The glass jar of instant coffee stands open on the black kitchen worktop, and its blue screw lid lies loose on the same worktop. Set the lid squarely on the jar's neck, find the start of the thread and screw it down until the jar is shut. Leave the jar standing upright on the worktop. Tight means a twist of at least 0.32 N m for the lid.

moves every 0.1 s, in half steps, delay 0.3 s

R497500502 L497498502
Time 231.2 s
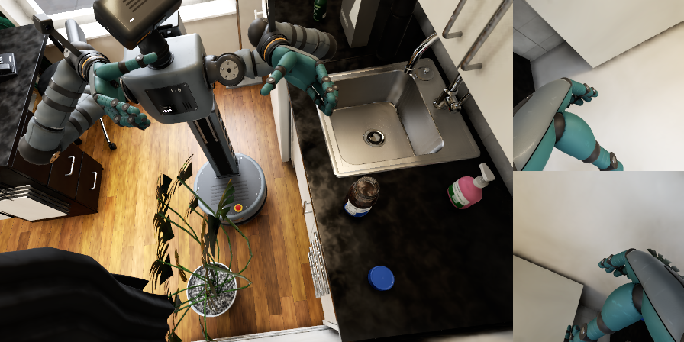C564 R440590335598483488489508401096t515488623i521606624m504606625r487607622l472604602e353635336 L507601333481484403403491521096t515512623i521394624m504394625r487393622l472396602e530650415

hold
Li501500500r500511501l500502501
Li502500500m501500500r500542494l502524507
Li502500500m502500500r502563467l506554496
Lr503549448l507560468
Ll505537455
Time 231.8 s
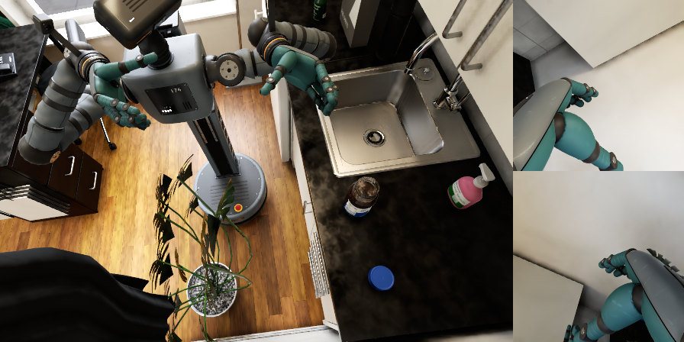C564 R440590335598483488489508401096t515488623i521606624m504606625r487607622l472604602e353635336 L507601333481484403403490521096t515512623i522395624m504394625r487401622l472398604e530650415

Lr501503481l501510466
Ll500500486
Lr500500498l500498495
R497492502 L497494502r500499496l500499497e500498497
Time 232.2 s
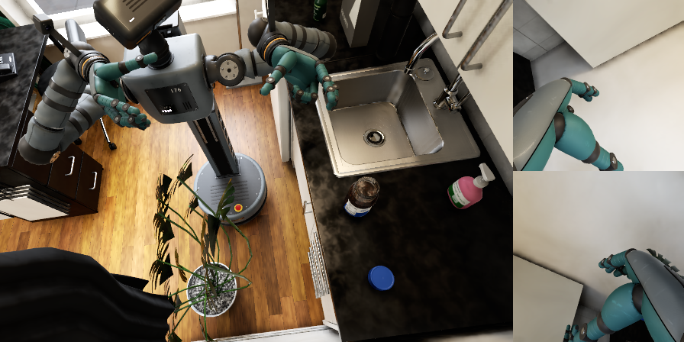C564 R440590335598483488489508401096t515488623i521606624m504606625r487607622l472604602e353635336 L507601333481484403403490521096t515512623i523394624m506394625r490460572l479463570e530650415

R497480502e500482500 L497480502e500484497
R498468504e500470500 L497468502r500500498e500470497
R495466504e502468499 L497464502r500500499e500468497
R495474504e500476497 L497474502e502476499
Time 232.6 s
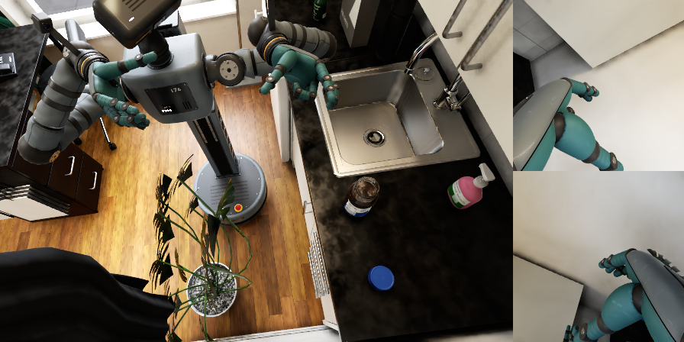C564 R440589335598483488489508401096t515488623i521606624m504606625r487607622l472604602e353635336 L507600333481484403403490521096t515512623i523394624m506394625r490460568l478461561e530650415

hold
hold
hold
hold
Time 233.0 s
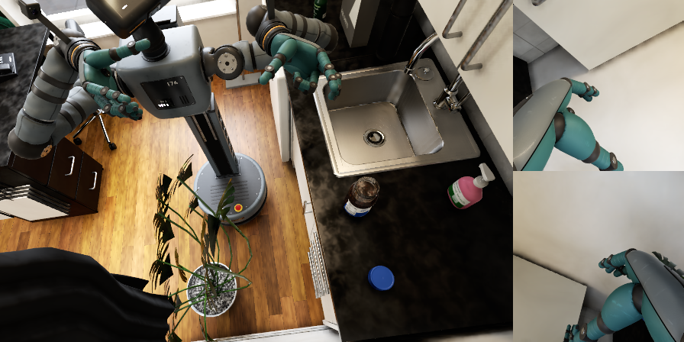C564 R440583335598483488489508401096t515488623i521606624m504606625r487607622l472604602e353628336 L507593333481484403403491521096t515512623i523394624m506394625r490460566l478461560e530643415

hold
L498498504
L504498499
L518502491502498503500
L536508482505496506500
L556516471507492509500
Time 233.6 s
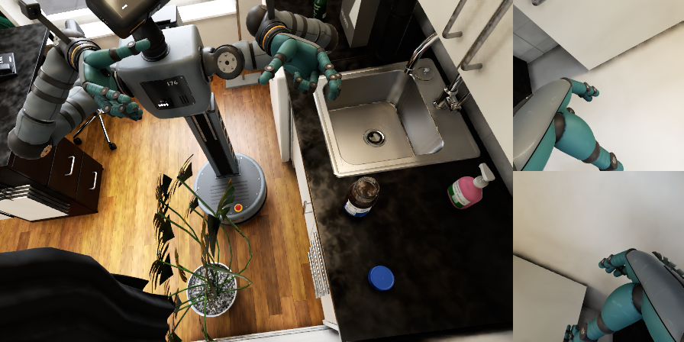C564 R440583335598483488489508401096t515488623i521606624m504606625r487607622l472604602e353628336 L507594333481484403403490521096t515512623i523394624m506394625r490460566l478461560e530643415

L572528459511492511500e502522480
Re502502499 L583540447516490510500e501528469
L590558437521488511500e503530462
L591576428526488510500e499530457
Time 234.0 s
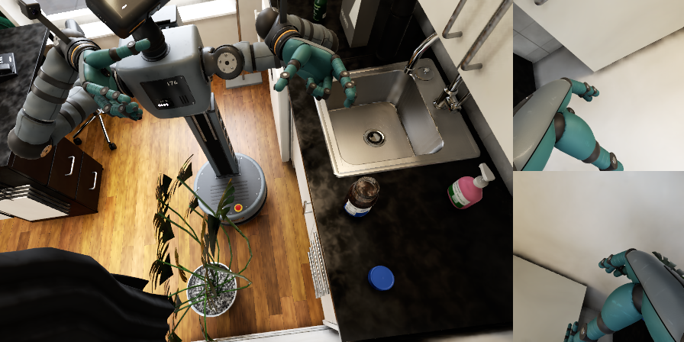C564 R440583335598483488489508401096t515488623i521606624m504606625r487607622l472604602e353628336 L516596328484487402403485518096t515512623i523394624m506394625r490460566l478461560e530646412

L589598422531490507500e496534452
L580616420535492503500
L570630420540492499500
L554636422543494497500
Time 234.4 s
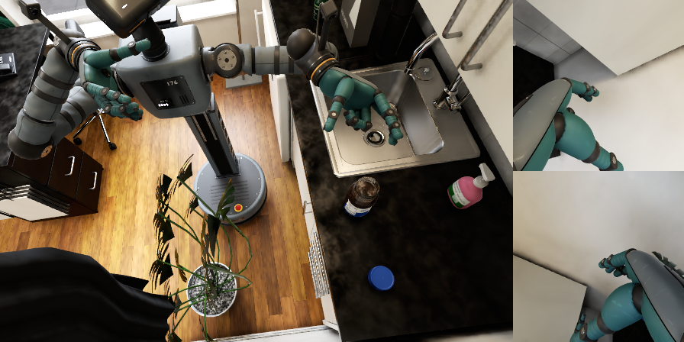C564 R440583335598483488489508401096t515488623i521606624m504606625r487607622l472604602e353628336 L536609313492502400403475507096t515512623i523394624m506394625r490460566l478461560e530653404

L539638429545496493500
L526634439544500488500e482514448
L517622451543502484500
L510604464540504484500
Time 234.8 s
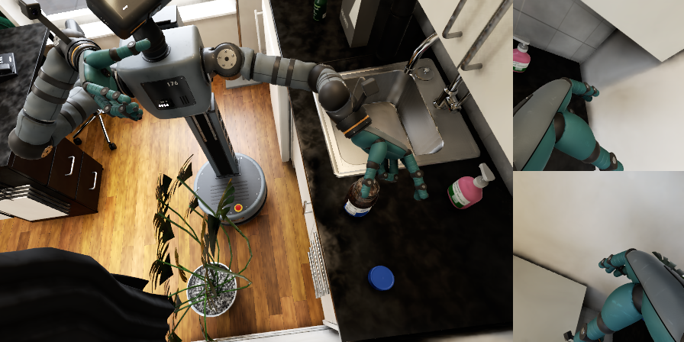C564 R440583335598483488489508401096t515488623i521606624m504606625r487607622l472604602e353628336 L552638295497531405403475495096t515512623i523394624m506394625r490460566l478461560e528660392

L503588472536504484500
L501570479529504485500
L500552487523504487500e486500473
L501532494515502490500e491496479
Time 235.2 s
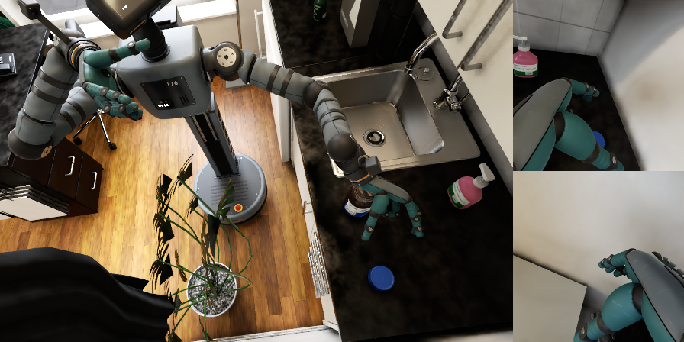C564 R440583335598483488489508401096t515488623i521606624m504606625r487607622l472604602e353628336 L557667284500560420401488491096t515512623i523394624m506394625r490460566l478461560e524663382

L499514498509500495500
hold
hold
hold
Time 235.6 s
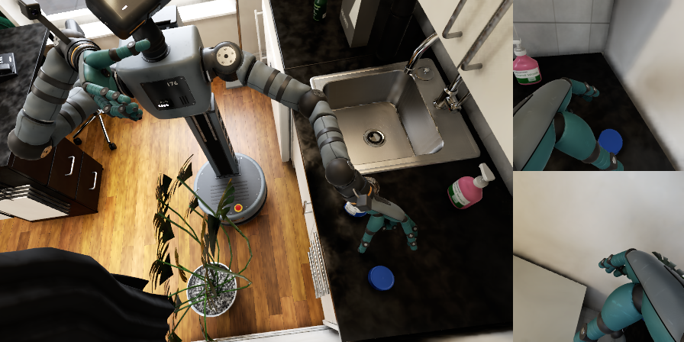C564 R440583335598483488489508401096t515488623i521606624m504606625r487607622l472604602e353628336 L558680281505573432400499492096t515512623i523394624m506394625r490460566l478461560e521664376

hold
hold
L497498505
L495496507
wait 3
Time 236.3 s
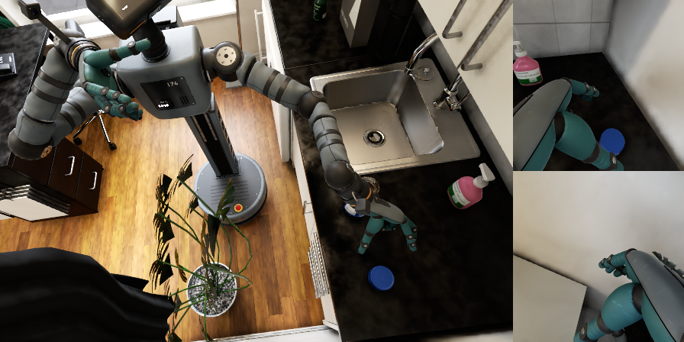C564 R440583335598483488489508401096t515488623i521606624m504606625r487607622l472604602e353628336 L558681280505574433400500492096t515512623i523394624m506394625r490460566l478461560e520664376

R497504502 L497504502
R497516502e499520498 L497516502e496518495
R497534502e499536498 L497532502e496534495
R497544502e499546498 L496544501e496542495
R497546502e499548498 L498546501e498542497
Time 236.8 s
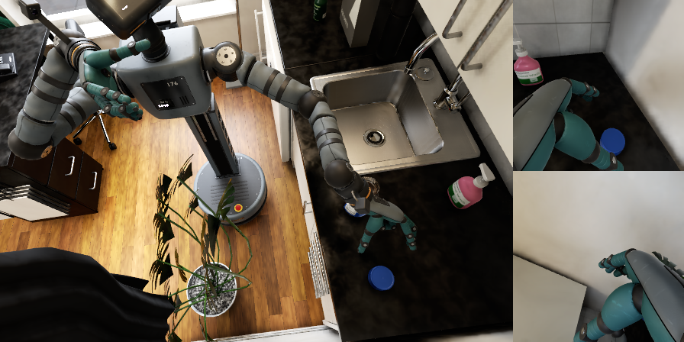C564 R440583335598483488489508401096t515488623i521606624m504606625r487607622l472604602e353628336 L558681281505574433400499492096t515512623i523394624m506394625r490460566l478461560e521664376

R497542502e499546498 L498540504e498542497
R497530502e503538500 L498526504e498538494
R497514502e503524500 L497512502e497522492
hold
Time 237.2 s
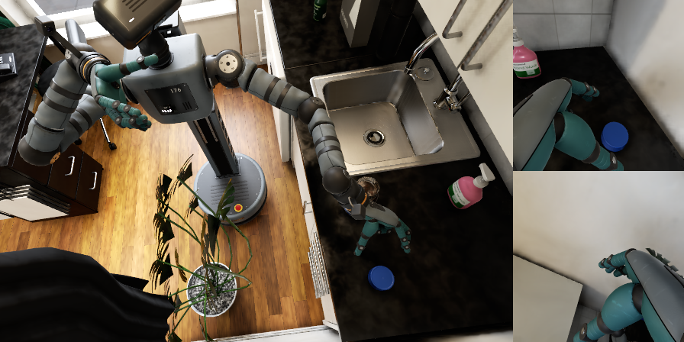C564 R440592335598483488489508401096t515488623i521606624m504606625r487607622l472604602e353637335 L558691281505574433400500492096t515512623i523394624m506394625r490460566l478461560e521672376

hold
hold
R497500502
L498502501t500498501i500505501m500502500
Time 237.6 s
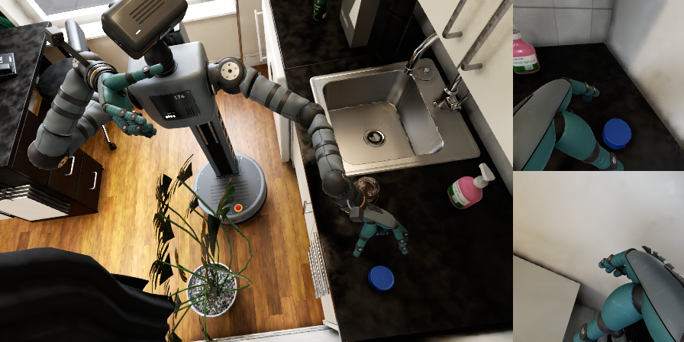C564 R440596335598483488489508401096t515488623i521606624m504606625r487607622l472604602e353642336 L558694281505574433400500492096t515512623i523394624m506394625r490460566l478461560e521677376

L506516488499502498500t500495501i500507501m500505500
L515536473496502498500t500496501
R497500502 L521550466493502498500t500495501m500505500
L520556464492502499500t500495501i500501500m500501500l501500499e477502464
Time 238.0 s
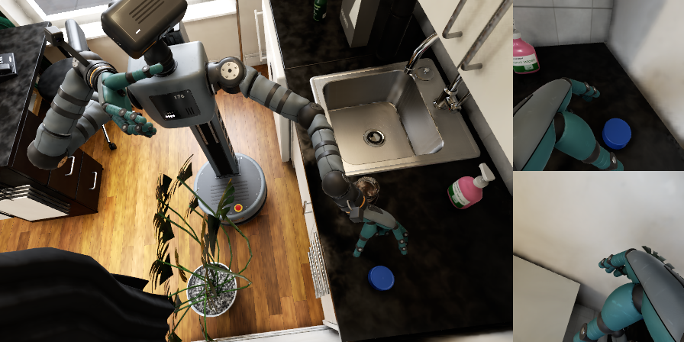C564 R440596335598483488489508401096t515488623i521606624m504606625r487607622l472604602e353641336 L558695280505574433400500492096t515511623i523398625m506395625r490460566l478461560e521677376

L513556472t500491502i500504501m500503501r500500498l501500498e477496467
L508554481t500499500i500501500m500501500r500500499l501500500e474500467
L501550489t500497500i500502500m500503500l500500499e475504469
L498542491t500495501i500503501m500504500r500500497l500500497e475500474
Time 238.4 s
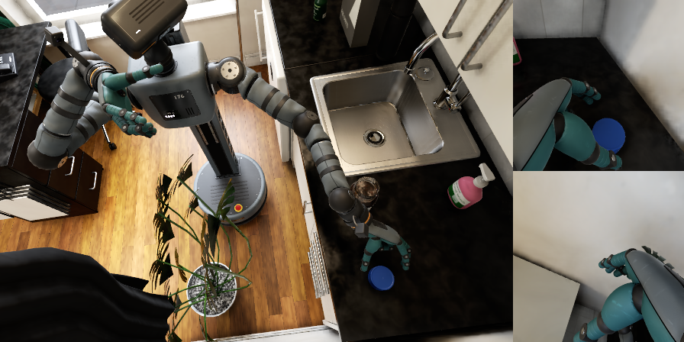C564 R440597335598483488489508401096t515488623i521606624m504606625r487607622l472604602e353641336 L563707272504571430400500494089t515504625i523402625m506400625r490460566l479461560e517679370

L498534494t500503499i501498500m501500500r500500501l500500501e475500474
L498526497
L497514500l500500502
Lm500499500
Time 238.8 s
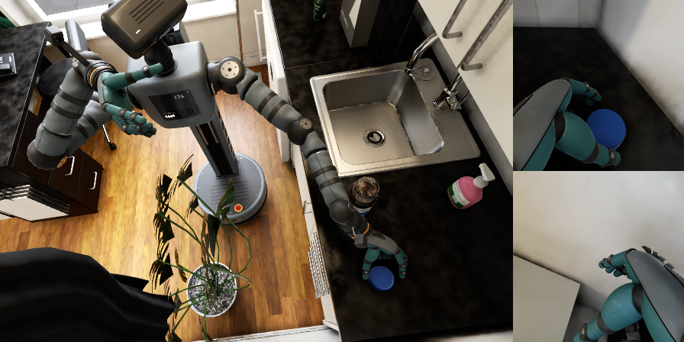C564 R440596335598483488489508401096t515488623i521606624m504606625r487607622l472604602e353641336 L564718269504571430400500494080t515499626i523405626m506404626r490460564l479461557e512679365

hold
hold
Lm499500500
Lt500497500i500501500m499502500
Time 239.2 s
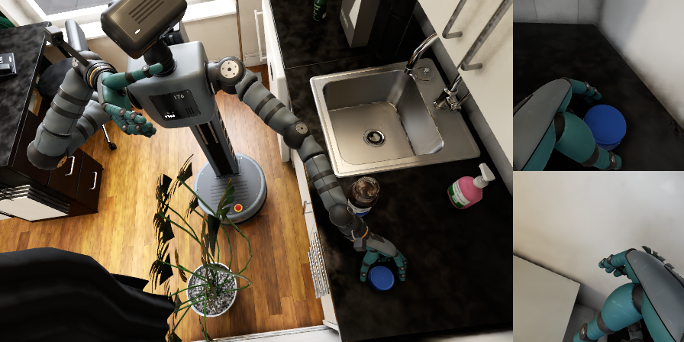C564 R440596335598483488489508401096t515488623i521606624m504606625r487607622l472604602e353641336 L564720268504571430400500494088t515505624i524402626m507402625r490460566l479461560e509679362

Lt500494500i500504500m499505500
Lt500494500
Lt500494500i500504500m499505500
Lt500494500i500504500m499505500
Lt500494500m499505500
Lt500495500i500504500m499505500
Lt500495500i500504500m499505500
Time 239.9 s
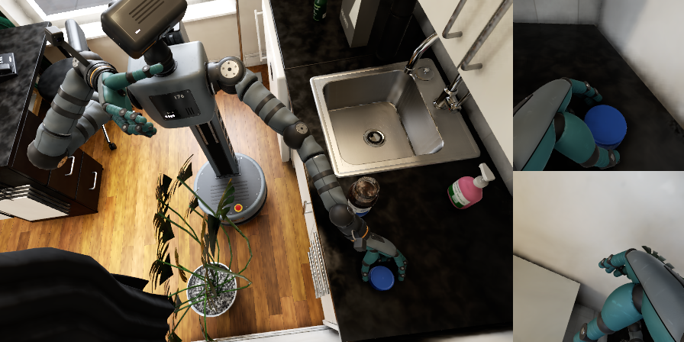C564 R440597335598483488489508401096t515488623i521606624m504606625r487607622l472604602e353641336 L564720268505571430400501494077t515498624i524407626m507405625r490460566l479461560e509679362

Lt500495500i500504500m499505500
Lt500496500i500504500m499505500
Lt500501500i500499500m500505500
Lm500505500
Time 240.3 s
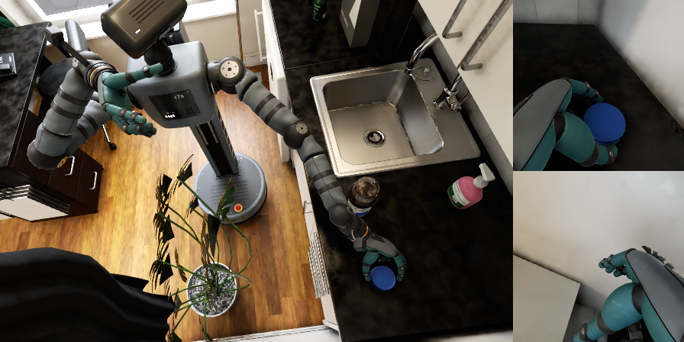C564 R440597335598483488489508401096t515488623i521606624m504606625r487607622l472604602e353641336 L564720268505571430400501494066t515491624i524412626m507409625r490460566l479461560e509679362

Lm499505500
Lm499505500
Li500499500m499505500
Lt500497500i499500500m499501500
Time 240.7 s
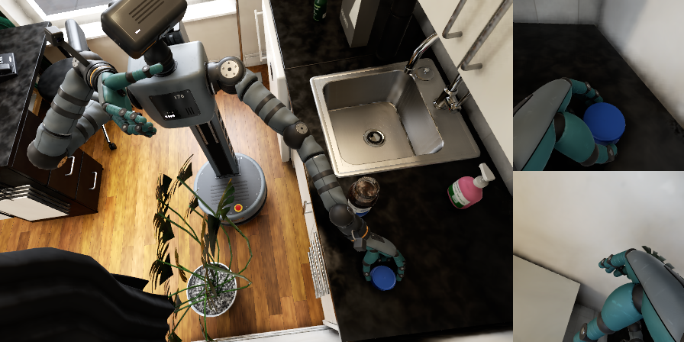C564 R440597335598483488489508401096t515488623i521606624m504606625r487607622l472604602e353641336 L564721268505571430400501494064t515491624i524412626m507413625r490460566l479461560e509679362

Lt500491500i499503500m499502500r500500498l500500499
Lt500486499i500506500m499505499r500500497l501500497
Lt500487499m500506499
Lt500487499i500506500m500509499r500500497l501500497
Lr500500497
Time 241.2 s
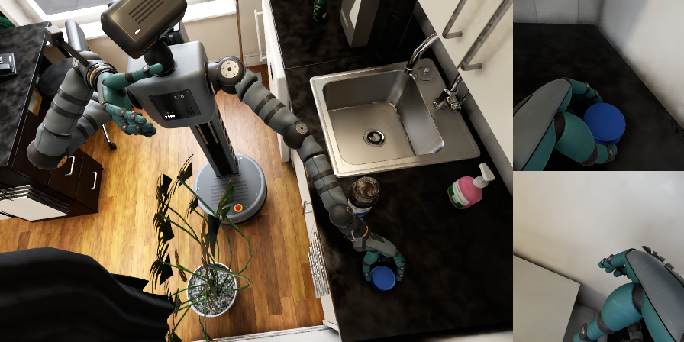C564 R440596335598483488489508401096t515488623i521606624m504606625r487607622l472604602e353641336 L564720268505571430400501494061t515489624i523413626m507414625r490460565l479461559e509679362

Lr500500497l500500498
Lr500500497l500500498
hold
R497492502e499496498 L495490504r500499497l500499498e496492495
R497478502e499482498 L495476504e496478495
R497462502e502468499 L495458504e498464497
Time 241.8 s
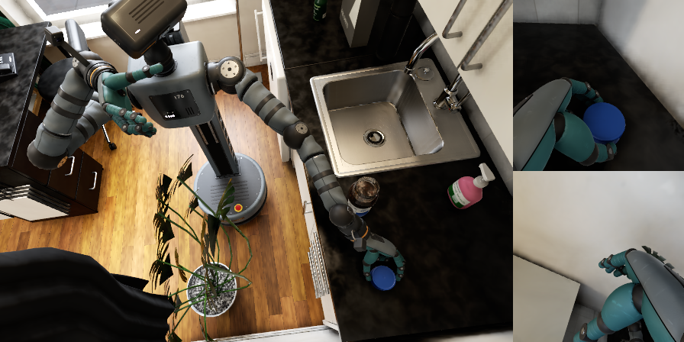C564 R440597335598483488489508401096t515488623i521606624m504606625r487607622l472604602e353641336 L564721268505571430400500494060t515489624i524413626m507414625r491460560l479461554e509679362

R495450504e503460500 L497448505t501487499r499499499l500499499e499458498
R497456505e502464499 L497454505e498462497
R498464504e500470497 L497462505e495466497
R497468502e500472497 L495464504r500499499l500499499e493468495
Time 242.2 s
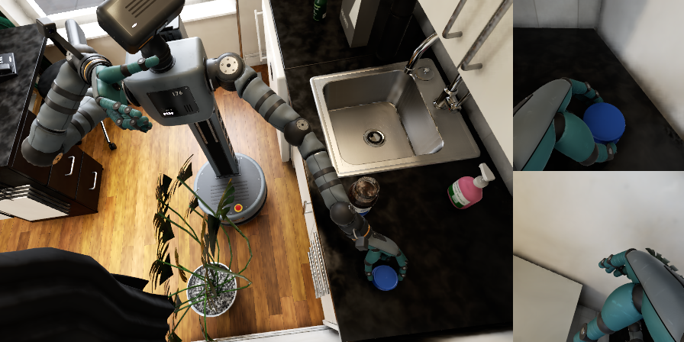C564 R440590335598483488489508401096t515488623i521606624m504606625r487607622l472604602e353637336 L564714268504571430400500494060t515489624i524414626m507414625r491459557l479460552e510675362

R496466501e500472497 L495464504e493468495
R497468502e500472497 L494468505e493468495
R497468502e500470497 L497466505e493466495
R497472502e499474496 L497468505e492466493
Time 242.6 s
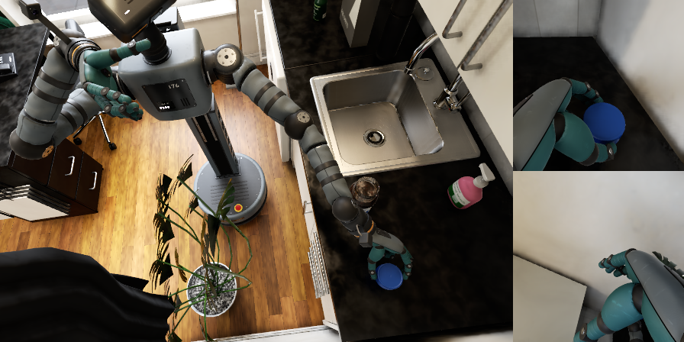C564 R440582335598483488489508401096t515488623i521606624m504606625r487607622l472604602e353629336 L564706268504571430400500494060t516489624i524414626m507414625r490458556l478458551e510667362

R497482502e496482495 L495478504e488474491
Re498494497 Le485490491
hold
hold
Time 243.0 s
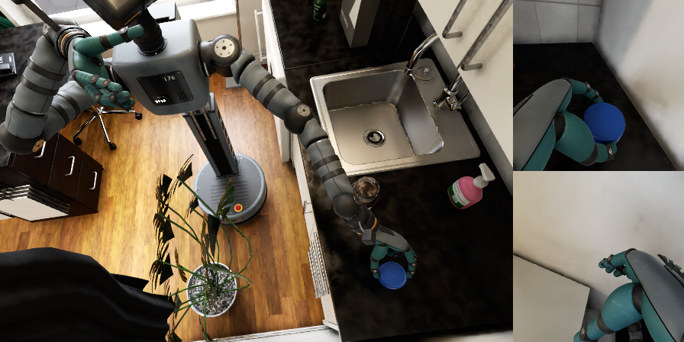C564 R440575335598483488489508401096t515488623i521606624m504606625r487607622l472604602e353621336 L564699268504571430400500494060t516489624i524414626m507414625r490458556l478458551e510659362

hold
R497498505 L496492508
L495474514
L493454521
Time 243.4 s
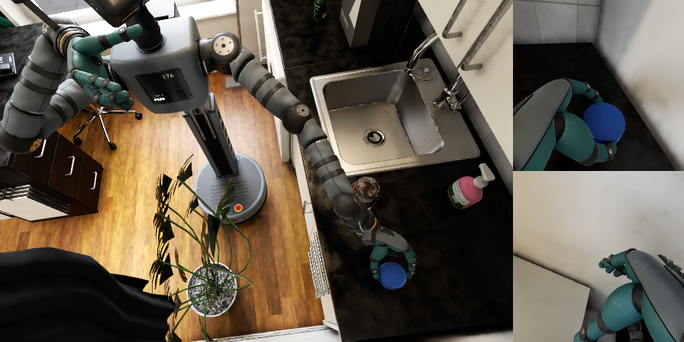C564 R440575335598483488489508401096t515488623i521606624m504606625r487607622l472604602e353620336 L564700267504571430400500494060t516489624i524414626m507414625r490458556l478458551e509658362

L493436533
L493426546500502500500
L491422560
L487424574498504501500
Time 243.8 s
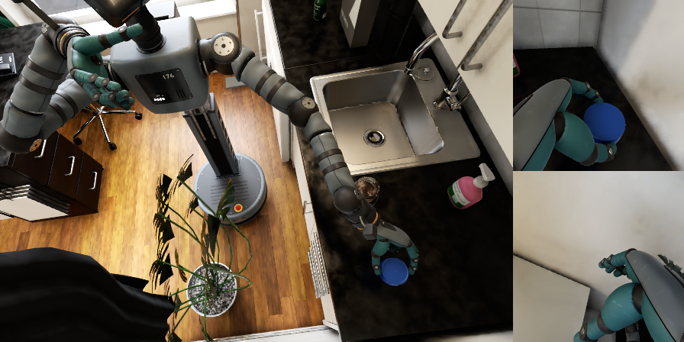C564 R440575335598483488489508401096t515488623i521606624m504606625r487607622l472604602e353620336 L564693270505571430400500494060t516489624i524414626m507414625r490458556l478458551e513657366

L485432585498506501500
L486444592500506500500
L487460600500506500500
L486474605500506500500
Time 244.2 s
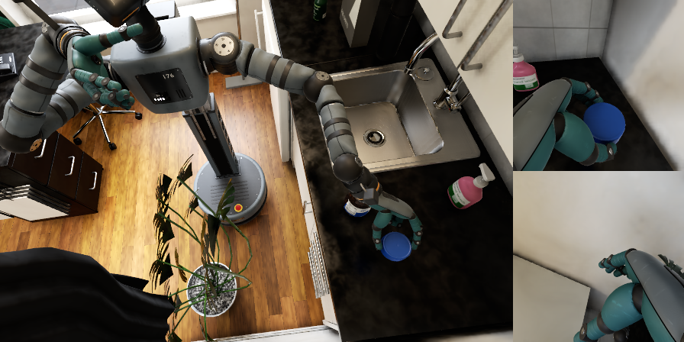C564 R440575335598483488489508401096t515488623i521606624m504606625r487607622l472604602e353620336 L562677284503571429400500496060t516489624i524414626m507414625r490458556l478458551e524652382

L484488609500506500500
L483498608501506502500
L485506604501506502500
L487510600498506501500e474458594
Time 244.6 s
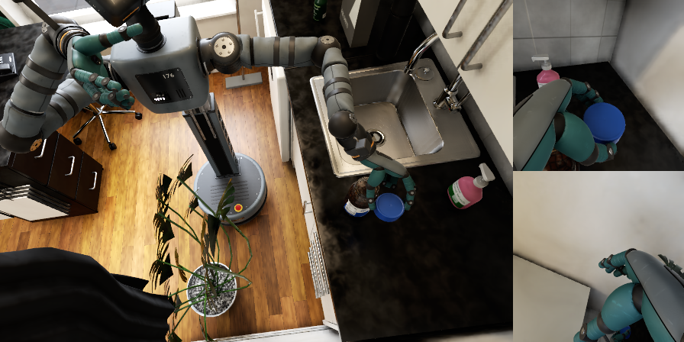C564 R440575335598483488489508401096t515488623i521606624m504606625r487607622l472604602e353620336 L560669306501570429400501499060t516489624i524414626m507415625r490458556l478458551e530644404

L488510591e469464583
L489508580501504502500e467468569
L489508567503504500500
L490506556500504500500
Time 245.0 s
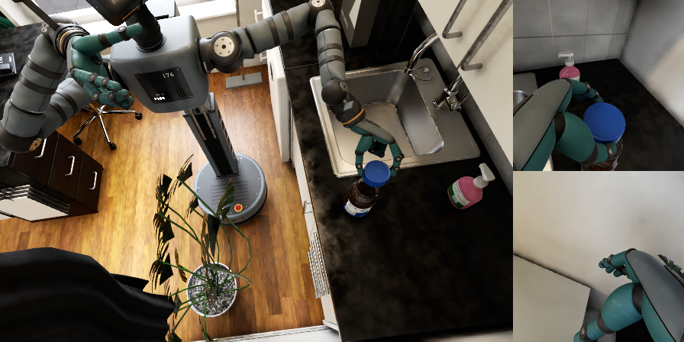C564 R440575335598483488489508401096t515488623i521606624m504606625r487607622l472604602e353620336 L557670328498570429400501503060t516489624i524414626m507415625r490458556l478458551e527633428

L493504533
hold
L498498501
hold
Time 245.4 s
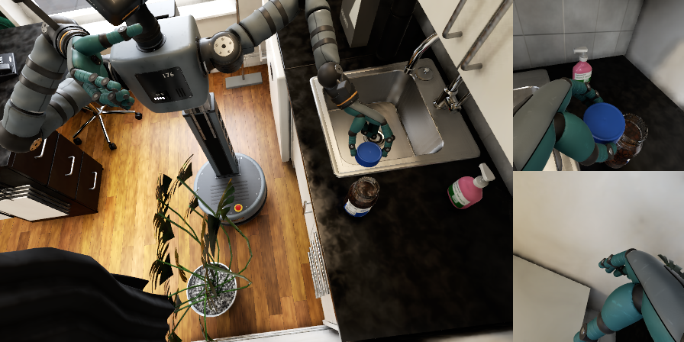C564 R440575335598483488489508401096t515488623i521606624m504606625r487607622l472604602e353620336 L555672342496570429400500505060t516489624i524414626m507415625r490458556l478458551e520627442

hold
hold
L497502477
L497508451
L496510440
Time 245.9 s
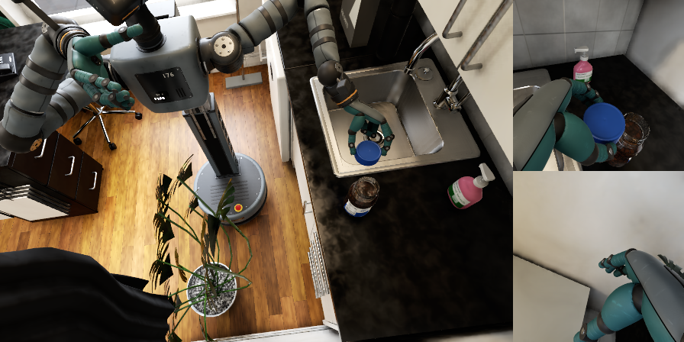C564 R440575335598483488489508401096t515488623i521606624m504606625r487607622l472604602e353620336 L555672342496570429400500506060t516489624i524414626m507415625r490458556l478458551e519627443

L496510440
L496510447
L496510460
L496512475
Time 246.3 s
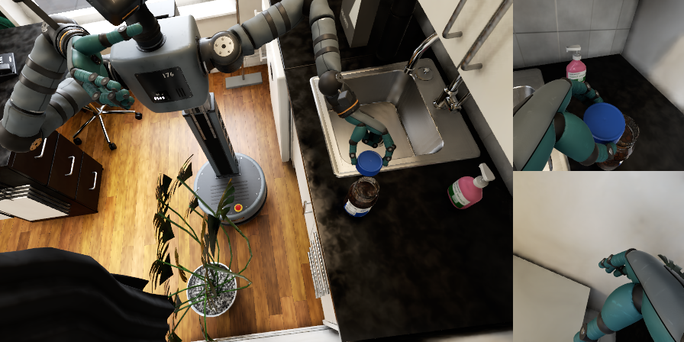C564 R440575335598483488489508401096t515488623i521606624m504606625r487607622l472604602e353620336 L555674333496571429400500506060t516489624i524414626m507415625r490458556l478458551e524630435

L496518488i498506500r500499500
L498518497
L498516501
L497516502
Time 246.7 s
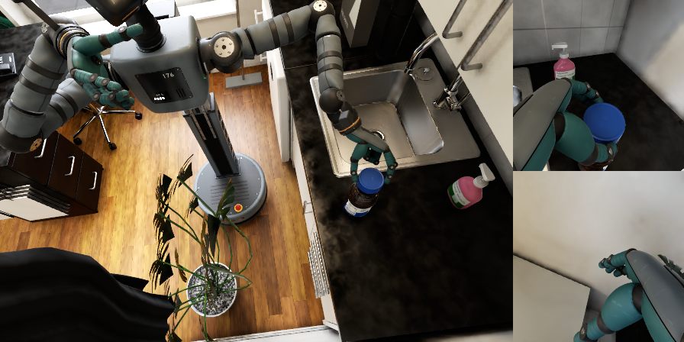C564 R440575335598483488489508401096t515488623i521606624m504606625r487607622l472604602e353620336 L555677323496571429400500506060t516489624i524414626m507415625r490458556l478458551e528634426

L497518502
L497520502
L498516501t498487499i500505500
L497512502
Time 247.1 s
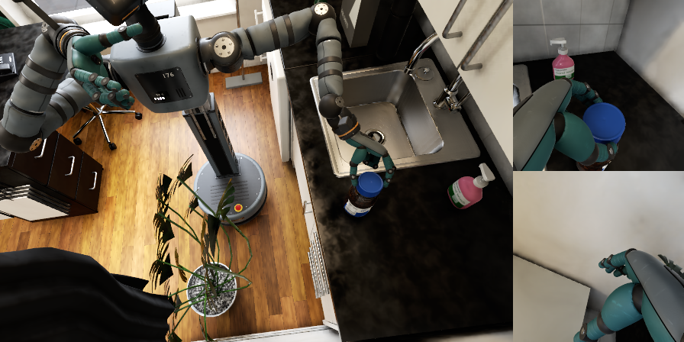C564 R440575335598483488489508401096t515488623i521606624m504606625r487607622l472604602e353620336 L555681323496570429400500506060t517489624i522414626m507415625r490457556l478458551e528635425

L497506502
L498502504
hold
hold
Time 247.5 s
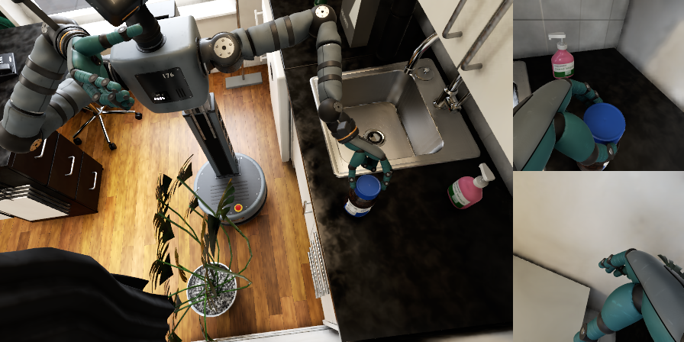C564 R440575335598483488489508401096t515488623i521606624m504606625r487607622l472604602e353620336 L555685322496570429400500506060t516489624i523414626m507415625r490457556l478458551e528636424

Lt499493500i500503500m500504500
L498500504t499500500i499500500m500501500
L498498504t500501500i500499500m500499500
L497496502503498500500t500501500i500498500m500498500
L499494498517486505500t500501500i500497500m500498500
L499492496532474508500t500502500i500497500m500497500
L496494495539472510500t500510500i500492500m500492500r500502503l501502502
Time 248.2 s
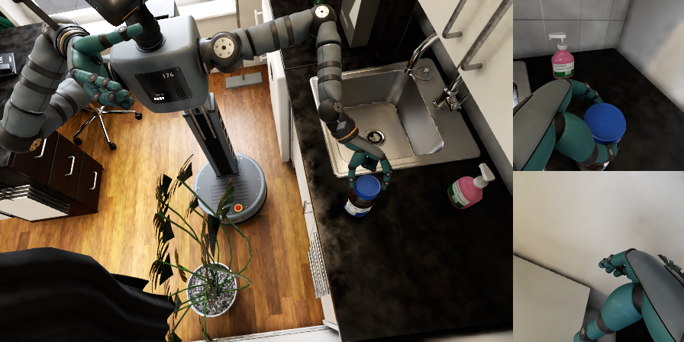C564 R440575335598483488489508401096t515488623i521606624m504606625r487607622l472604602e353620336 L555685323496570429400500506062t516491625i523413626m507414625r490457556l478458551e528636424

L495496494541470511500t500513499i501492500m499492500r500503504l500501503
L498496494541470511500i501495500m499494500r500503504l500502506
L498494494541470511500t499503500r500501505l500501504
L499494496540470509500r500500504
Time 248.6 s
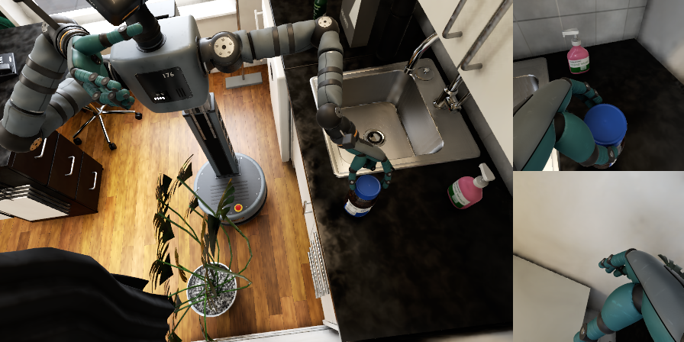C564 R440575335598483488489508401096t515488623i521606624m504606625r487607622l472604602e353620336 L555684322502583444401495490072t516495625i523408626m507410625r490458557l478459551e530640414

L498496494540470509500t500498501r500499503l501500502
L496498495541468511500r500500502e463496392
L498498497537472509500t500499500r500500502l500500502
L500496500524482504500
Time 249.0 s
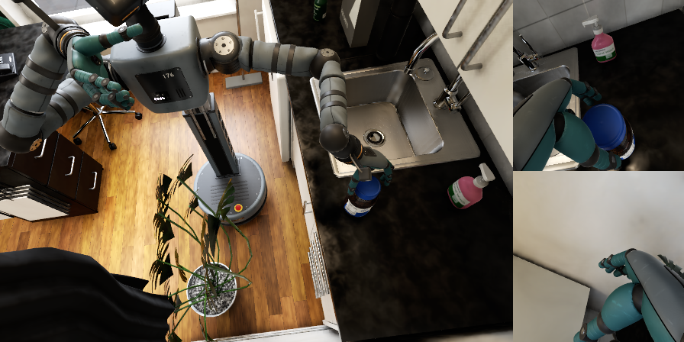C564 R440575335598483488489508401096t515488623i521606624m504606625r487607622l472604602e353620336 L555684322504595470405494469086t515504624i524403626m506404625r490460562l478460557e528647393

hold
hold
hold
hold
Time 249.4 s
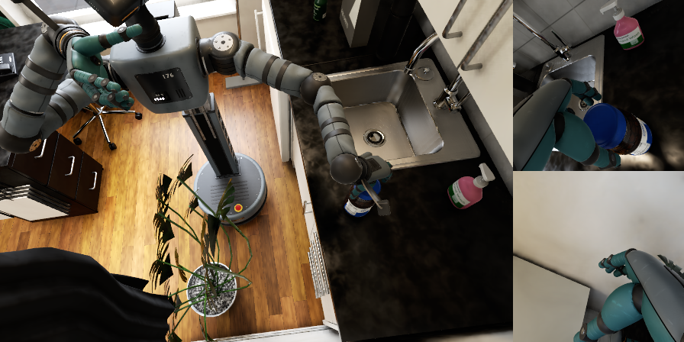C564 R440575335598483488489508401096t515488623i521606624m504606625r487607622l472604602e353620336 L555684321499600500415500448084t515503625i524403626m506404625r490460565l478461559e521646374

hold
L496500501
L496500501
hold
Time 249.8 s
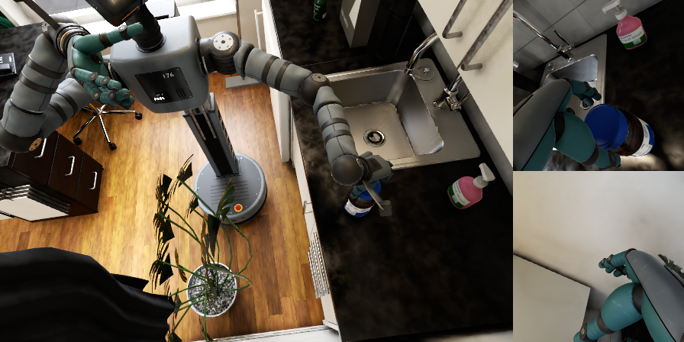C564 R440575336598483488489508401096t515488623i521606624m504606625r487607622l472604602e353620336 L555684321500600500415500447084t515503625i524403626m506404625r490460566l478461559e521646374

hold
Lt500498500i500502500m500503500
Lt500496500i500504500m500505500
Lt500496500m500505500
Lt500496500i500503500m500505500
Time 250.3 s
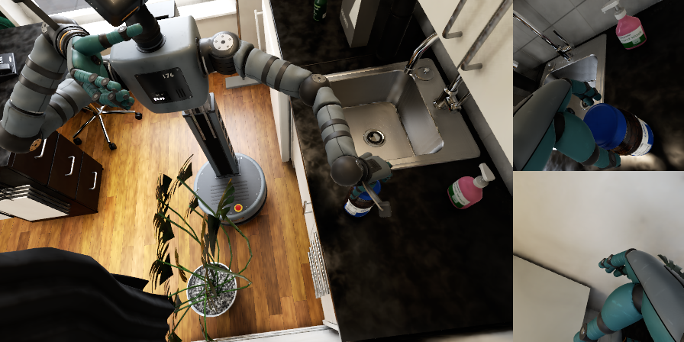C564 R440575335598483488489508401096t515488623i521606624m504606625r487607622l472604602e353620336 L555684321500600500415500447084t515503625i524403626m506404625r490460566l478461559e521646374

Lt500496500i500504500m500505500
Lt500496500m500505500
Lt500496500i500503500m500505500
Lt500496500i500504500m500505500
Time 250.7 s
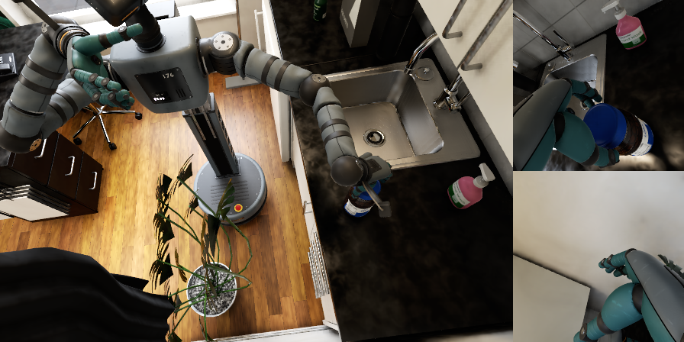C564 R440575335598483488489508401096t515488623i521606624m504606625r487607622l472604602e353620336 L555684321500600500415500447073t515497625i524408626m506410625r490460566l478461559e521646374

Lt500496500m500505500
Lt500501500i500504500m500505500
Li500504500m501500500
Li500504500m500499500
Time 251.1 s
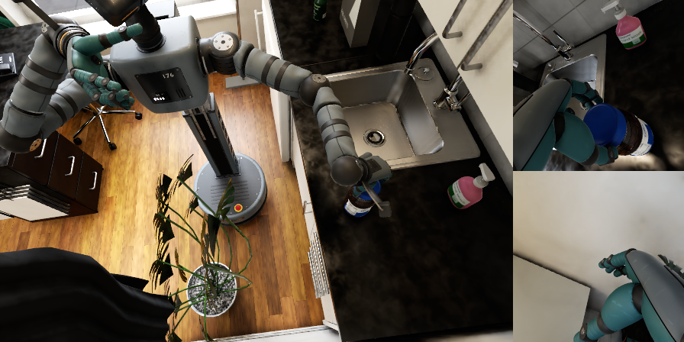C564 R440575335598483488489508401096t515488623i521606624m504606625r487607622l472604602e353620336 L555684321500600500415500447064t515494625i524413626m506416625r490460566l478461559e521646374

Li500504500m500499500
Li500504500
Lt500494500i500502500m500503500
L497498502t501482499i499508499m500509498r500500498l501500498
Lt501471497i499513498m500514497r500500497
Lt502470496i499515498m500514497r500500497l501499497
Lt502468495i499517498m499516497r500500497
Lm499516496r500500497l500500498
Lr500500497l500500498
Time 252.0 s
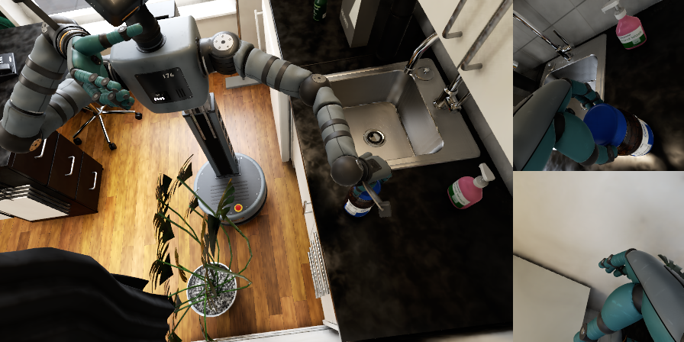C564 R440575335598483488489508401096t515488623i521606624m504606625r487607622l472604602e353620336 L555684321500600500415500447058t515492625i524419625m506419625r490460564l479461558e521646374

Lr500500497l500500498
hold
Li498517497r500499498l500499498
hold
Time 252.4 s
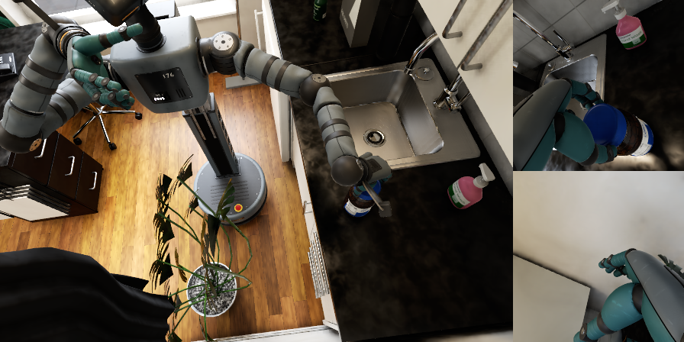C564 R440575335598483488489508401096t515488623i521606624m504606625r487607622l472604602e353620336 L555684321500600500415500447058t515492625i524419626m506419625r490460560l479460555e521646374

hold
Lr499499499l500499498
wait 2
L495504504r500499499e500492500
L495512504
L497516502
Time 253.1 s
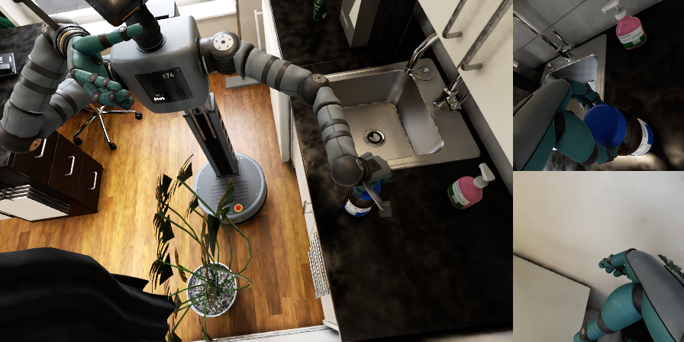C564 R440575335598483488489508401096t515488623i521606624m504606625r487607622l472604602e353620336 L555684321500600500415500447058t515492625i523419625m506420625r490459557l478458551e521646374

L496522501500504500500
L496522501501520502500
L494520499503538500500
L494520499503556500500
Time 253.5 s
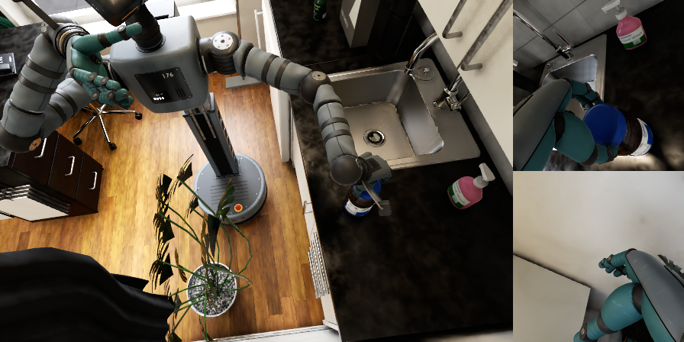C564 R440575336598483488489508401096t515488623i521606624m504606625r487607622l472604602e353620336 L555685321500600499415500447057t515492625i523419625m506420625r490458556l478458550e521645374

L496520501503570500500
L496520501504576502500
L493522501504576502500
L491520502503576500500
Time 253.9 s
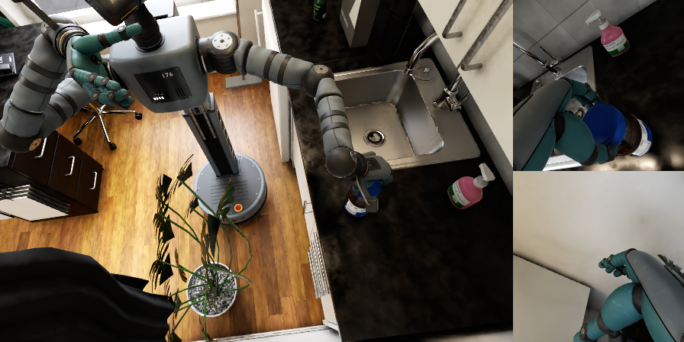C564 R440575336598483488489508401096t515488623i521606624m504606625r487607622l472604602e353620336 L555685321501600499405500470057t516491625i523419625m505419625r490458556l478458550e525645381

L492520503503578500500
L492520503503578500500
L492520503503576500500
L491520505503576500500
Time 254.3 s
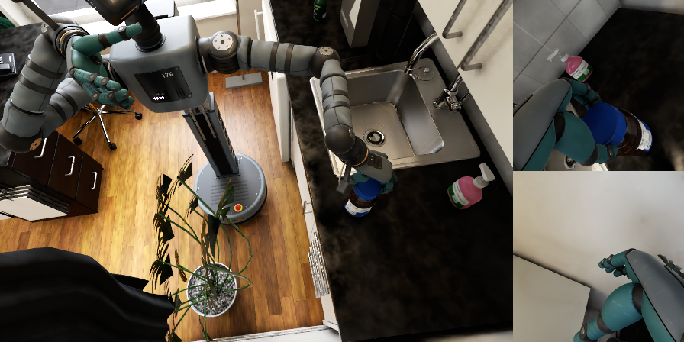C564 R440575335598483488489508401096t515488623i521606624m504606625r487607622l472604602e353621336 L555685321500600499403501525057t516491625i523419625m505419625r490458556l478458550e529644395

L492520506502574499500
L495520507502564499500
L495520507503550500500
L495514507503528500500
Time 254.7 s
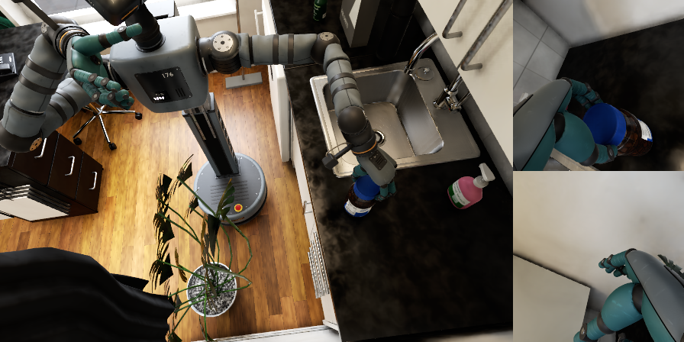C564 R440575335598483488489508401096t515488623i521606624m504606625r487607622l472604602e353621336 L555685321500600499427501568057t515491625i523419625m505419625r490458556l478458550e530643406

L496508508
L496502508
L496494508
L497490505
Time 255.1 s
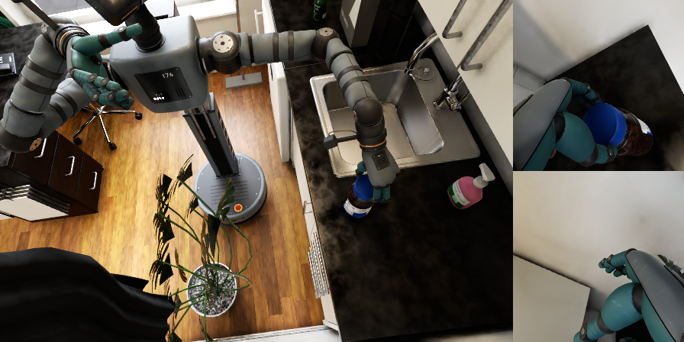C564 R440575335598483488489508401096t515488623i521606624m504606625r487607622l472604602e353620336 L554685320500600499462501592057t515491625i523419625m505419625r490458556l478458550e530642408

L495486504i499516498r500499500
L496478501
L497476502
hold
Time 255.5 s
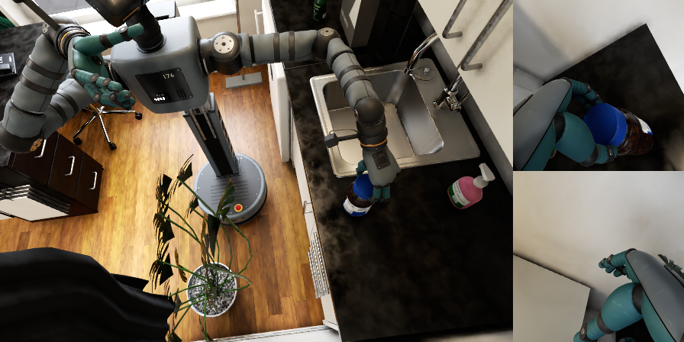C564 R441575335598483488489508401096t515488623i521606624m504606625r487607622l472604602e353620336 L555685321500600500462500593058t515492625i523419625m505420625r490458556l478458550e530642409

L497490502
hold
hold
L496494501t503468494m501512497
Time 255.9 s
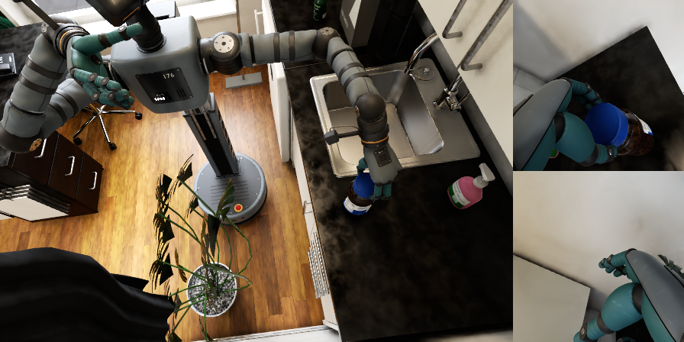C564 R440575335598483488489508401096t515488623i521606624m504606625r487607622l472604602e353620336 L554682321500600500462500593057t515491625i524419625m505420625r490457556l478458550e530642409

hold
hold
L497502502
L497508502
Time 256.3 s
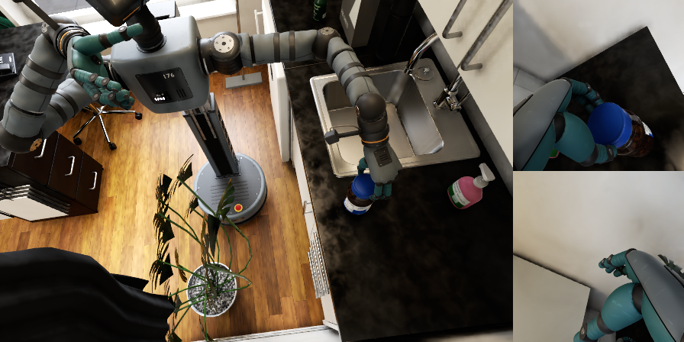C564 R440575335598483488489508401096t515488623i521606624m504606625r487607622l472604602e353620336 L554681321500600500462500593056t515491625i524419625m505422625r490457556l478458550e530642409

L498508504
L497504502i498518497
L497504502
hold
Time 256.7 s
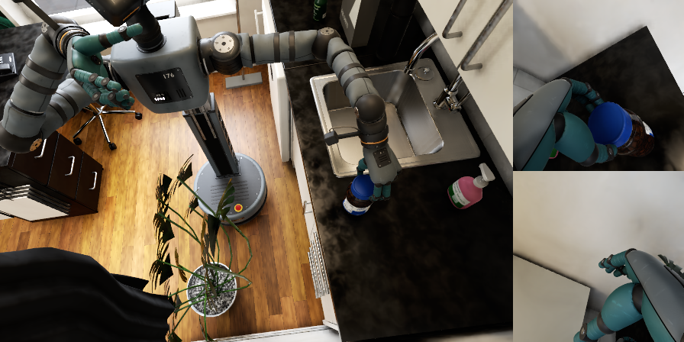C564 R440575335598483488489508401096t515488623i521606624m504606625r487607622l472604602e353620336 L554682321500600500462500593056t515491625i524418625m506422625r490457556l478458550e530642409

hold
hold
L497506502t502484499i499509499m500506499
Lt501500500i500500501m500501500
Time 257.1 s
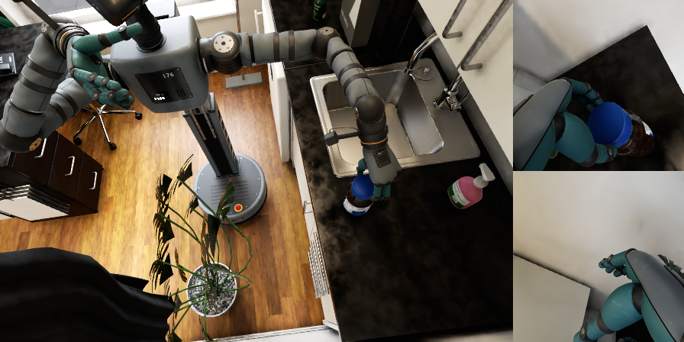C564 R440575335598483488489508401096t515488623i521606624m504606625r487607622l472604602e353620336 L555683321500600500462501593056t515491624i524419625m506422625r490457556l478458550e530642409

Lt500501500i500499500m500499500
Lt500501500i500498500m500498500
Lt500501500i500498500m500498500
Lt501501500i500497500m500497500
Lt501506500i500492500m500489500r500502503l500502503
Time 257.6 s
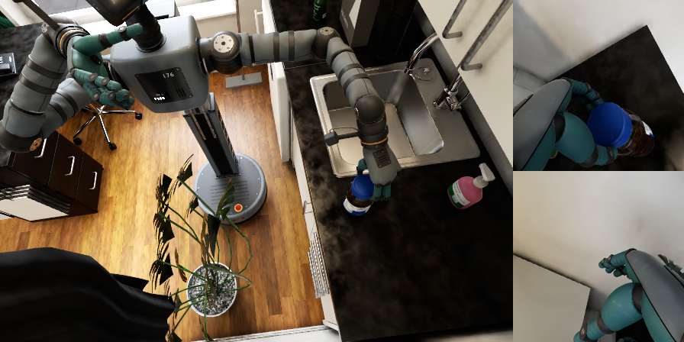C564 R440575335598483488489508401096t515488623i521606624m504606625r487607622l472604602e353620336 L555683321500600500462501593060t515494624i524417626m506421625r490457556l478458550e530642409

Lt501512500i500488500m501482500r500503504l500501503
L497498502t500509500r500503504l501502506
Lt500503500i499496500m500495500r500501505l501501503
Lt500498500r500500504l500500502
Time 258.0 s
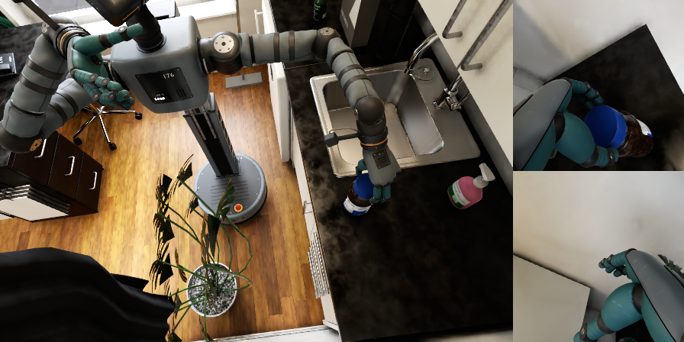C564 R440575335598483488489508401096t515488623i521606624m504606625r487607622l472604602e353620336 L554684321500600500462500593067t515496624i524413626m506415625r490458557l478459551e530642409

Lr500499503l500500502
Lr500500502
L498500504r500500502
Ll500500502
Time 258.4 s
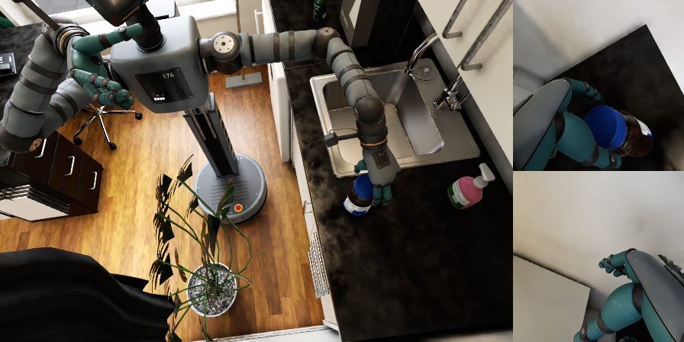C564 R440575335598483488489508401096t515488623i521606624m504606625r487607622l472604602e353620336 L554684321500600500462500593085t515503625i524404626m506403625r490460563l478460556e530642409

L498500504
hold
Ll501501501
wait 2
Lt499495500i500503500m500505500
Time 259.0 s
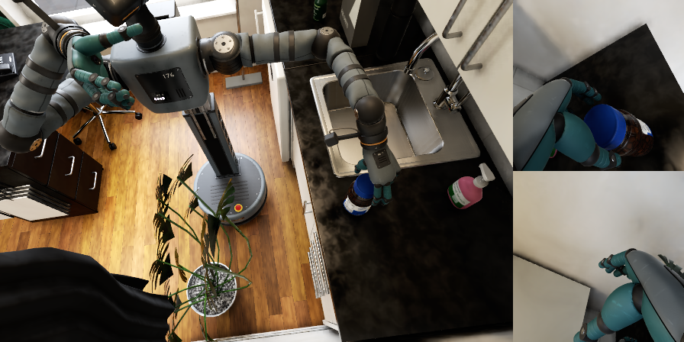C564 R440575335598483488489508401096t515488623i521606624m504606625r487607622l472604602e353620336 L555684321500600500462500593084t516503624i523404626m506403625r490460566l479461560e530642409

hold
Lt500496500i500503500m500505500
Lt500496500i500503500m500505501
Lt500496500i500503500m500505500
Lt500496500i500503500m500505500
Lt500496500i500503500m500505500
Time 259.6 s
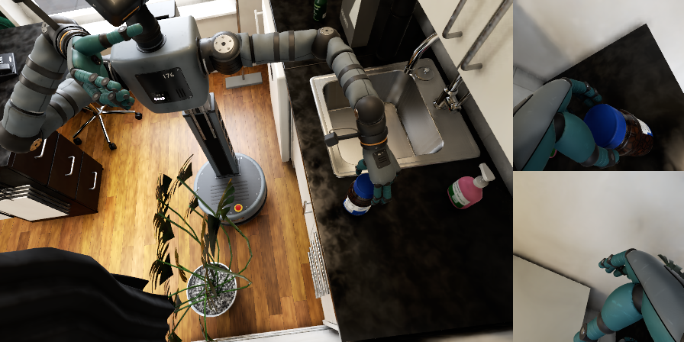C564 R440575335598483488489508401096t515488623i521606624m504606625r487607622l472604602e353620336 L555684321500600500462500593076t515498625i523407626m506408625r490460566l479461560e530642409

Lt500496500i500503500m500505500
Lt500501500i500503500m500505500
Li500503500m500505500
Li500503500m501500500
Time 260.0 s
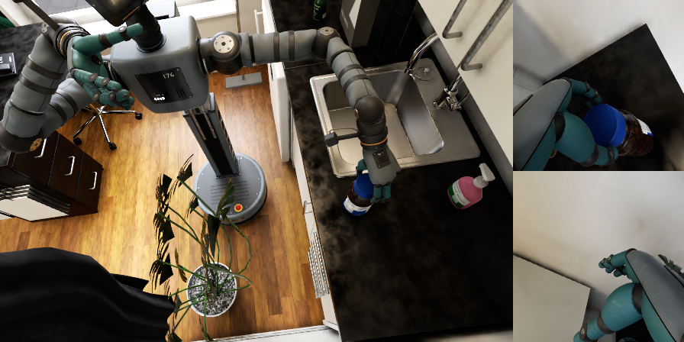C564 R440575335598483488489508401096t515488623i521606624m504606625r487607622l472604602e353620336 L555684322500600500462500593066t515494625i523411626m506415625r490460566l479461560e530642409

Li500504500m500499500
Li500504500
Li500504500
Li501500500
Lt501489500i500504500m500506499r500500499l500500499
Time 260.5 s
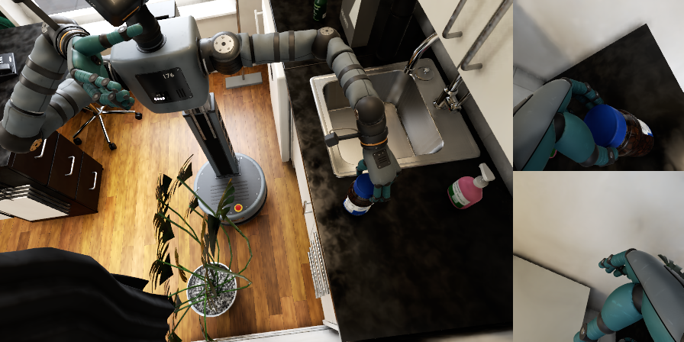C564 R440575335598483488489508401096t515488623i521606624m504606625r487607622l472604602e353620336 L555684321500600500462500593064t515495625i523416626m506417626r490460566l479461560e530642409

Lt501477499i499510499m500511498r500500497l500500497
Lt502469496i499515498m500515497l501500497
Lr500500497
Lt502469494i499517497m500516496r500500497l501499497
Lt502469495
Lr500500497l500500498
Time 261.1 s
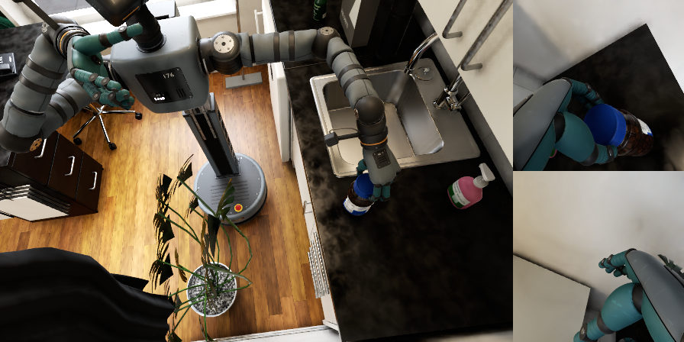C564 R440575335598483488489508401096t515488623i521606624m504606625r487607622l472604602e353620336 L555684322500600500462500593058t515492625i524418626m506418625r490460563l479461558e530642409

Li498516498r500500497l500500498
L497496502
L497492502
L497486502r500499498l500499498
L497480502
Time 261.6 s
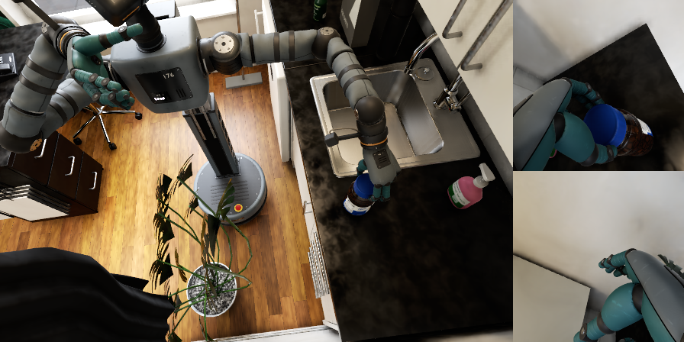C564 R440575335598483488489508401096t515488623i521606624m504606625r487607622l472604602e353620336 L555684321500600500462500593058t515492625i524419625m506419625r490460559l479461554e530642409

L497478502
Lr499498499l500499499
L497490502
hold
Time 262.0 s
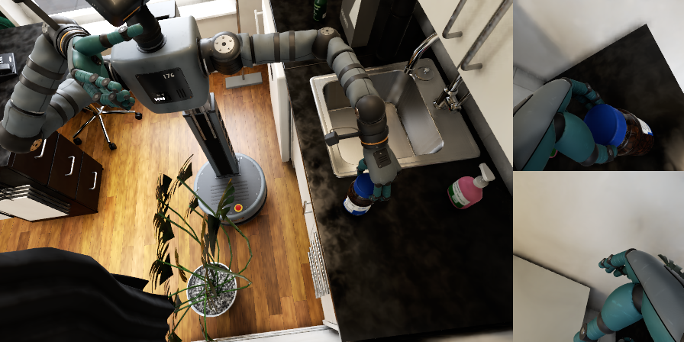C564 R440575335598483488489508401096t515488623i521606624m504606625r487607622l472604602e353620336 L555683321500600500462500593058t515492625i524419625m506419625r491460557l479460552e530642409

hold
R498502501 L496494501
R513516497502500503500 L486486498500490500500
R529532492505500509500 L475478497500480500500
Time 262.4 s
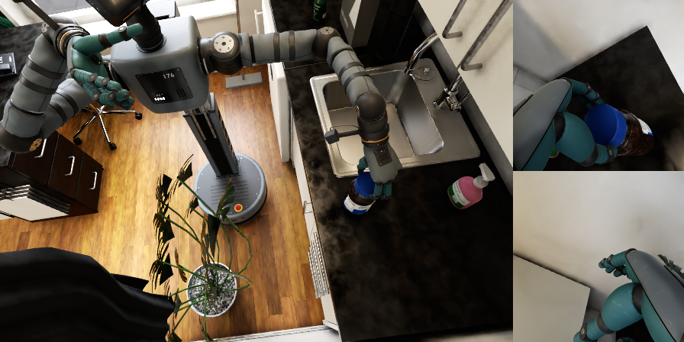C564 R440575335598483488489508401096t515488623i521606624m504606625r487607622l472604602e353620336 L555681322500600500462500593058t515492625i524419625m506419625r490458556l478459551e530641409

R541546488506502511500 L465474497500472500500
R550556486505502513500 L458470498500466500500
R556562487507500515500 L452464497500462500500
R559566487508500517500 L449460499500456500500
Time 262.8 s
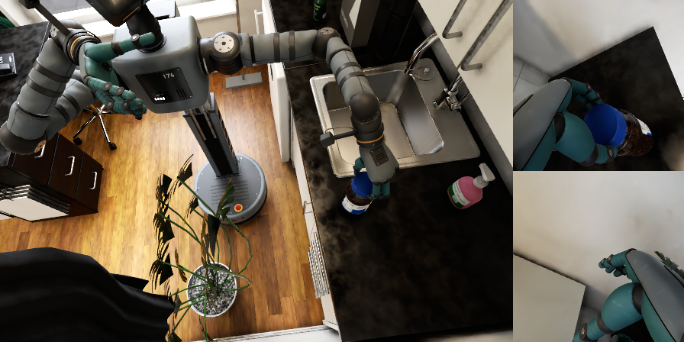C564 R445580333598487487489510401096t515488623i521606624m504606625r487607622l472604602e355621335 L551679321500600500453500588058t515492625i524419625m506419625r490458556l478459551e530641409

R560572489506502518500 L446458502500454500500
R558572490505502516500e540504496 L444456503500452500500e494494447
R555574495504500518500e533496500 L442454507500450500500
R550572499502500519500e537502499 L443452512500452500500
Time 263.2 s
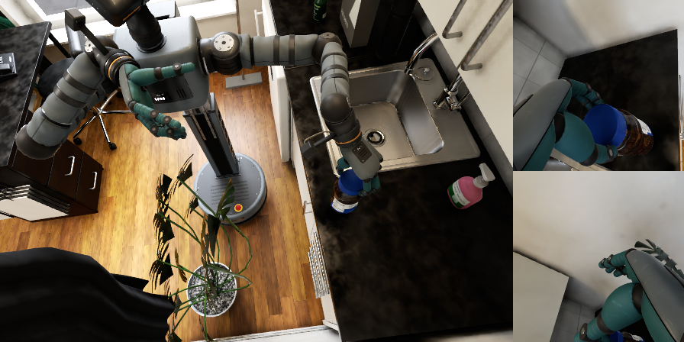C564 R459595330599500486487513402096t515488623i521606624m504606625r487607622l472604602e363623333 L541672320500600500429500570058t515492625i524419625m506419625r490458556l478459551e530642404

R537560502501500514500e534508498 L453460514501462502500
R527546505500500510500 L465470510501474502500e489484463
R522538506499500508500 L469476509501478502500e491464479
R521538504499500508500 L470476511501478502500e489442486
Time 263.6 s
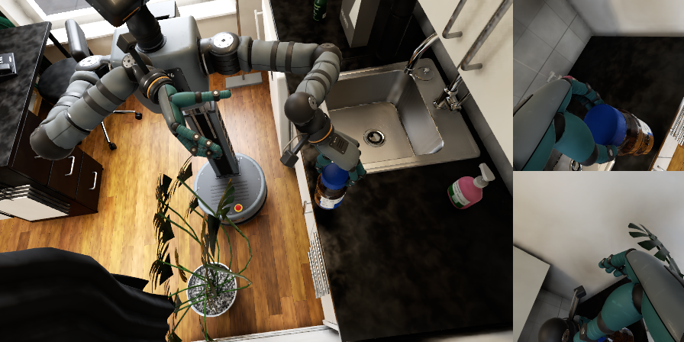C564 R471612328598514486484514402096t515488623i521606624m504606625r487607622l472604602e372623332 L530663321500600499409501541058t515492625i524419625m506419625r490458556l478459551e528640393

R524544504500500510500 L467472513500476500500e485430491
R527554509500500513500 L465468514500474500500e479422493
R529558511497500512500 L464464516500472500500e474420493
R531564514495498514500 L462460520500470500500e467420493
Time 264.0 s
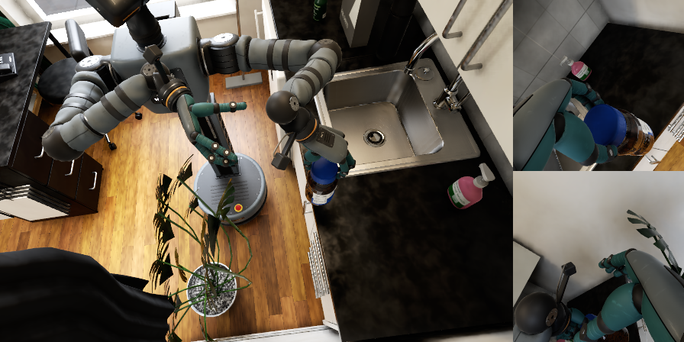C564 R477622328597520486483512402096t515488623i521606624m504606625r487607622l472604602e377625332 L523658323500600500403500523058t515492625i524419625m506419625r490458556l478459551e526632388

R532570515494496515500e535494508 L462460522500468500500e462424494
R531568517494498515500e532470515 L463462521500470500500e461432495
R525562516494498515500e535478516 L463464521500474500500e462442497
R520554515494498512500 L468466520500476500500e463450498
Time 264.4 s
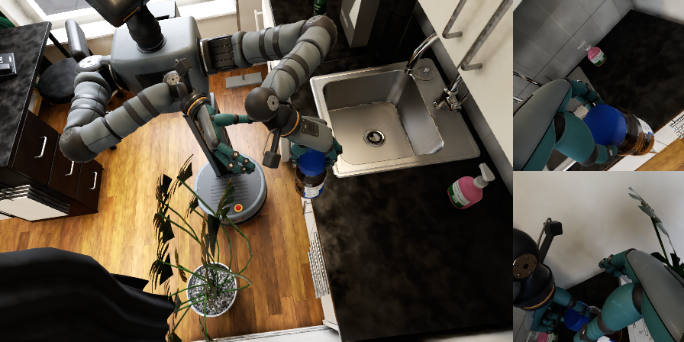C564 R485636330595530487484509402096t515488623i521606624m504606625r487607622l472604602e384628332 L516652327500600500400500502058t515492625i524419625m506419625r490458556l478459551e521615387

R517546515495498509500e528524503 L471470518500478500500e465458497
R511538511496498508500e524526501 L474474515500480500500e469466496
R509528511498498507500 L477478513500484500500e473472498
R503516508 L486486508500492500500e483484498
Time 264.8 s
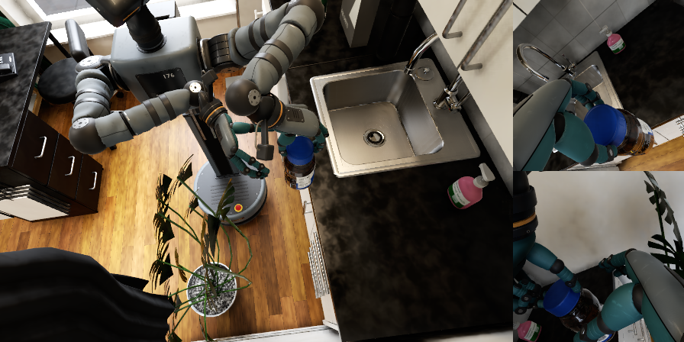C564 R490650333591538487485502401096t515488623i521606624m504606625r487607622l472604602e392625335 L509645331500600500402500481058t515492625i524419625m506419625r490458556l478459551e513602387

R500504503498500501500
hold
L497496502500500500500
hold
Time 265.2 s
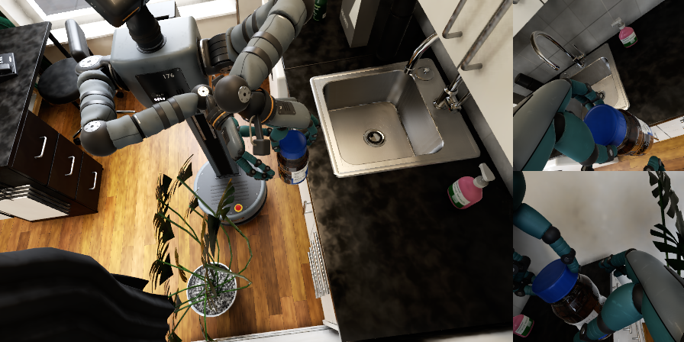C564 R492655334590542487485500401096t515488623i521606624m504606625r487607622l472604602e396629336 L506642333500600500404500472058t515492625i524419625m506419625r490458556l478459551e508596387

R495498504
hold
hold
hold
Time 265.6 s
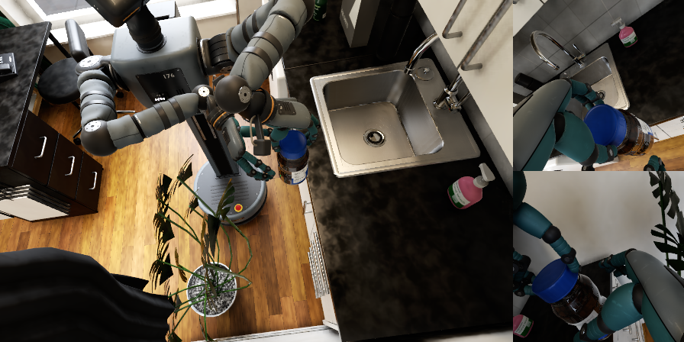C564 R493655334590542487486500401096t515488623i521606624m504606625r487607622l472604602e396629336 L506642333500600500404500472058t515492625i524419625m506419625r490458556l478459551e507596387

hold
R516516500t500504501i500496501m500495500r500495500l500497502
R534532498t500507502m500498500e531538507
R540538499t500501500m500499500r500499500l500499501e535552508
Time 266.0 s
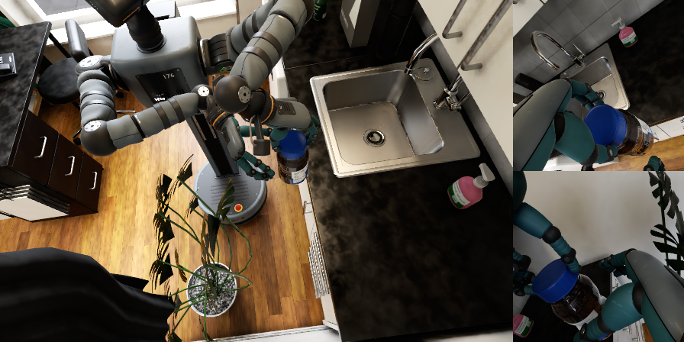C564 R492655334590542487486500401096t515488623i521606624m504606625r487607622l472604602e396629336 L506642333500600500404500472058t515492625i524419625m506419625r490458556l478459551e507596387

R537536499t500501500m500498500r500499500l500499501e531542511
R530530499e527538512
R520522500501500502500r500499500e518540506
R508510501e509526505
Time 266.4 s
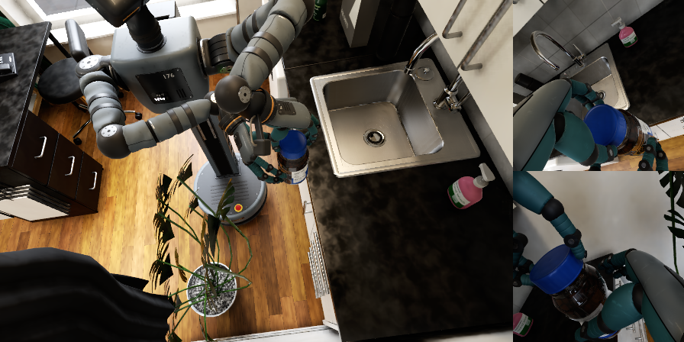C564 R500662334590542487486500401096t515492624i521602625m504604625r488603622l472602604e401635337 L506642333500600500404500472058t515492625i524419625m506419625r490458556l478459551e507596387

Re504508502
hold
hold
hold
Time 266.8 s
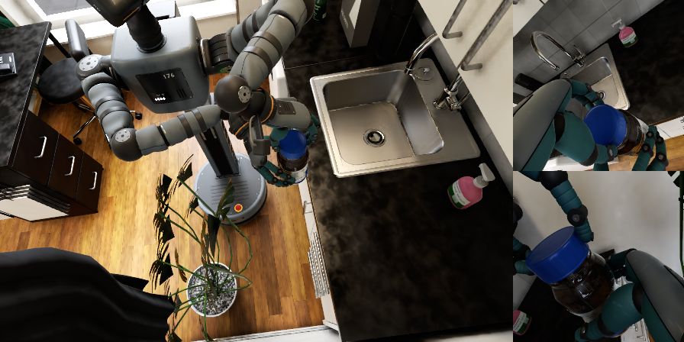C564 R504666333589543487486500401094t515493624i521602625m504601625r488602622l472601604e405642339 L505642333500600500404500472058t515492625i524419625m506419625r490458556l478459551e507596387

hold
R495498504
R494498505
hold
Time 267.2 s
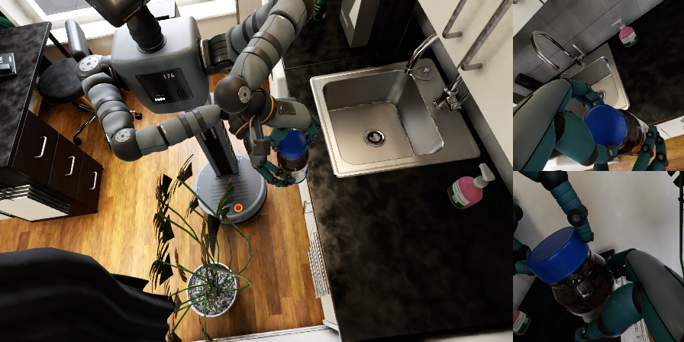C564 R504666333589543487486500401094t515493624i521602625m504601625r488602622l472601604e405642339 L506642333500600500404500472058t515492625i524419625m506419625r490458556l478459551e507596387

hold
R497498502
hold
Rt500506500i500494500m500495500r500495500l500498501
hold
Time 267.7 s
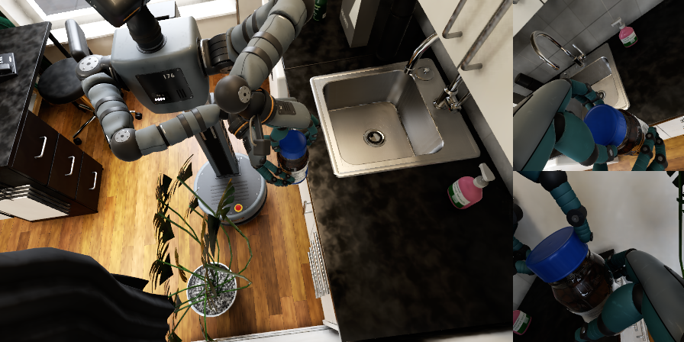C564 R504666334589543487486500401094t515493624i521602625m504601625r488602622l472601604e405642339 L506642333500600500404500472058t515492625i524419625m506419625r490458556l478459551e507596387

Rt500505500m500495500r500495500
Rt500505500i500495500m500495500r500495500
Rt500506500i500495500m500495500r500495500l500499501
Rt500506500i500495500m500495500r500495500
Rt500505500i500495500m500495500r500495500l501497501
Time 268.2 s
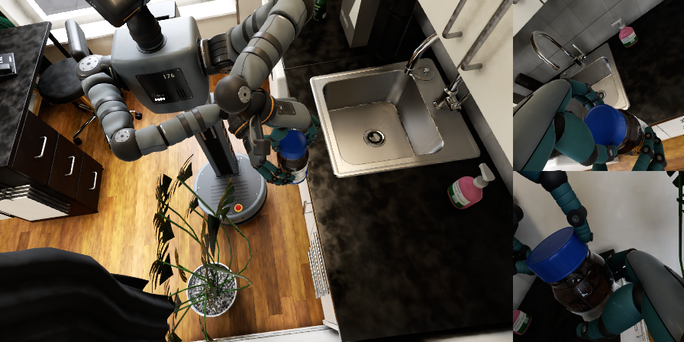C564 R504666334589543487486500401082t515499624i521595625m504596625r488596622l472599605e405642339 L506642333500600500404500472058t515492625i524419625m506419625r490458556l478459551e507596387

Rt500505500i500495500m500495500r500495500l501495502
Rt500505500i501500500m500495500r500495500l500495502
Rt500501500i500499500m499500500r500494500l499494501
Rt500511500i500493500m500498500r500499500l499494501
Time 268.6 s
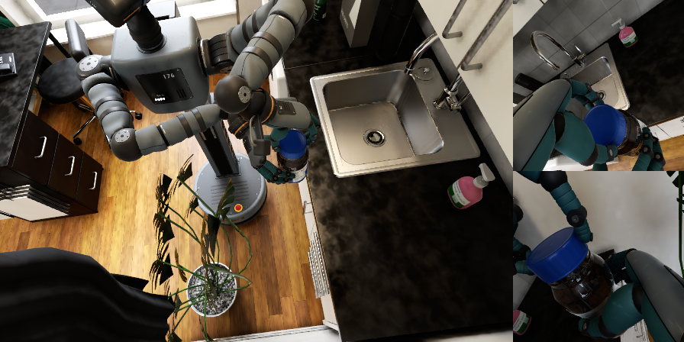C564 R504666334589543487486500401069t515505624i521590625m504589625r488590622l473595607e405642339 L506642333500600500404500472058t515492625i524419625m506419625r490458556l478459551e507596387

Rt501524498i499487500m500495499r500498500l500497500
Rt501533495i499483499m501492499r500497500l500501499
Rr500496500l499503498
Rt501532495i500481499m500490499r500495500l499501498
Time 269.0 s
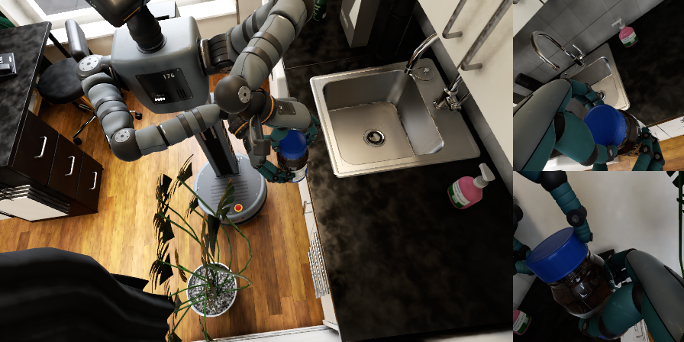C564 R504666334589543487486500401067t516506624i521588625m504588625r488588622l473583611e405642339 L506642333500600500404500472058t515492625i524419625m506419625r490458556l478459551e507596387

hold
hold
L497496502500522500500
L497496502500548500500
L495496504500568500500
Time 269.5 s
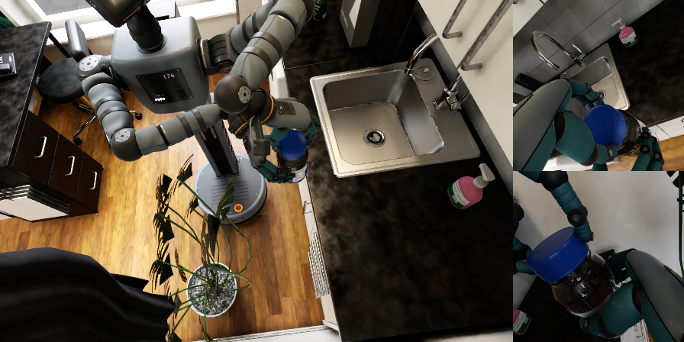C564 R504666334589543487486500401065t515508624i521588625m504588625r487588622l473582610e405642339 L506642333500600500404500472058t515492625i524419625m506419625r490458556l478459551e507596387

L494496502498582501500m500514498r500499500e556554535
L496496501498588501500
L497496502500588500500e554578534
L494496502499588498500
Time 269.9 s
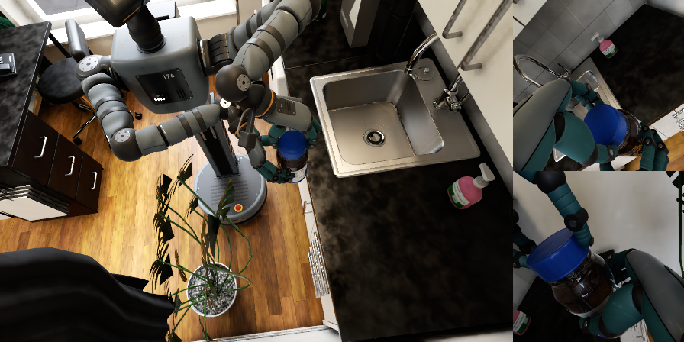C564 R504666333589543487485500401065t515508624i521588625m504588625r487588622l473583609e405642339 L505642332500600500400500496058t516492625i524419625m506419625r490458556l478459551e512599392

L494496502499588498500e537578532
L494494505500590500500t500469495m500515497
L495496504500590500500
L495496504500588500500
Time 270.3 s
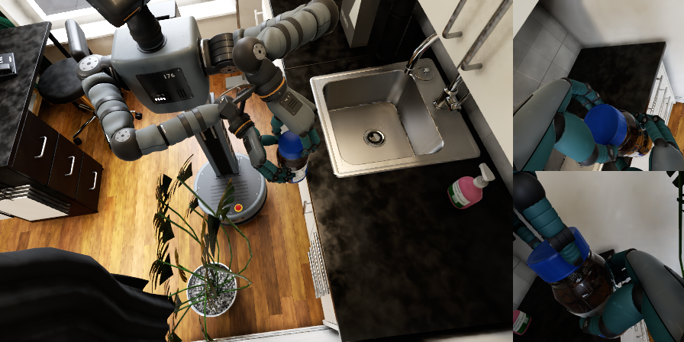C564 R504666334589543487485500401065t515508624i521588625m504588625r487588622l473583609e405642339 L505642332500600500423500564058t516492625i524419626m506419626r490457556l478459551e524615400

L495496504500586500500
L495494504497574500500
L497494505497558500500
L497494505499534498500
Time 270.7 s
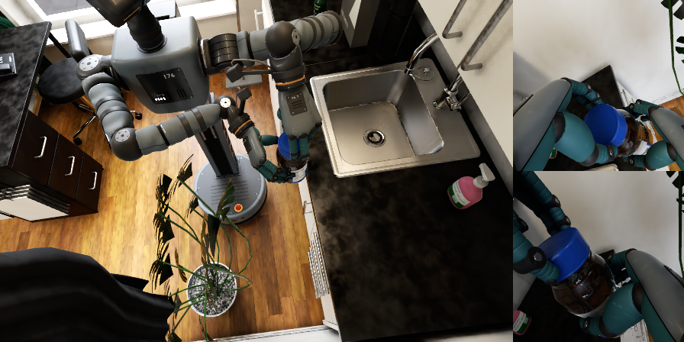C564 R504666334589543487485500401065t515508624i521588625m504588625r487588622l473583609e405642339 L505642333500600500480500598058t516492625i524419626m506419626r490457556l478459551e529628406

hold
Lt499470495m500515496
hold
L497498502t499477497i499512498m500512497
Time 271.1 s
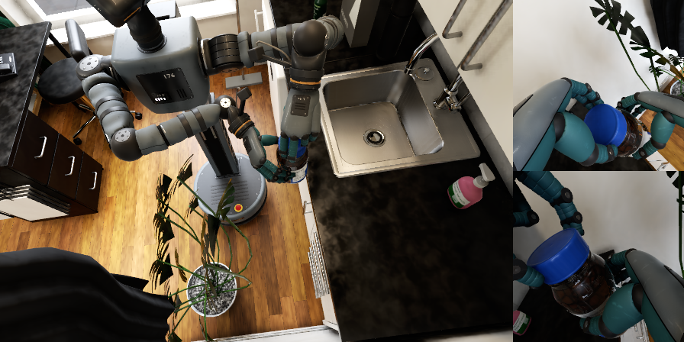C564 R504666334589543487485500401065t515508624i521588625m504588625r487588622l473583609e405642339 L505642333500600500523500597058t516492625i524419626m506419626r490457556l478459551e529631407

L497498502500496500500t500492500i500504500m500504500
L497498502500492500500t501500500i500499500m500499500
Rt503532495i499482499 L495496504500492500500t501501500i500499500m500499500
L495496504500488500500t501501500i500498500m500499500
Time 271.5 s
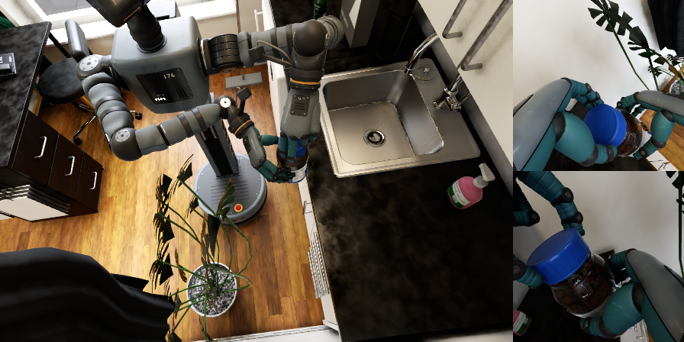C564 R504666334589543487485500401065t515508624i521588625m504588625r487588622l473583609e405642339 L505642333500600499523501597058t515492625i524419626m506419626r490457556l478459551e529631407

L497498502500470500500t501502500i500498500m500498500
L498500504500450500500t501505500i500494500m500493499r500501501l500501501
L498500504500428500500t500510500i500489500m500487499r500500503l501502503
L497498502500412500500i500490500r500501504l500502505
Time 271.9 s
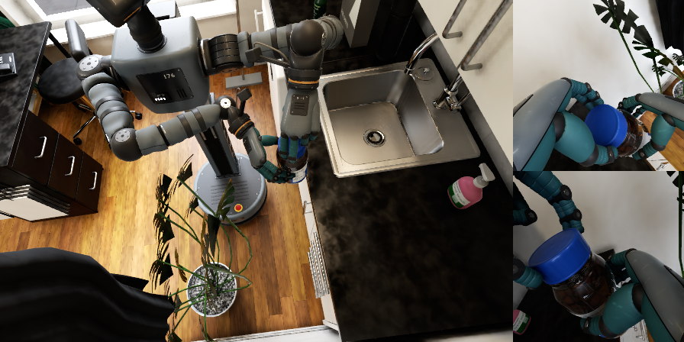C564 R504666334589543487486500401065t514508624i520588625m504588625r487588622l473583609e405642339 L504642333500600499516501599063t515494625i524416626m506416626r490457556l478459551e529631407

L497498502501406502500t500504500m500494500r500503505
L497500502501404502500r500502506l500500502
L497500502500404500500t500499500l501500502e474438454
L497498502500406500500m500501500r500499503
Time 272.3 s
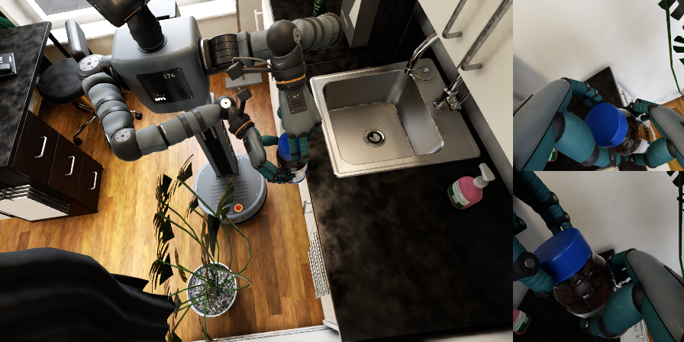C564 R504666334589543487486500401065t514508624i520588625m503588625r487588622l473583609e405642339 L505642333500600500466500594083t515503625i524406626m506404626r490458559l479461554e529627405

L495498504500406500500r500500502l500500502e454422460
L495500504500408500500l500500502e441414470
Rt505532495r501495500 L495498504499420498500e443428473
L496500501500438500500e455454475
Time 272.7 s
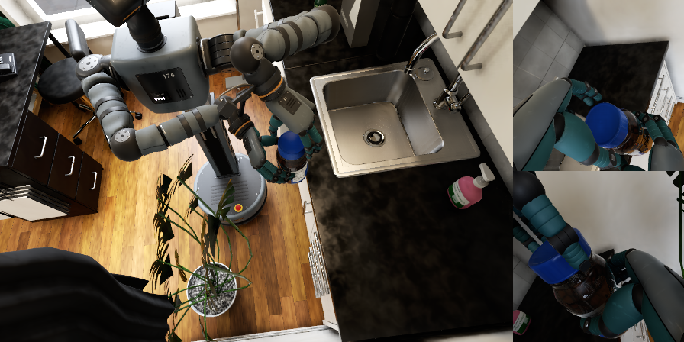C564 R504666333589543487486500401065t514508624i520588625m503588625r487588622l473583609e405642339 L505642333500600500412500548084t515503625i524404626m506403626r490460565l479461557e523614395

L497500502498464501500l500500501
hold
hold
hold
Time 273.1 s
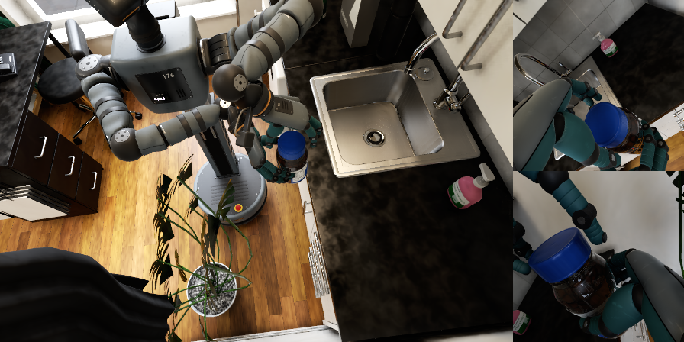C564 R504666334589543487486500401065t516508624i520588625m503588625r487588622l473583609e405642339 L504642333500600500401500490084t515503625i524404626m506404626r490460566l478461559e511599389

L497502500
Rt502532495 L499504496
L499504498
hold
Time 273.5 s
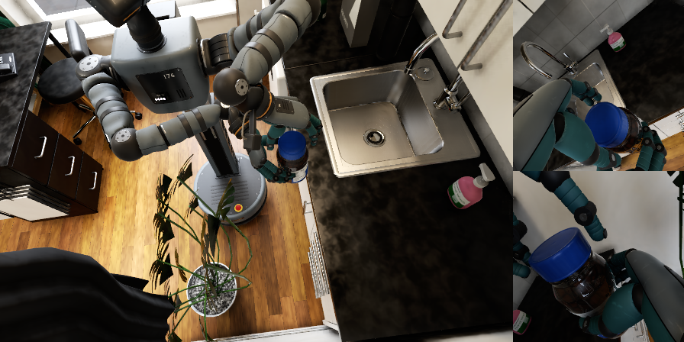C564 R504666334589543487486500401065t516508624i520588625m503587625r487588622l473583609e405642339 L505642333500600500401500484084t515503625i524404626m506404626r490460566l478461560e511598389

hold
L497498502
Lt500498500i500501500m500502500
Lt500496500i500503500m500504500
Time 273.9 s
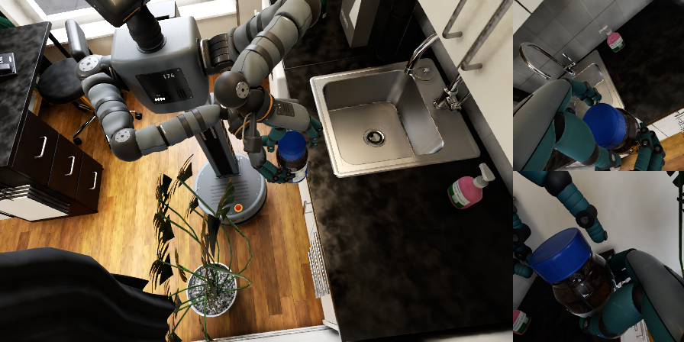C564 R504666333589543487486500401065t515508624i520588625m503588625r487588622l473583609e405642339 L505643332500600500401500485084t515503625i524404626m506404626r490460566l478461560e511599388

Li500503500m500504500
Lt499497500i500503500m500504500
Lt499497500i500503500m500505500
Lt500497500i500503500m500505500
Lt500497500i500503500m501505500
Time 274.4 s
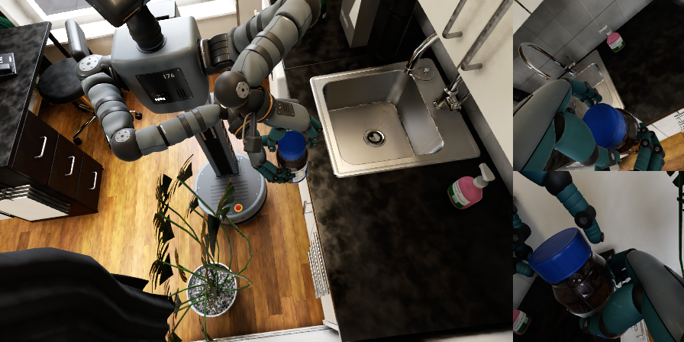C564 R504666334589543487486500401065t515508624i520588625m503588625r487588622l473583609e405642339 L505643332500600500401500485077t516499625i524407626m506408626r490460566l478461560e511599388

Lt500497500i500503500m501505500
Lt500497500i500503500m500505500
Lt500497500i500504500m500505500
Lt500497500m500505500
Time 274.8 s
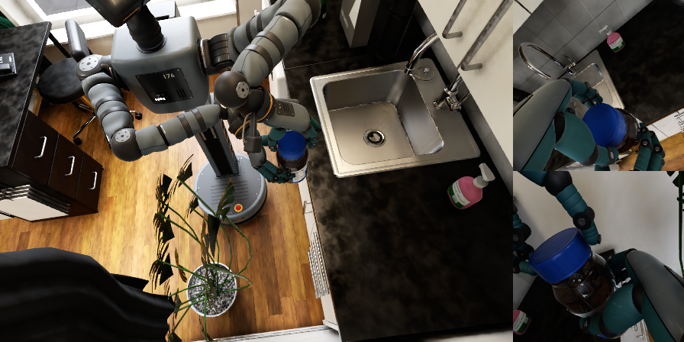C564 R504666334589543487486500401065t515508624i520588625m503588625r487588622l473583609e405642339 L505643332500600500401500485068t515496625i524411626m506414626r490460566l478461560e511599388

Lt500502500i500504500m500500499
Li500504500
Li500504500
Lt500501500i500505500
Li500505500
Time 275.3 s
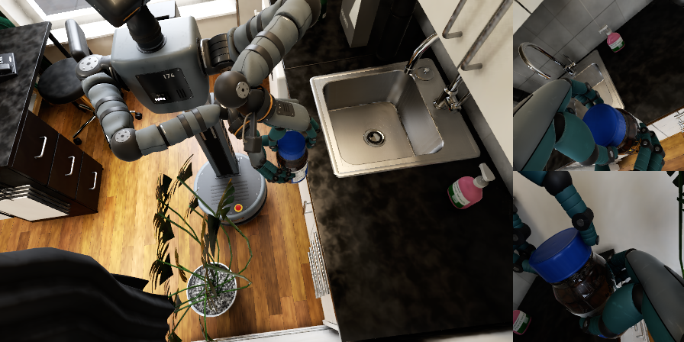C564 R504666334589543487486500401065t515508624i520588625m503588625r487588622l473583609e405642339 L505643332500600500401500485063t515494625i524416626m506417626r490460566l478461560e511599388

Lt500495500i499502499m500502500
Lt501482499i499507499m500508499r500500498l501500498
Lt502471497i499512498m500513498r500500497
Lt502470496i499515498m499513497r500500497l501499497
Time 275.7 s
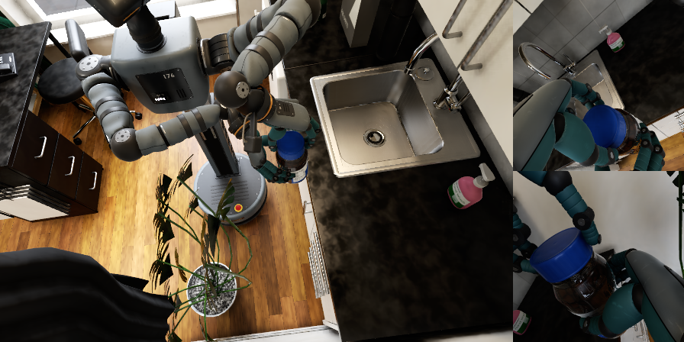C564 R504666334589543487486500401065t515508624i520588625m503588625r487588622l473583609e405642339 L505643332500600500401500485063t515497625i524420626m506417625r490460566l478461560e511599388

Rt501532495m501490499 Lt501469495i498519497m499516496r500500497
Lr500500497l501500498
Lr500500497l500500498
Lr500500497l500500498
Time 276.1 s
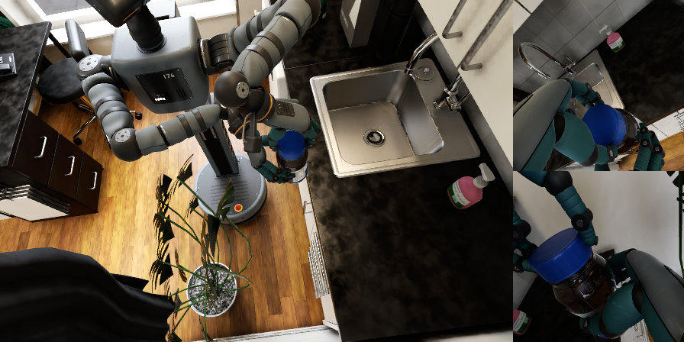C564 R504666334589543487486500401065t515508624i520588625m503588625r488588622l473583609e405642339 L505643332500600500401499485058t515492625i524420625m506419625r490460564l479461557e511599388

hold
L497498502500504500500r500499497l500499498
L497498502500520500500
L495498504500538500500
L495498504500554500500r500499499l500499498
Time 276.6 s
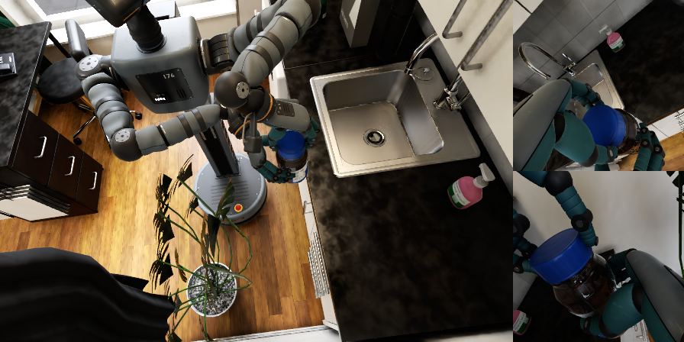C564 R504666334589543487485500401065t514508624i520588625m504588625r488588622l473583609e405642339 L505643332500600500401500485058t515493624i524421625m506420625r490460559l479460554e511599388

L494498502500568500500
L494498502500574500500e545554531
Rt503532495r500496500 L494498502500574500500r499499499
L496498501500574500500e539566528
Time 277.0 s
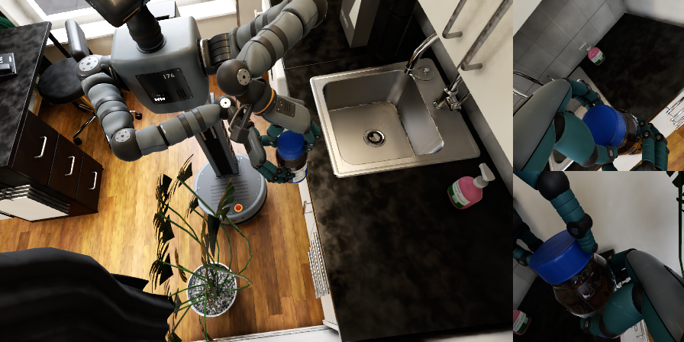C564 R504666334589543487485500401065t514508624i520588625m504588625r488588622l473583609e405642339 L505643332499600500402499518057t515493624i523421625m506420625r490459557l478459552e515602392

L494498502500572500500
L495498504500560500500t497468495i499518497r500499499
L495498504500548500500t493468495m501514497
L494498505500544500500
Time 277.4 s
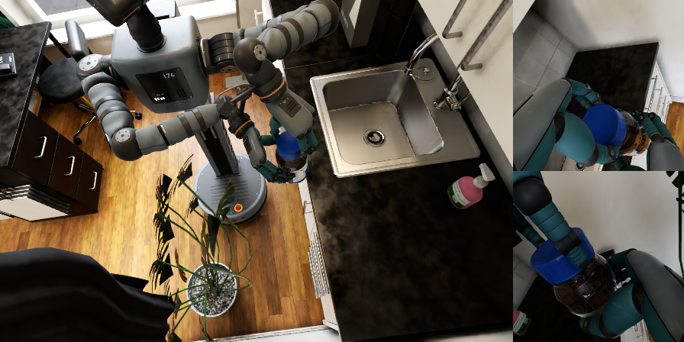C564 R504666333589543486485500401065t515508624i520588625m504588625r487588622l473583609e405642339 L504643332499600500426499567057t519493625i523421625m505421625r490458556l478458551e524614399

L495498504500542500500t490468495i500518497
L495498504500538500500t488468494e509532508
L495498504500532500500
L497498502500520500500t487468494
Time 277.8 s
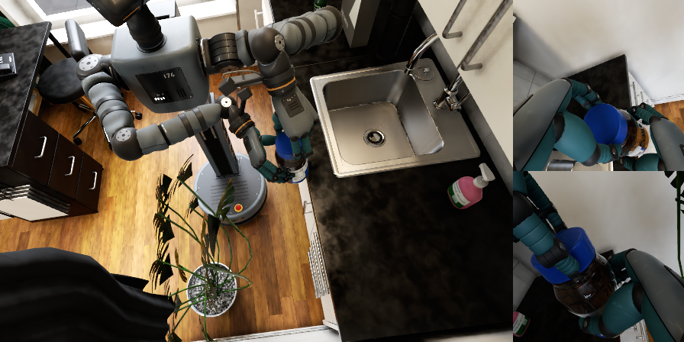C564 R504666334589543486484500401065t516508624i520587625m504587625r487587622l473583609e405642339 L504643332499600501451499587057t522493625i523420625m505421625r490457556l478458551e527622404

Lt485468494
Rt499533494i501484499r500496500
Lt483468494m502513497
Rt498525497i501488500m501493500r500497500 L495498504499504498500
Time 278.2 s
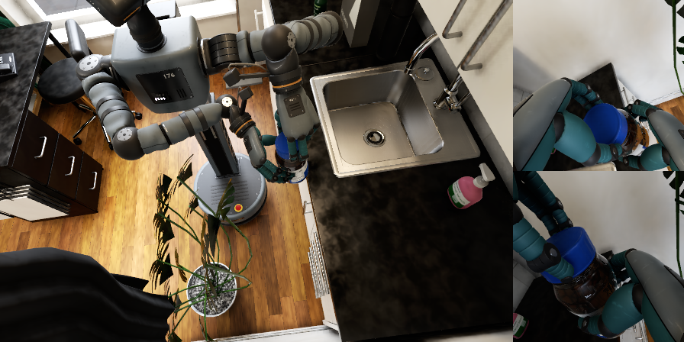C564 R504666333589543484483499401065t517507625i520586625m504588625r487587622l473583609e406642339 L504643332499600501469499595057t522493624i523420625m505421625r490457556l478458551e528626405

Rt499509500i500496500m500498500r500499500 L497498505499494498500t481468493i500518497
Rt500499500i500501500m500501500r500501500 L498498504498484501500
Rt501499500i500502500r501500500l500502500 L498498501498488501500
Rt501499500i500502500m500502500r500502500l500503500 Lt502470496i499515497m499517495
Rt501499500i500502500m500503500r500503500l500503500 Lt510471497m498518495
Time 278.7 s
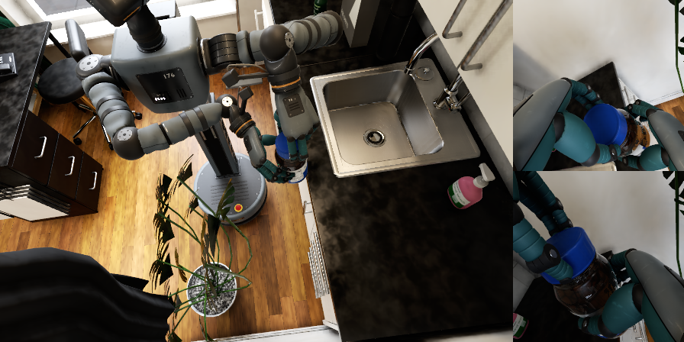C564 R504666333589543484483499401066t516506625i520586625m504588625r487588621l473583609e406642339 L504643333500600501465499594058t516493624i524421625m506420625r490457556l478458551e528626404

Rt501495500i500505500m500506500r500505500l500507499 Lt514471498i497513498
Rt500490499i500509500m500511500r500509500l500512496
R494498505t499487499i500511500m500514500r500513500l500514494 L498496501t510469497
R479486509t499489498i501509499m500511500r500509500l500512494 L510508500499496498500
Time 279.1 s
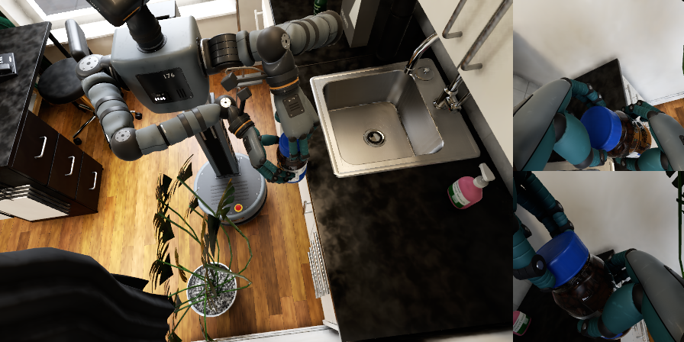C564 R504666334589543487485500401072t516503624i520589625m504590625r487590621l472586609e405642339 L504644332499600500460499592056t501492623i526423625m508419625r490457556l478458551e528626404

R464470513t499494499i501505500r500506500 L528524496500492500500t507468496i498515497
R457460516i501505499r500504500l500503499 L542536492500490500500
R452458520 L553544489499490498500
R453454521e473458491 L557548488499488498500
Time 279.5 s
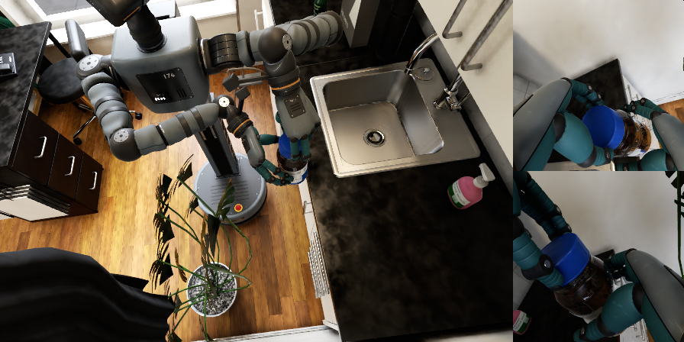C564 R502665334589543487486500401096t516490623i520601625m504604625r487603622l472602603e403641338 L505645332499600500459500591057t510493624i525422626m507420625r490457556l478458551e528627405

R454450523e476436499 L559550487500488500500
R457450523e477424506 L560550486500488500500t505467495
R462452522e476422511 L561552487500488497500
R468456520e480432516 L560550489499486498500
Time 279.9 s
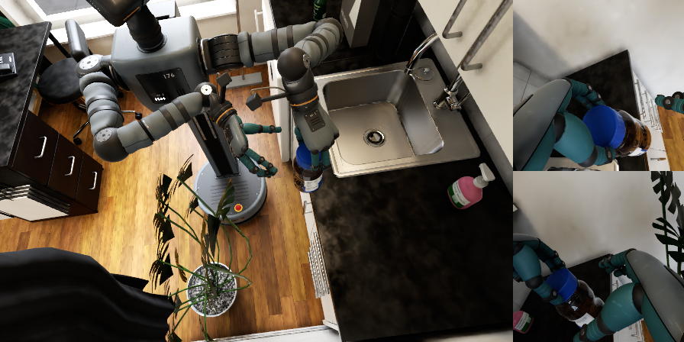C564 R494657337589543487486500401096t515487623i521606624m504606625r487607622l472605602e397634336 L515654330499600500453499588057t512493624i525422626m507420625r490457556l478458551e530634408

R475460520e482442516 L561548487499486498500
R480466516e485450517 L561544487499488498500
R483474514e488458517 L560540486499488498500
R489486509e493476511 L556532487499488498500t505467495i497516497
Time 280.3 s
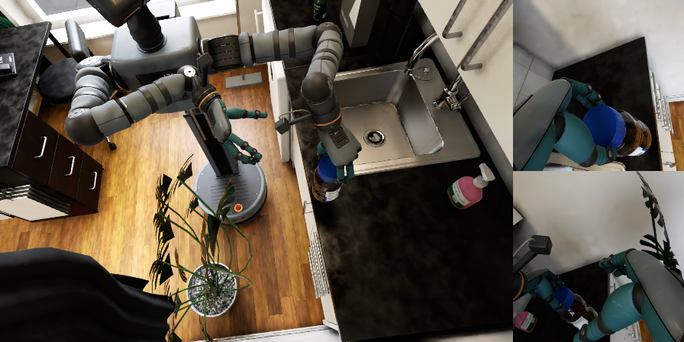C564 R485645342589543487485500401096t515487623i521606624m504606625r487607622l472605602e392618338 L531668326499600501444499583057t513493624i525422626m507420625r490457556l478458551e530639410

R494494505 L551522488499488498500
L537522492499492498500
L522526496499496498500
L508524501
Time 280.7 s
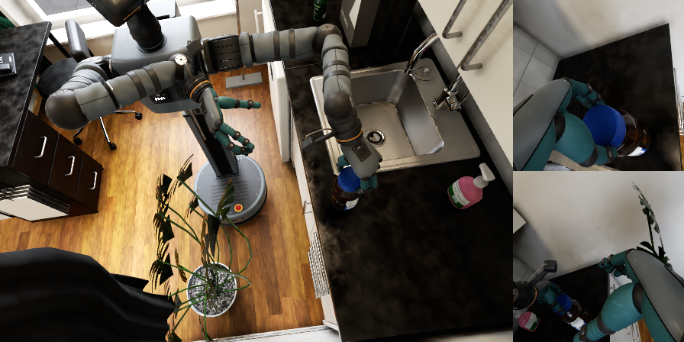C564 R482640345589543487485500401096t515487623i521606624m504606625r487607622l472605602e389609341 L545678323500600501436499577057t514493624i524422626m507420625r490457556l478458551e530639409

L500518503
L495510504
L495506504
Lt501467495m499515496
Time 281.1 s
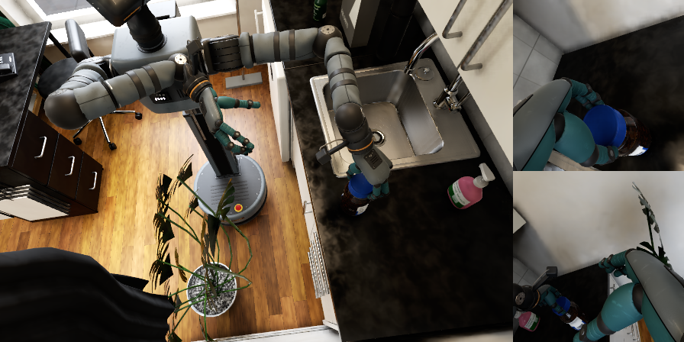C564 R482640345589543487485500401096t515487623i521606624m504606625r487607622l472605602e389609341 L551684321500600500433500574058t516494624i524422626m506421625r490457556l478458551e530639407

hold
hold
hold
Lt501475497i499512498m500511497
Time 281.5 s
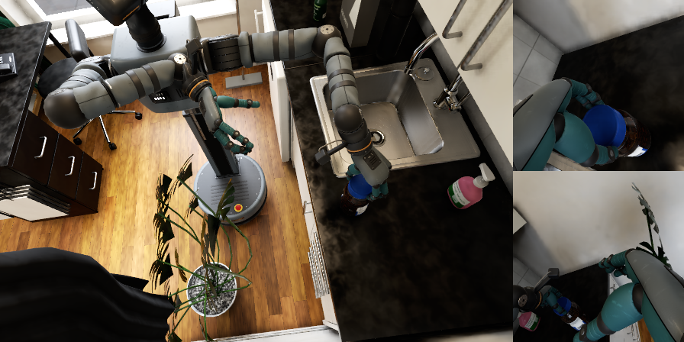C564 R482639345589543487486500401096t515487623i521606624m504606625r487607622l472605602e389609341 L551685321500600500433501574057t516494624i524422626m506421625r490457556l478458551e530639407

L495504504t500491500i500504500m500504499
L495502504t500501500i500499500m500499500
Lt500501500i500499500m500499500
L497500505t500502500i500499500m500499500
L497494505t500502500i500498500m500498500
L495476504t500505500i500493500m500493500r500501501l500501501
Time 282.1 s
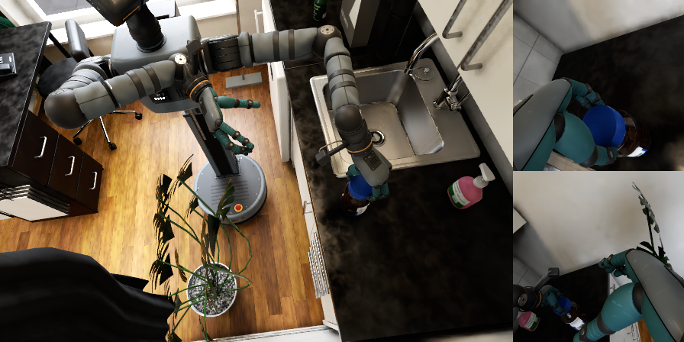C564 R482640345589543487486500401096t515487623i521606624m504606625r487607622l472605602e389609341 L551685321500600500433500574061t515495624i523420626m505419625r490457556l478458551e530639407

L495456504t500509500i500485500m501485500r500501502
L491440507498498497500t500512499i500483499m501479499r500500505l500501504
L485432514494498492500t501512498i500487499m501481499r500501504
L477434523487500487500i500493500m500490500r500501507l501501506
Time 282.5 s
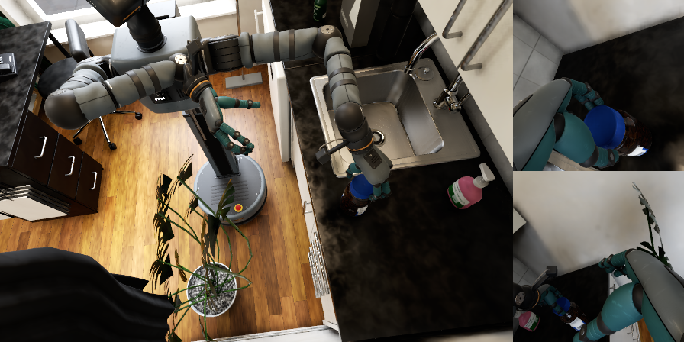C564 R482640345589543487486500401096t515487623i521606624m504606625r487607622l472605602e389609341 L551682321500600500433500574071t515499624i524414626m505413625r490458556l478459551e530639407

L469438529484500482500t500503499m500498500
L468444530482500481500t500501500i500496499r500501504l501501504
L471450528484500482500i500497499m500501500
L474458525485500484500
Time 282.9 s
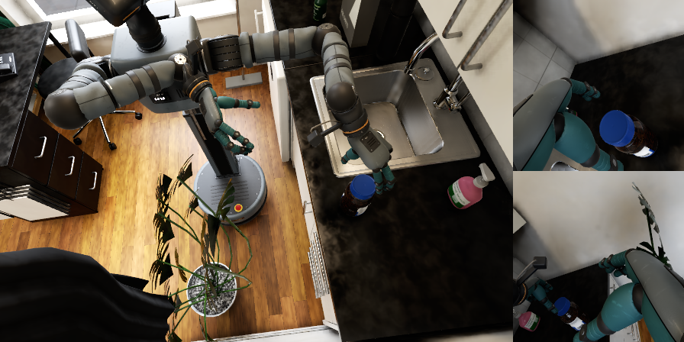C564 R482640345589543487486500401096t515487623i521606624m504606625r487607622l472605602e389609341 L548668324508599493433510573096t515512623i524397625m506392625r490459563l478460557e530640410

L478466520487502487500
L487480513
L494492505499500498500
hold
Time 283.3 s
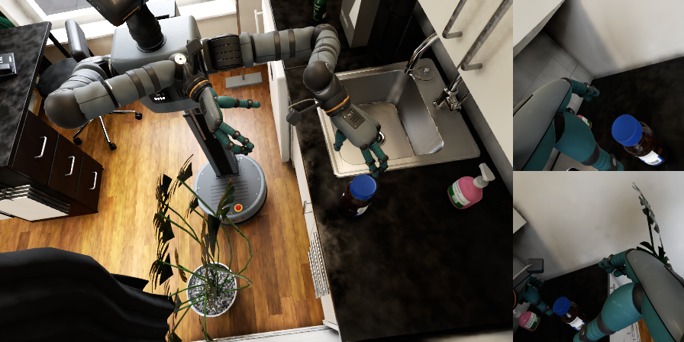C564 R482640345589543487486500401096t515487623i521606624m504606625r487607622l472605602e389609341 L543658329521596480435528571096t515513623i524394624m506394625r490460566l479461559e530645416

hold
L497500502
hold
hold
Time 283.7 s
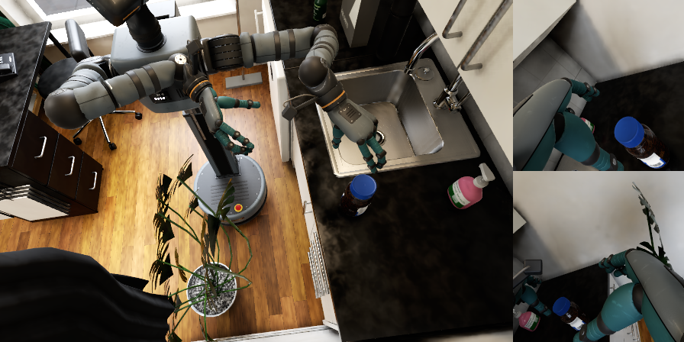C564 R482640345589543487486500401096t515487623i521606624m504606625r487607622l472605602e389609341 L542656330522595479436531570096t515513623i524394624m506394625r490460566l479461559e529646418

hold
hold
hold
hold
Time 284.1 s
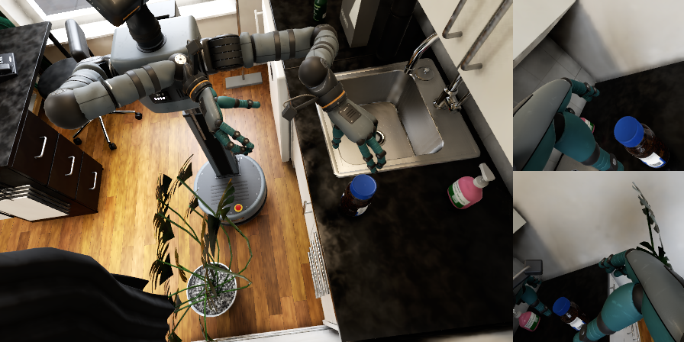C564 R482640345589543487486500401096t515487623i521606624m504606625r487607622l472605602e389609341 L542656330522595479436531571096t515513623i524394624m506394625r490460566l479461559e529646418

hold
hold
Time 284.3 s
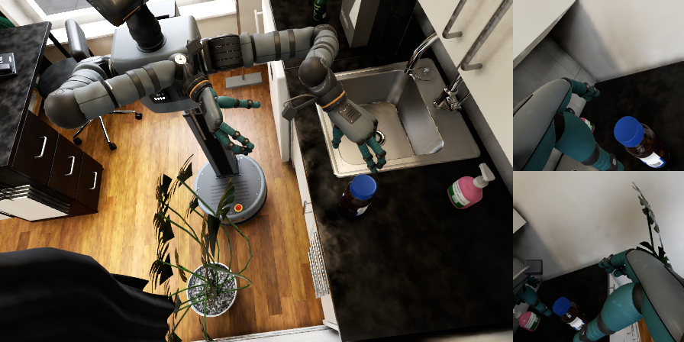C564 R482640345589543487486500401096t515487623i521606624m504606625r487607622l472605602e389609341 L542656330522595479436531571096t515513623i524394624m506394625r490460566l479461559e529646418

hold
hold
hold
hold
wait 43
done
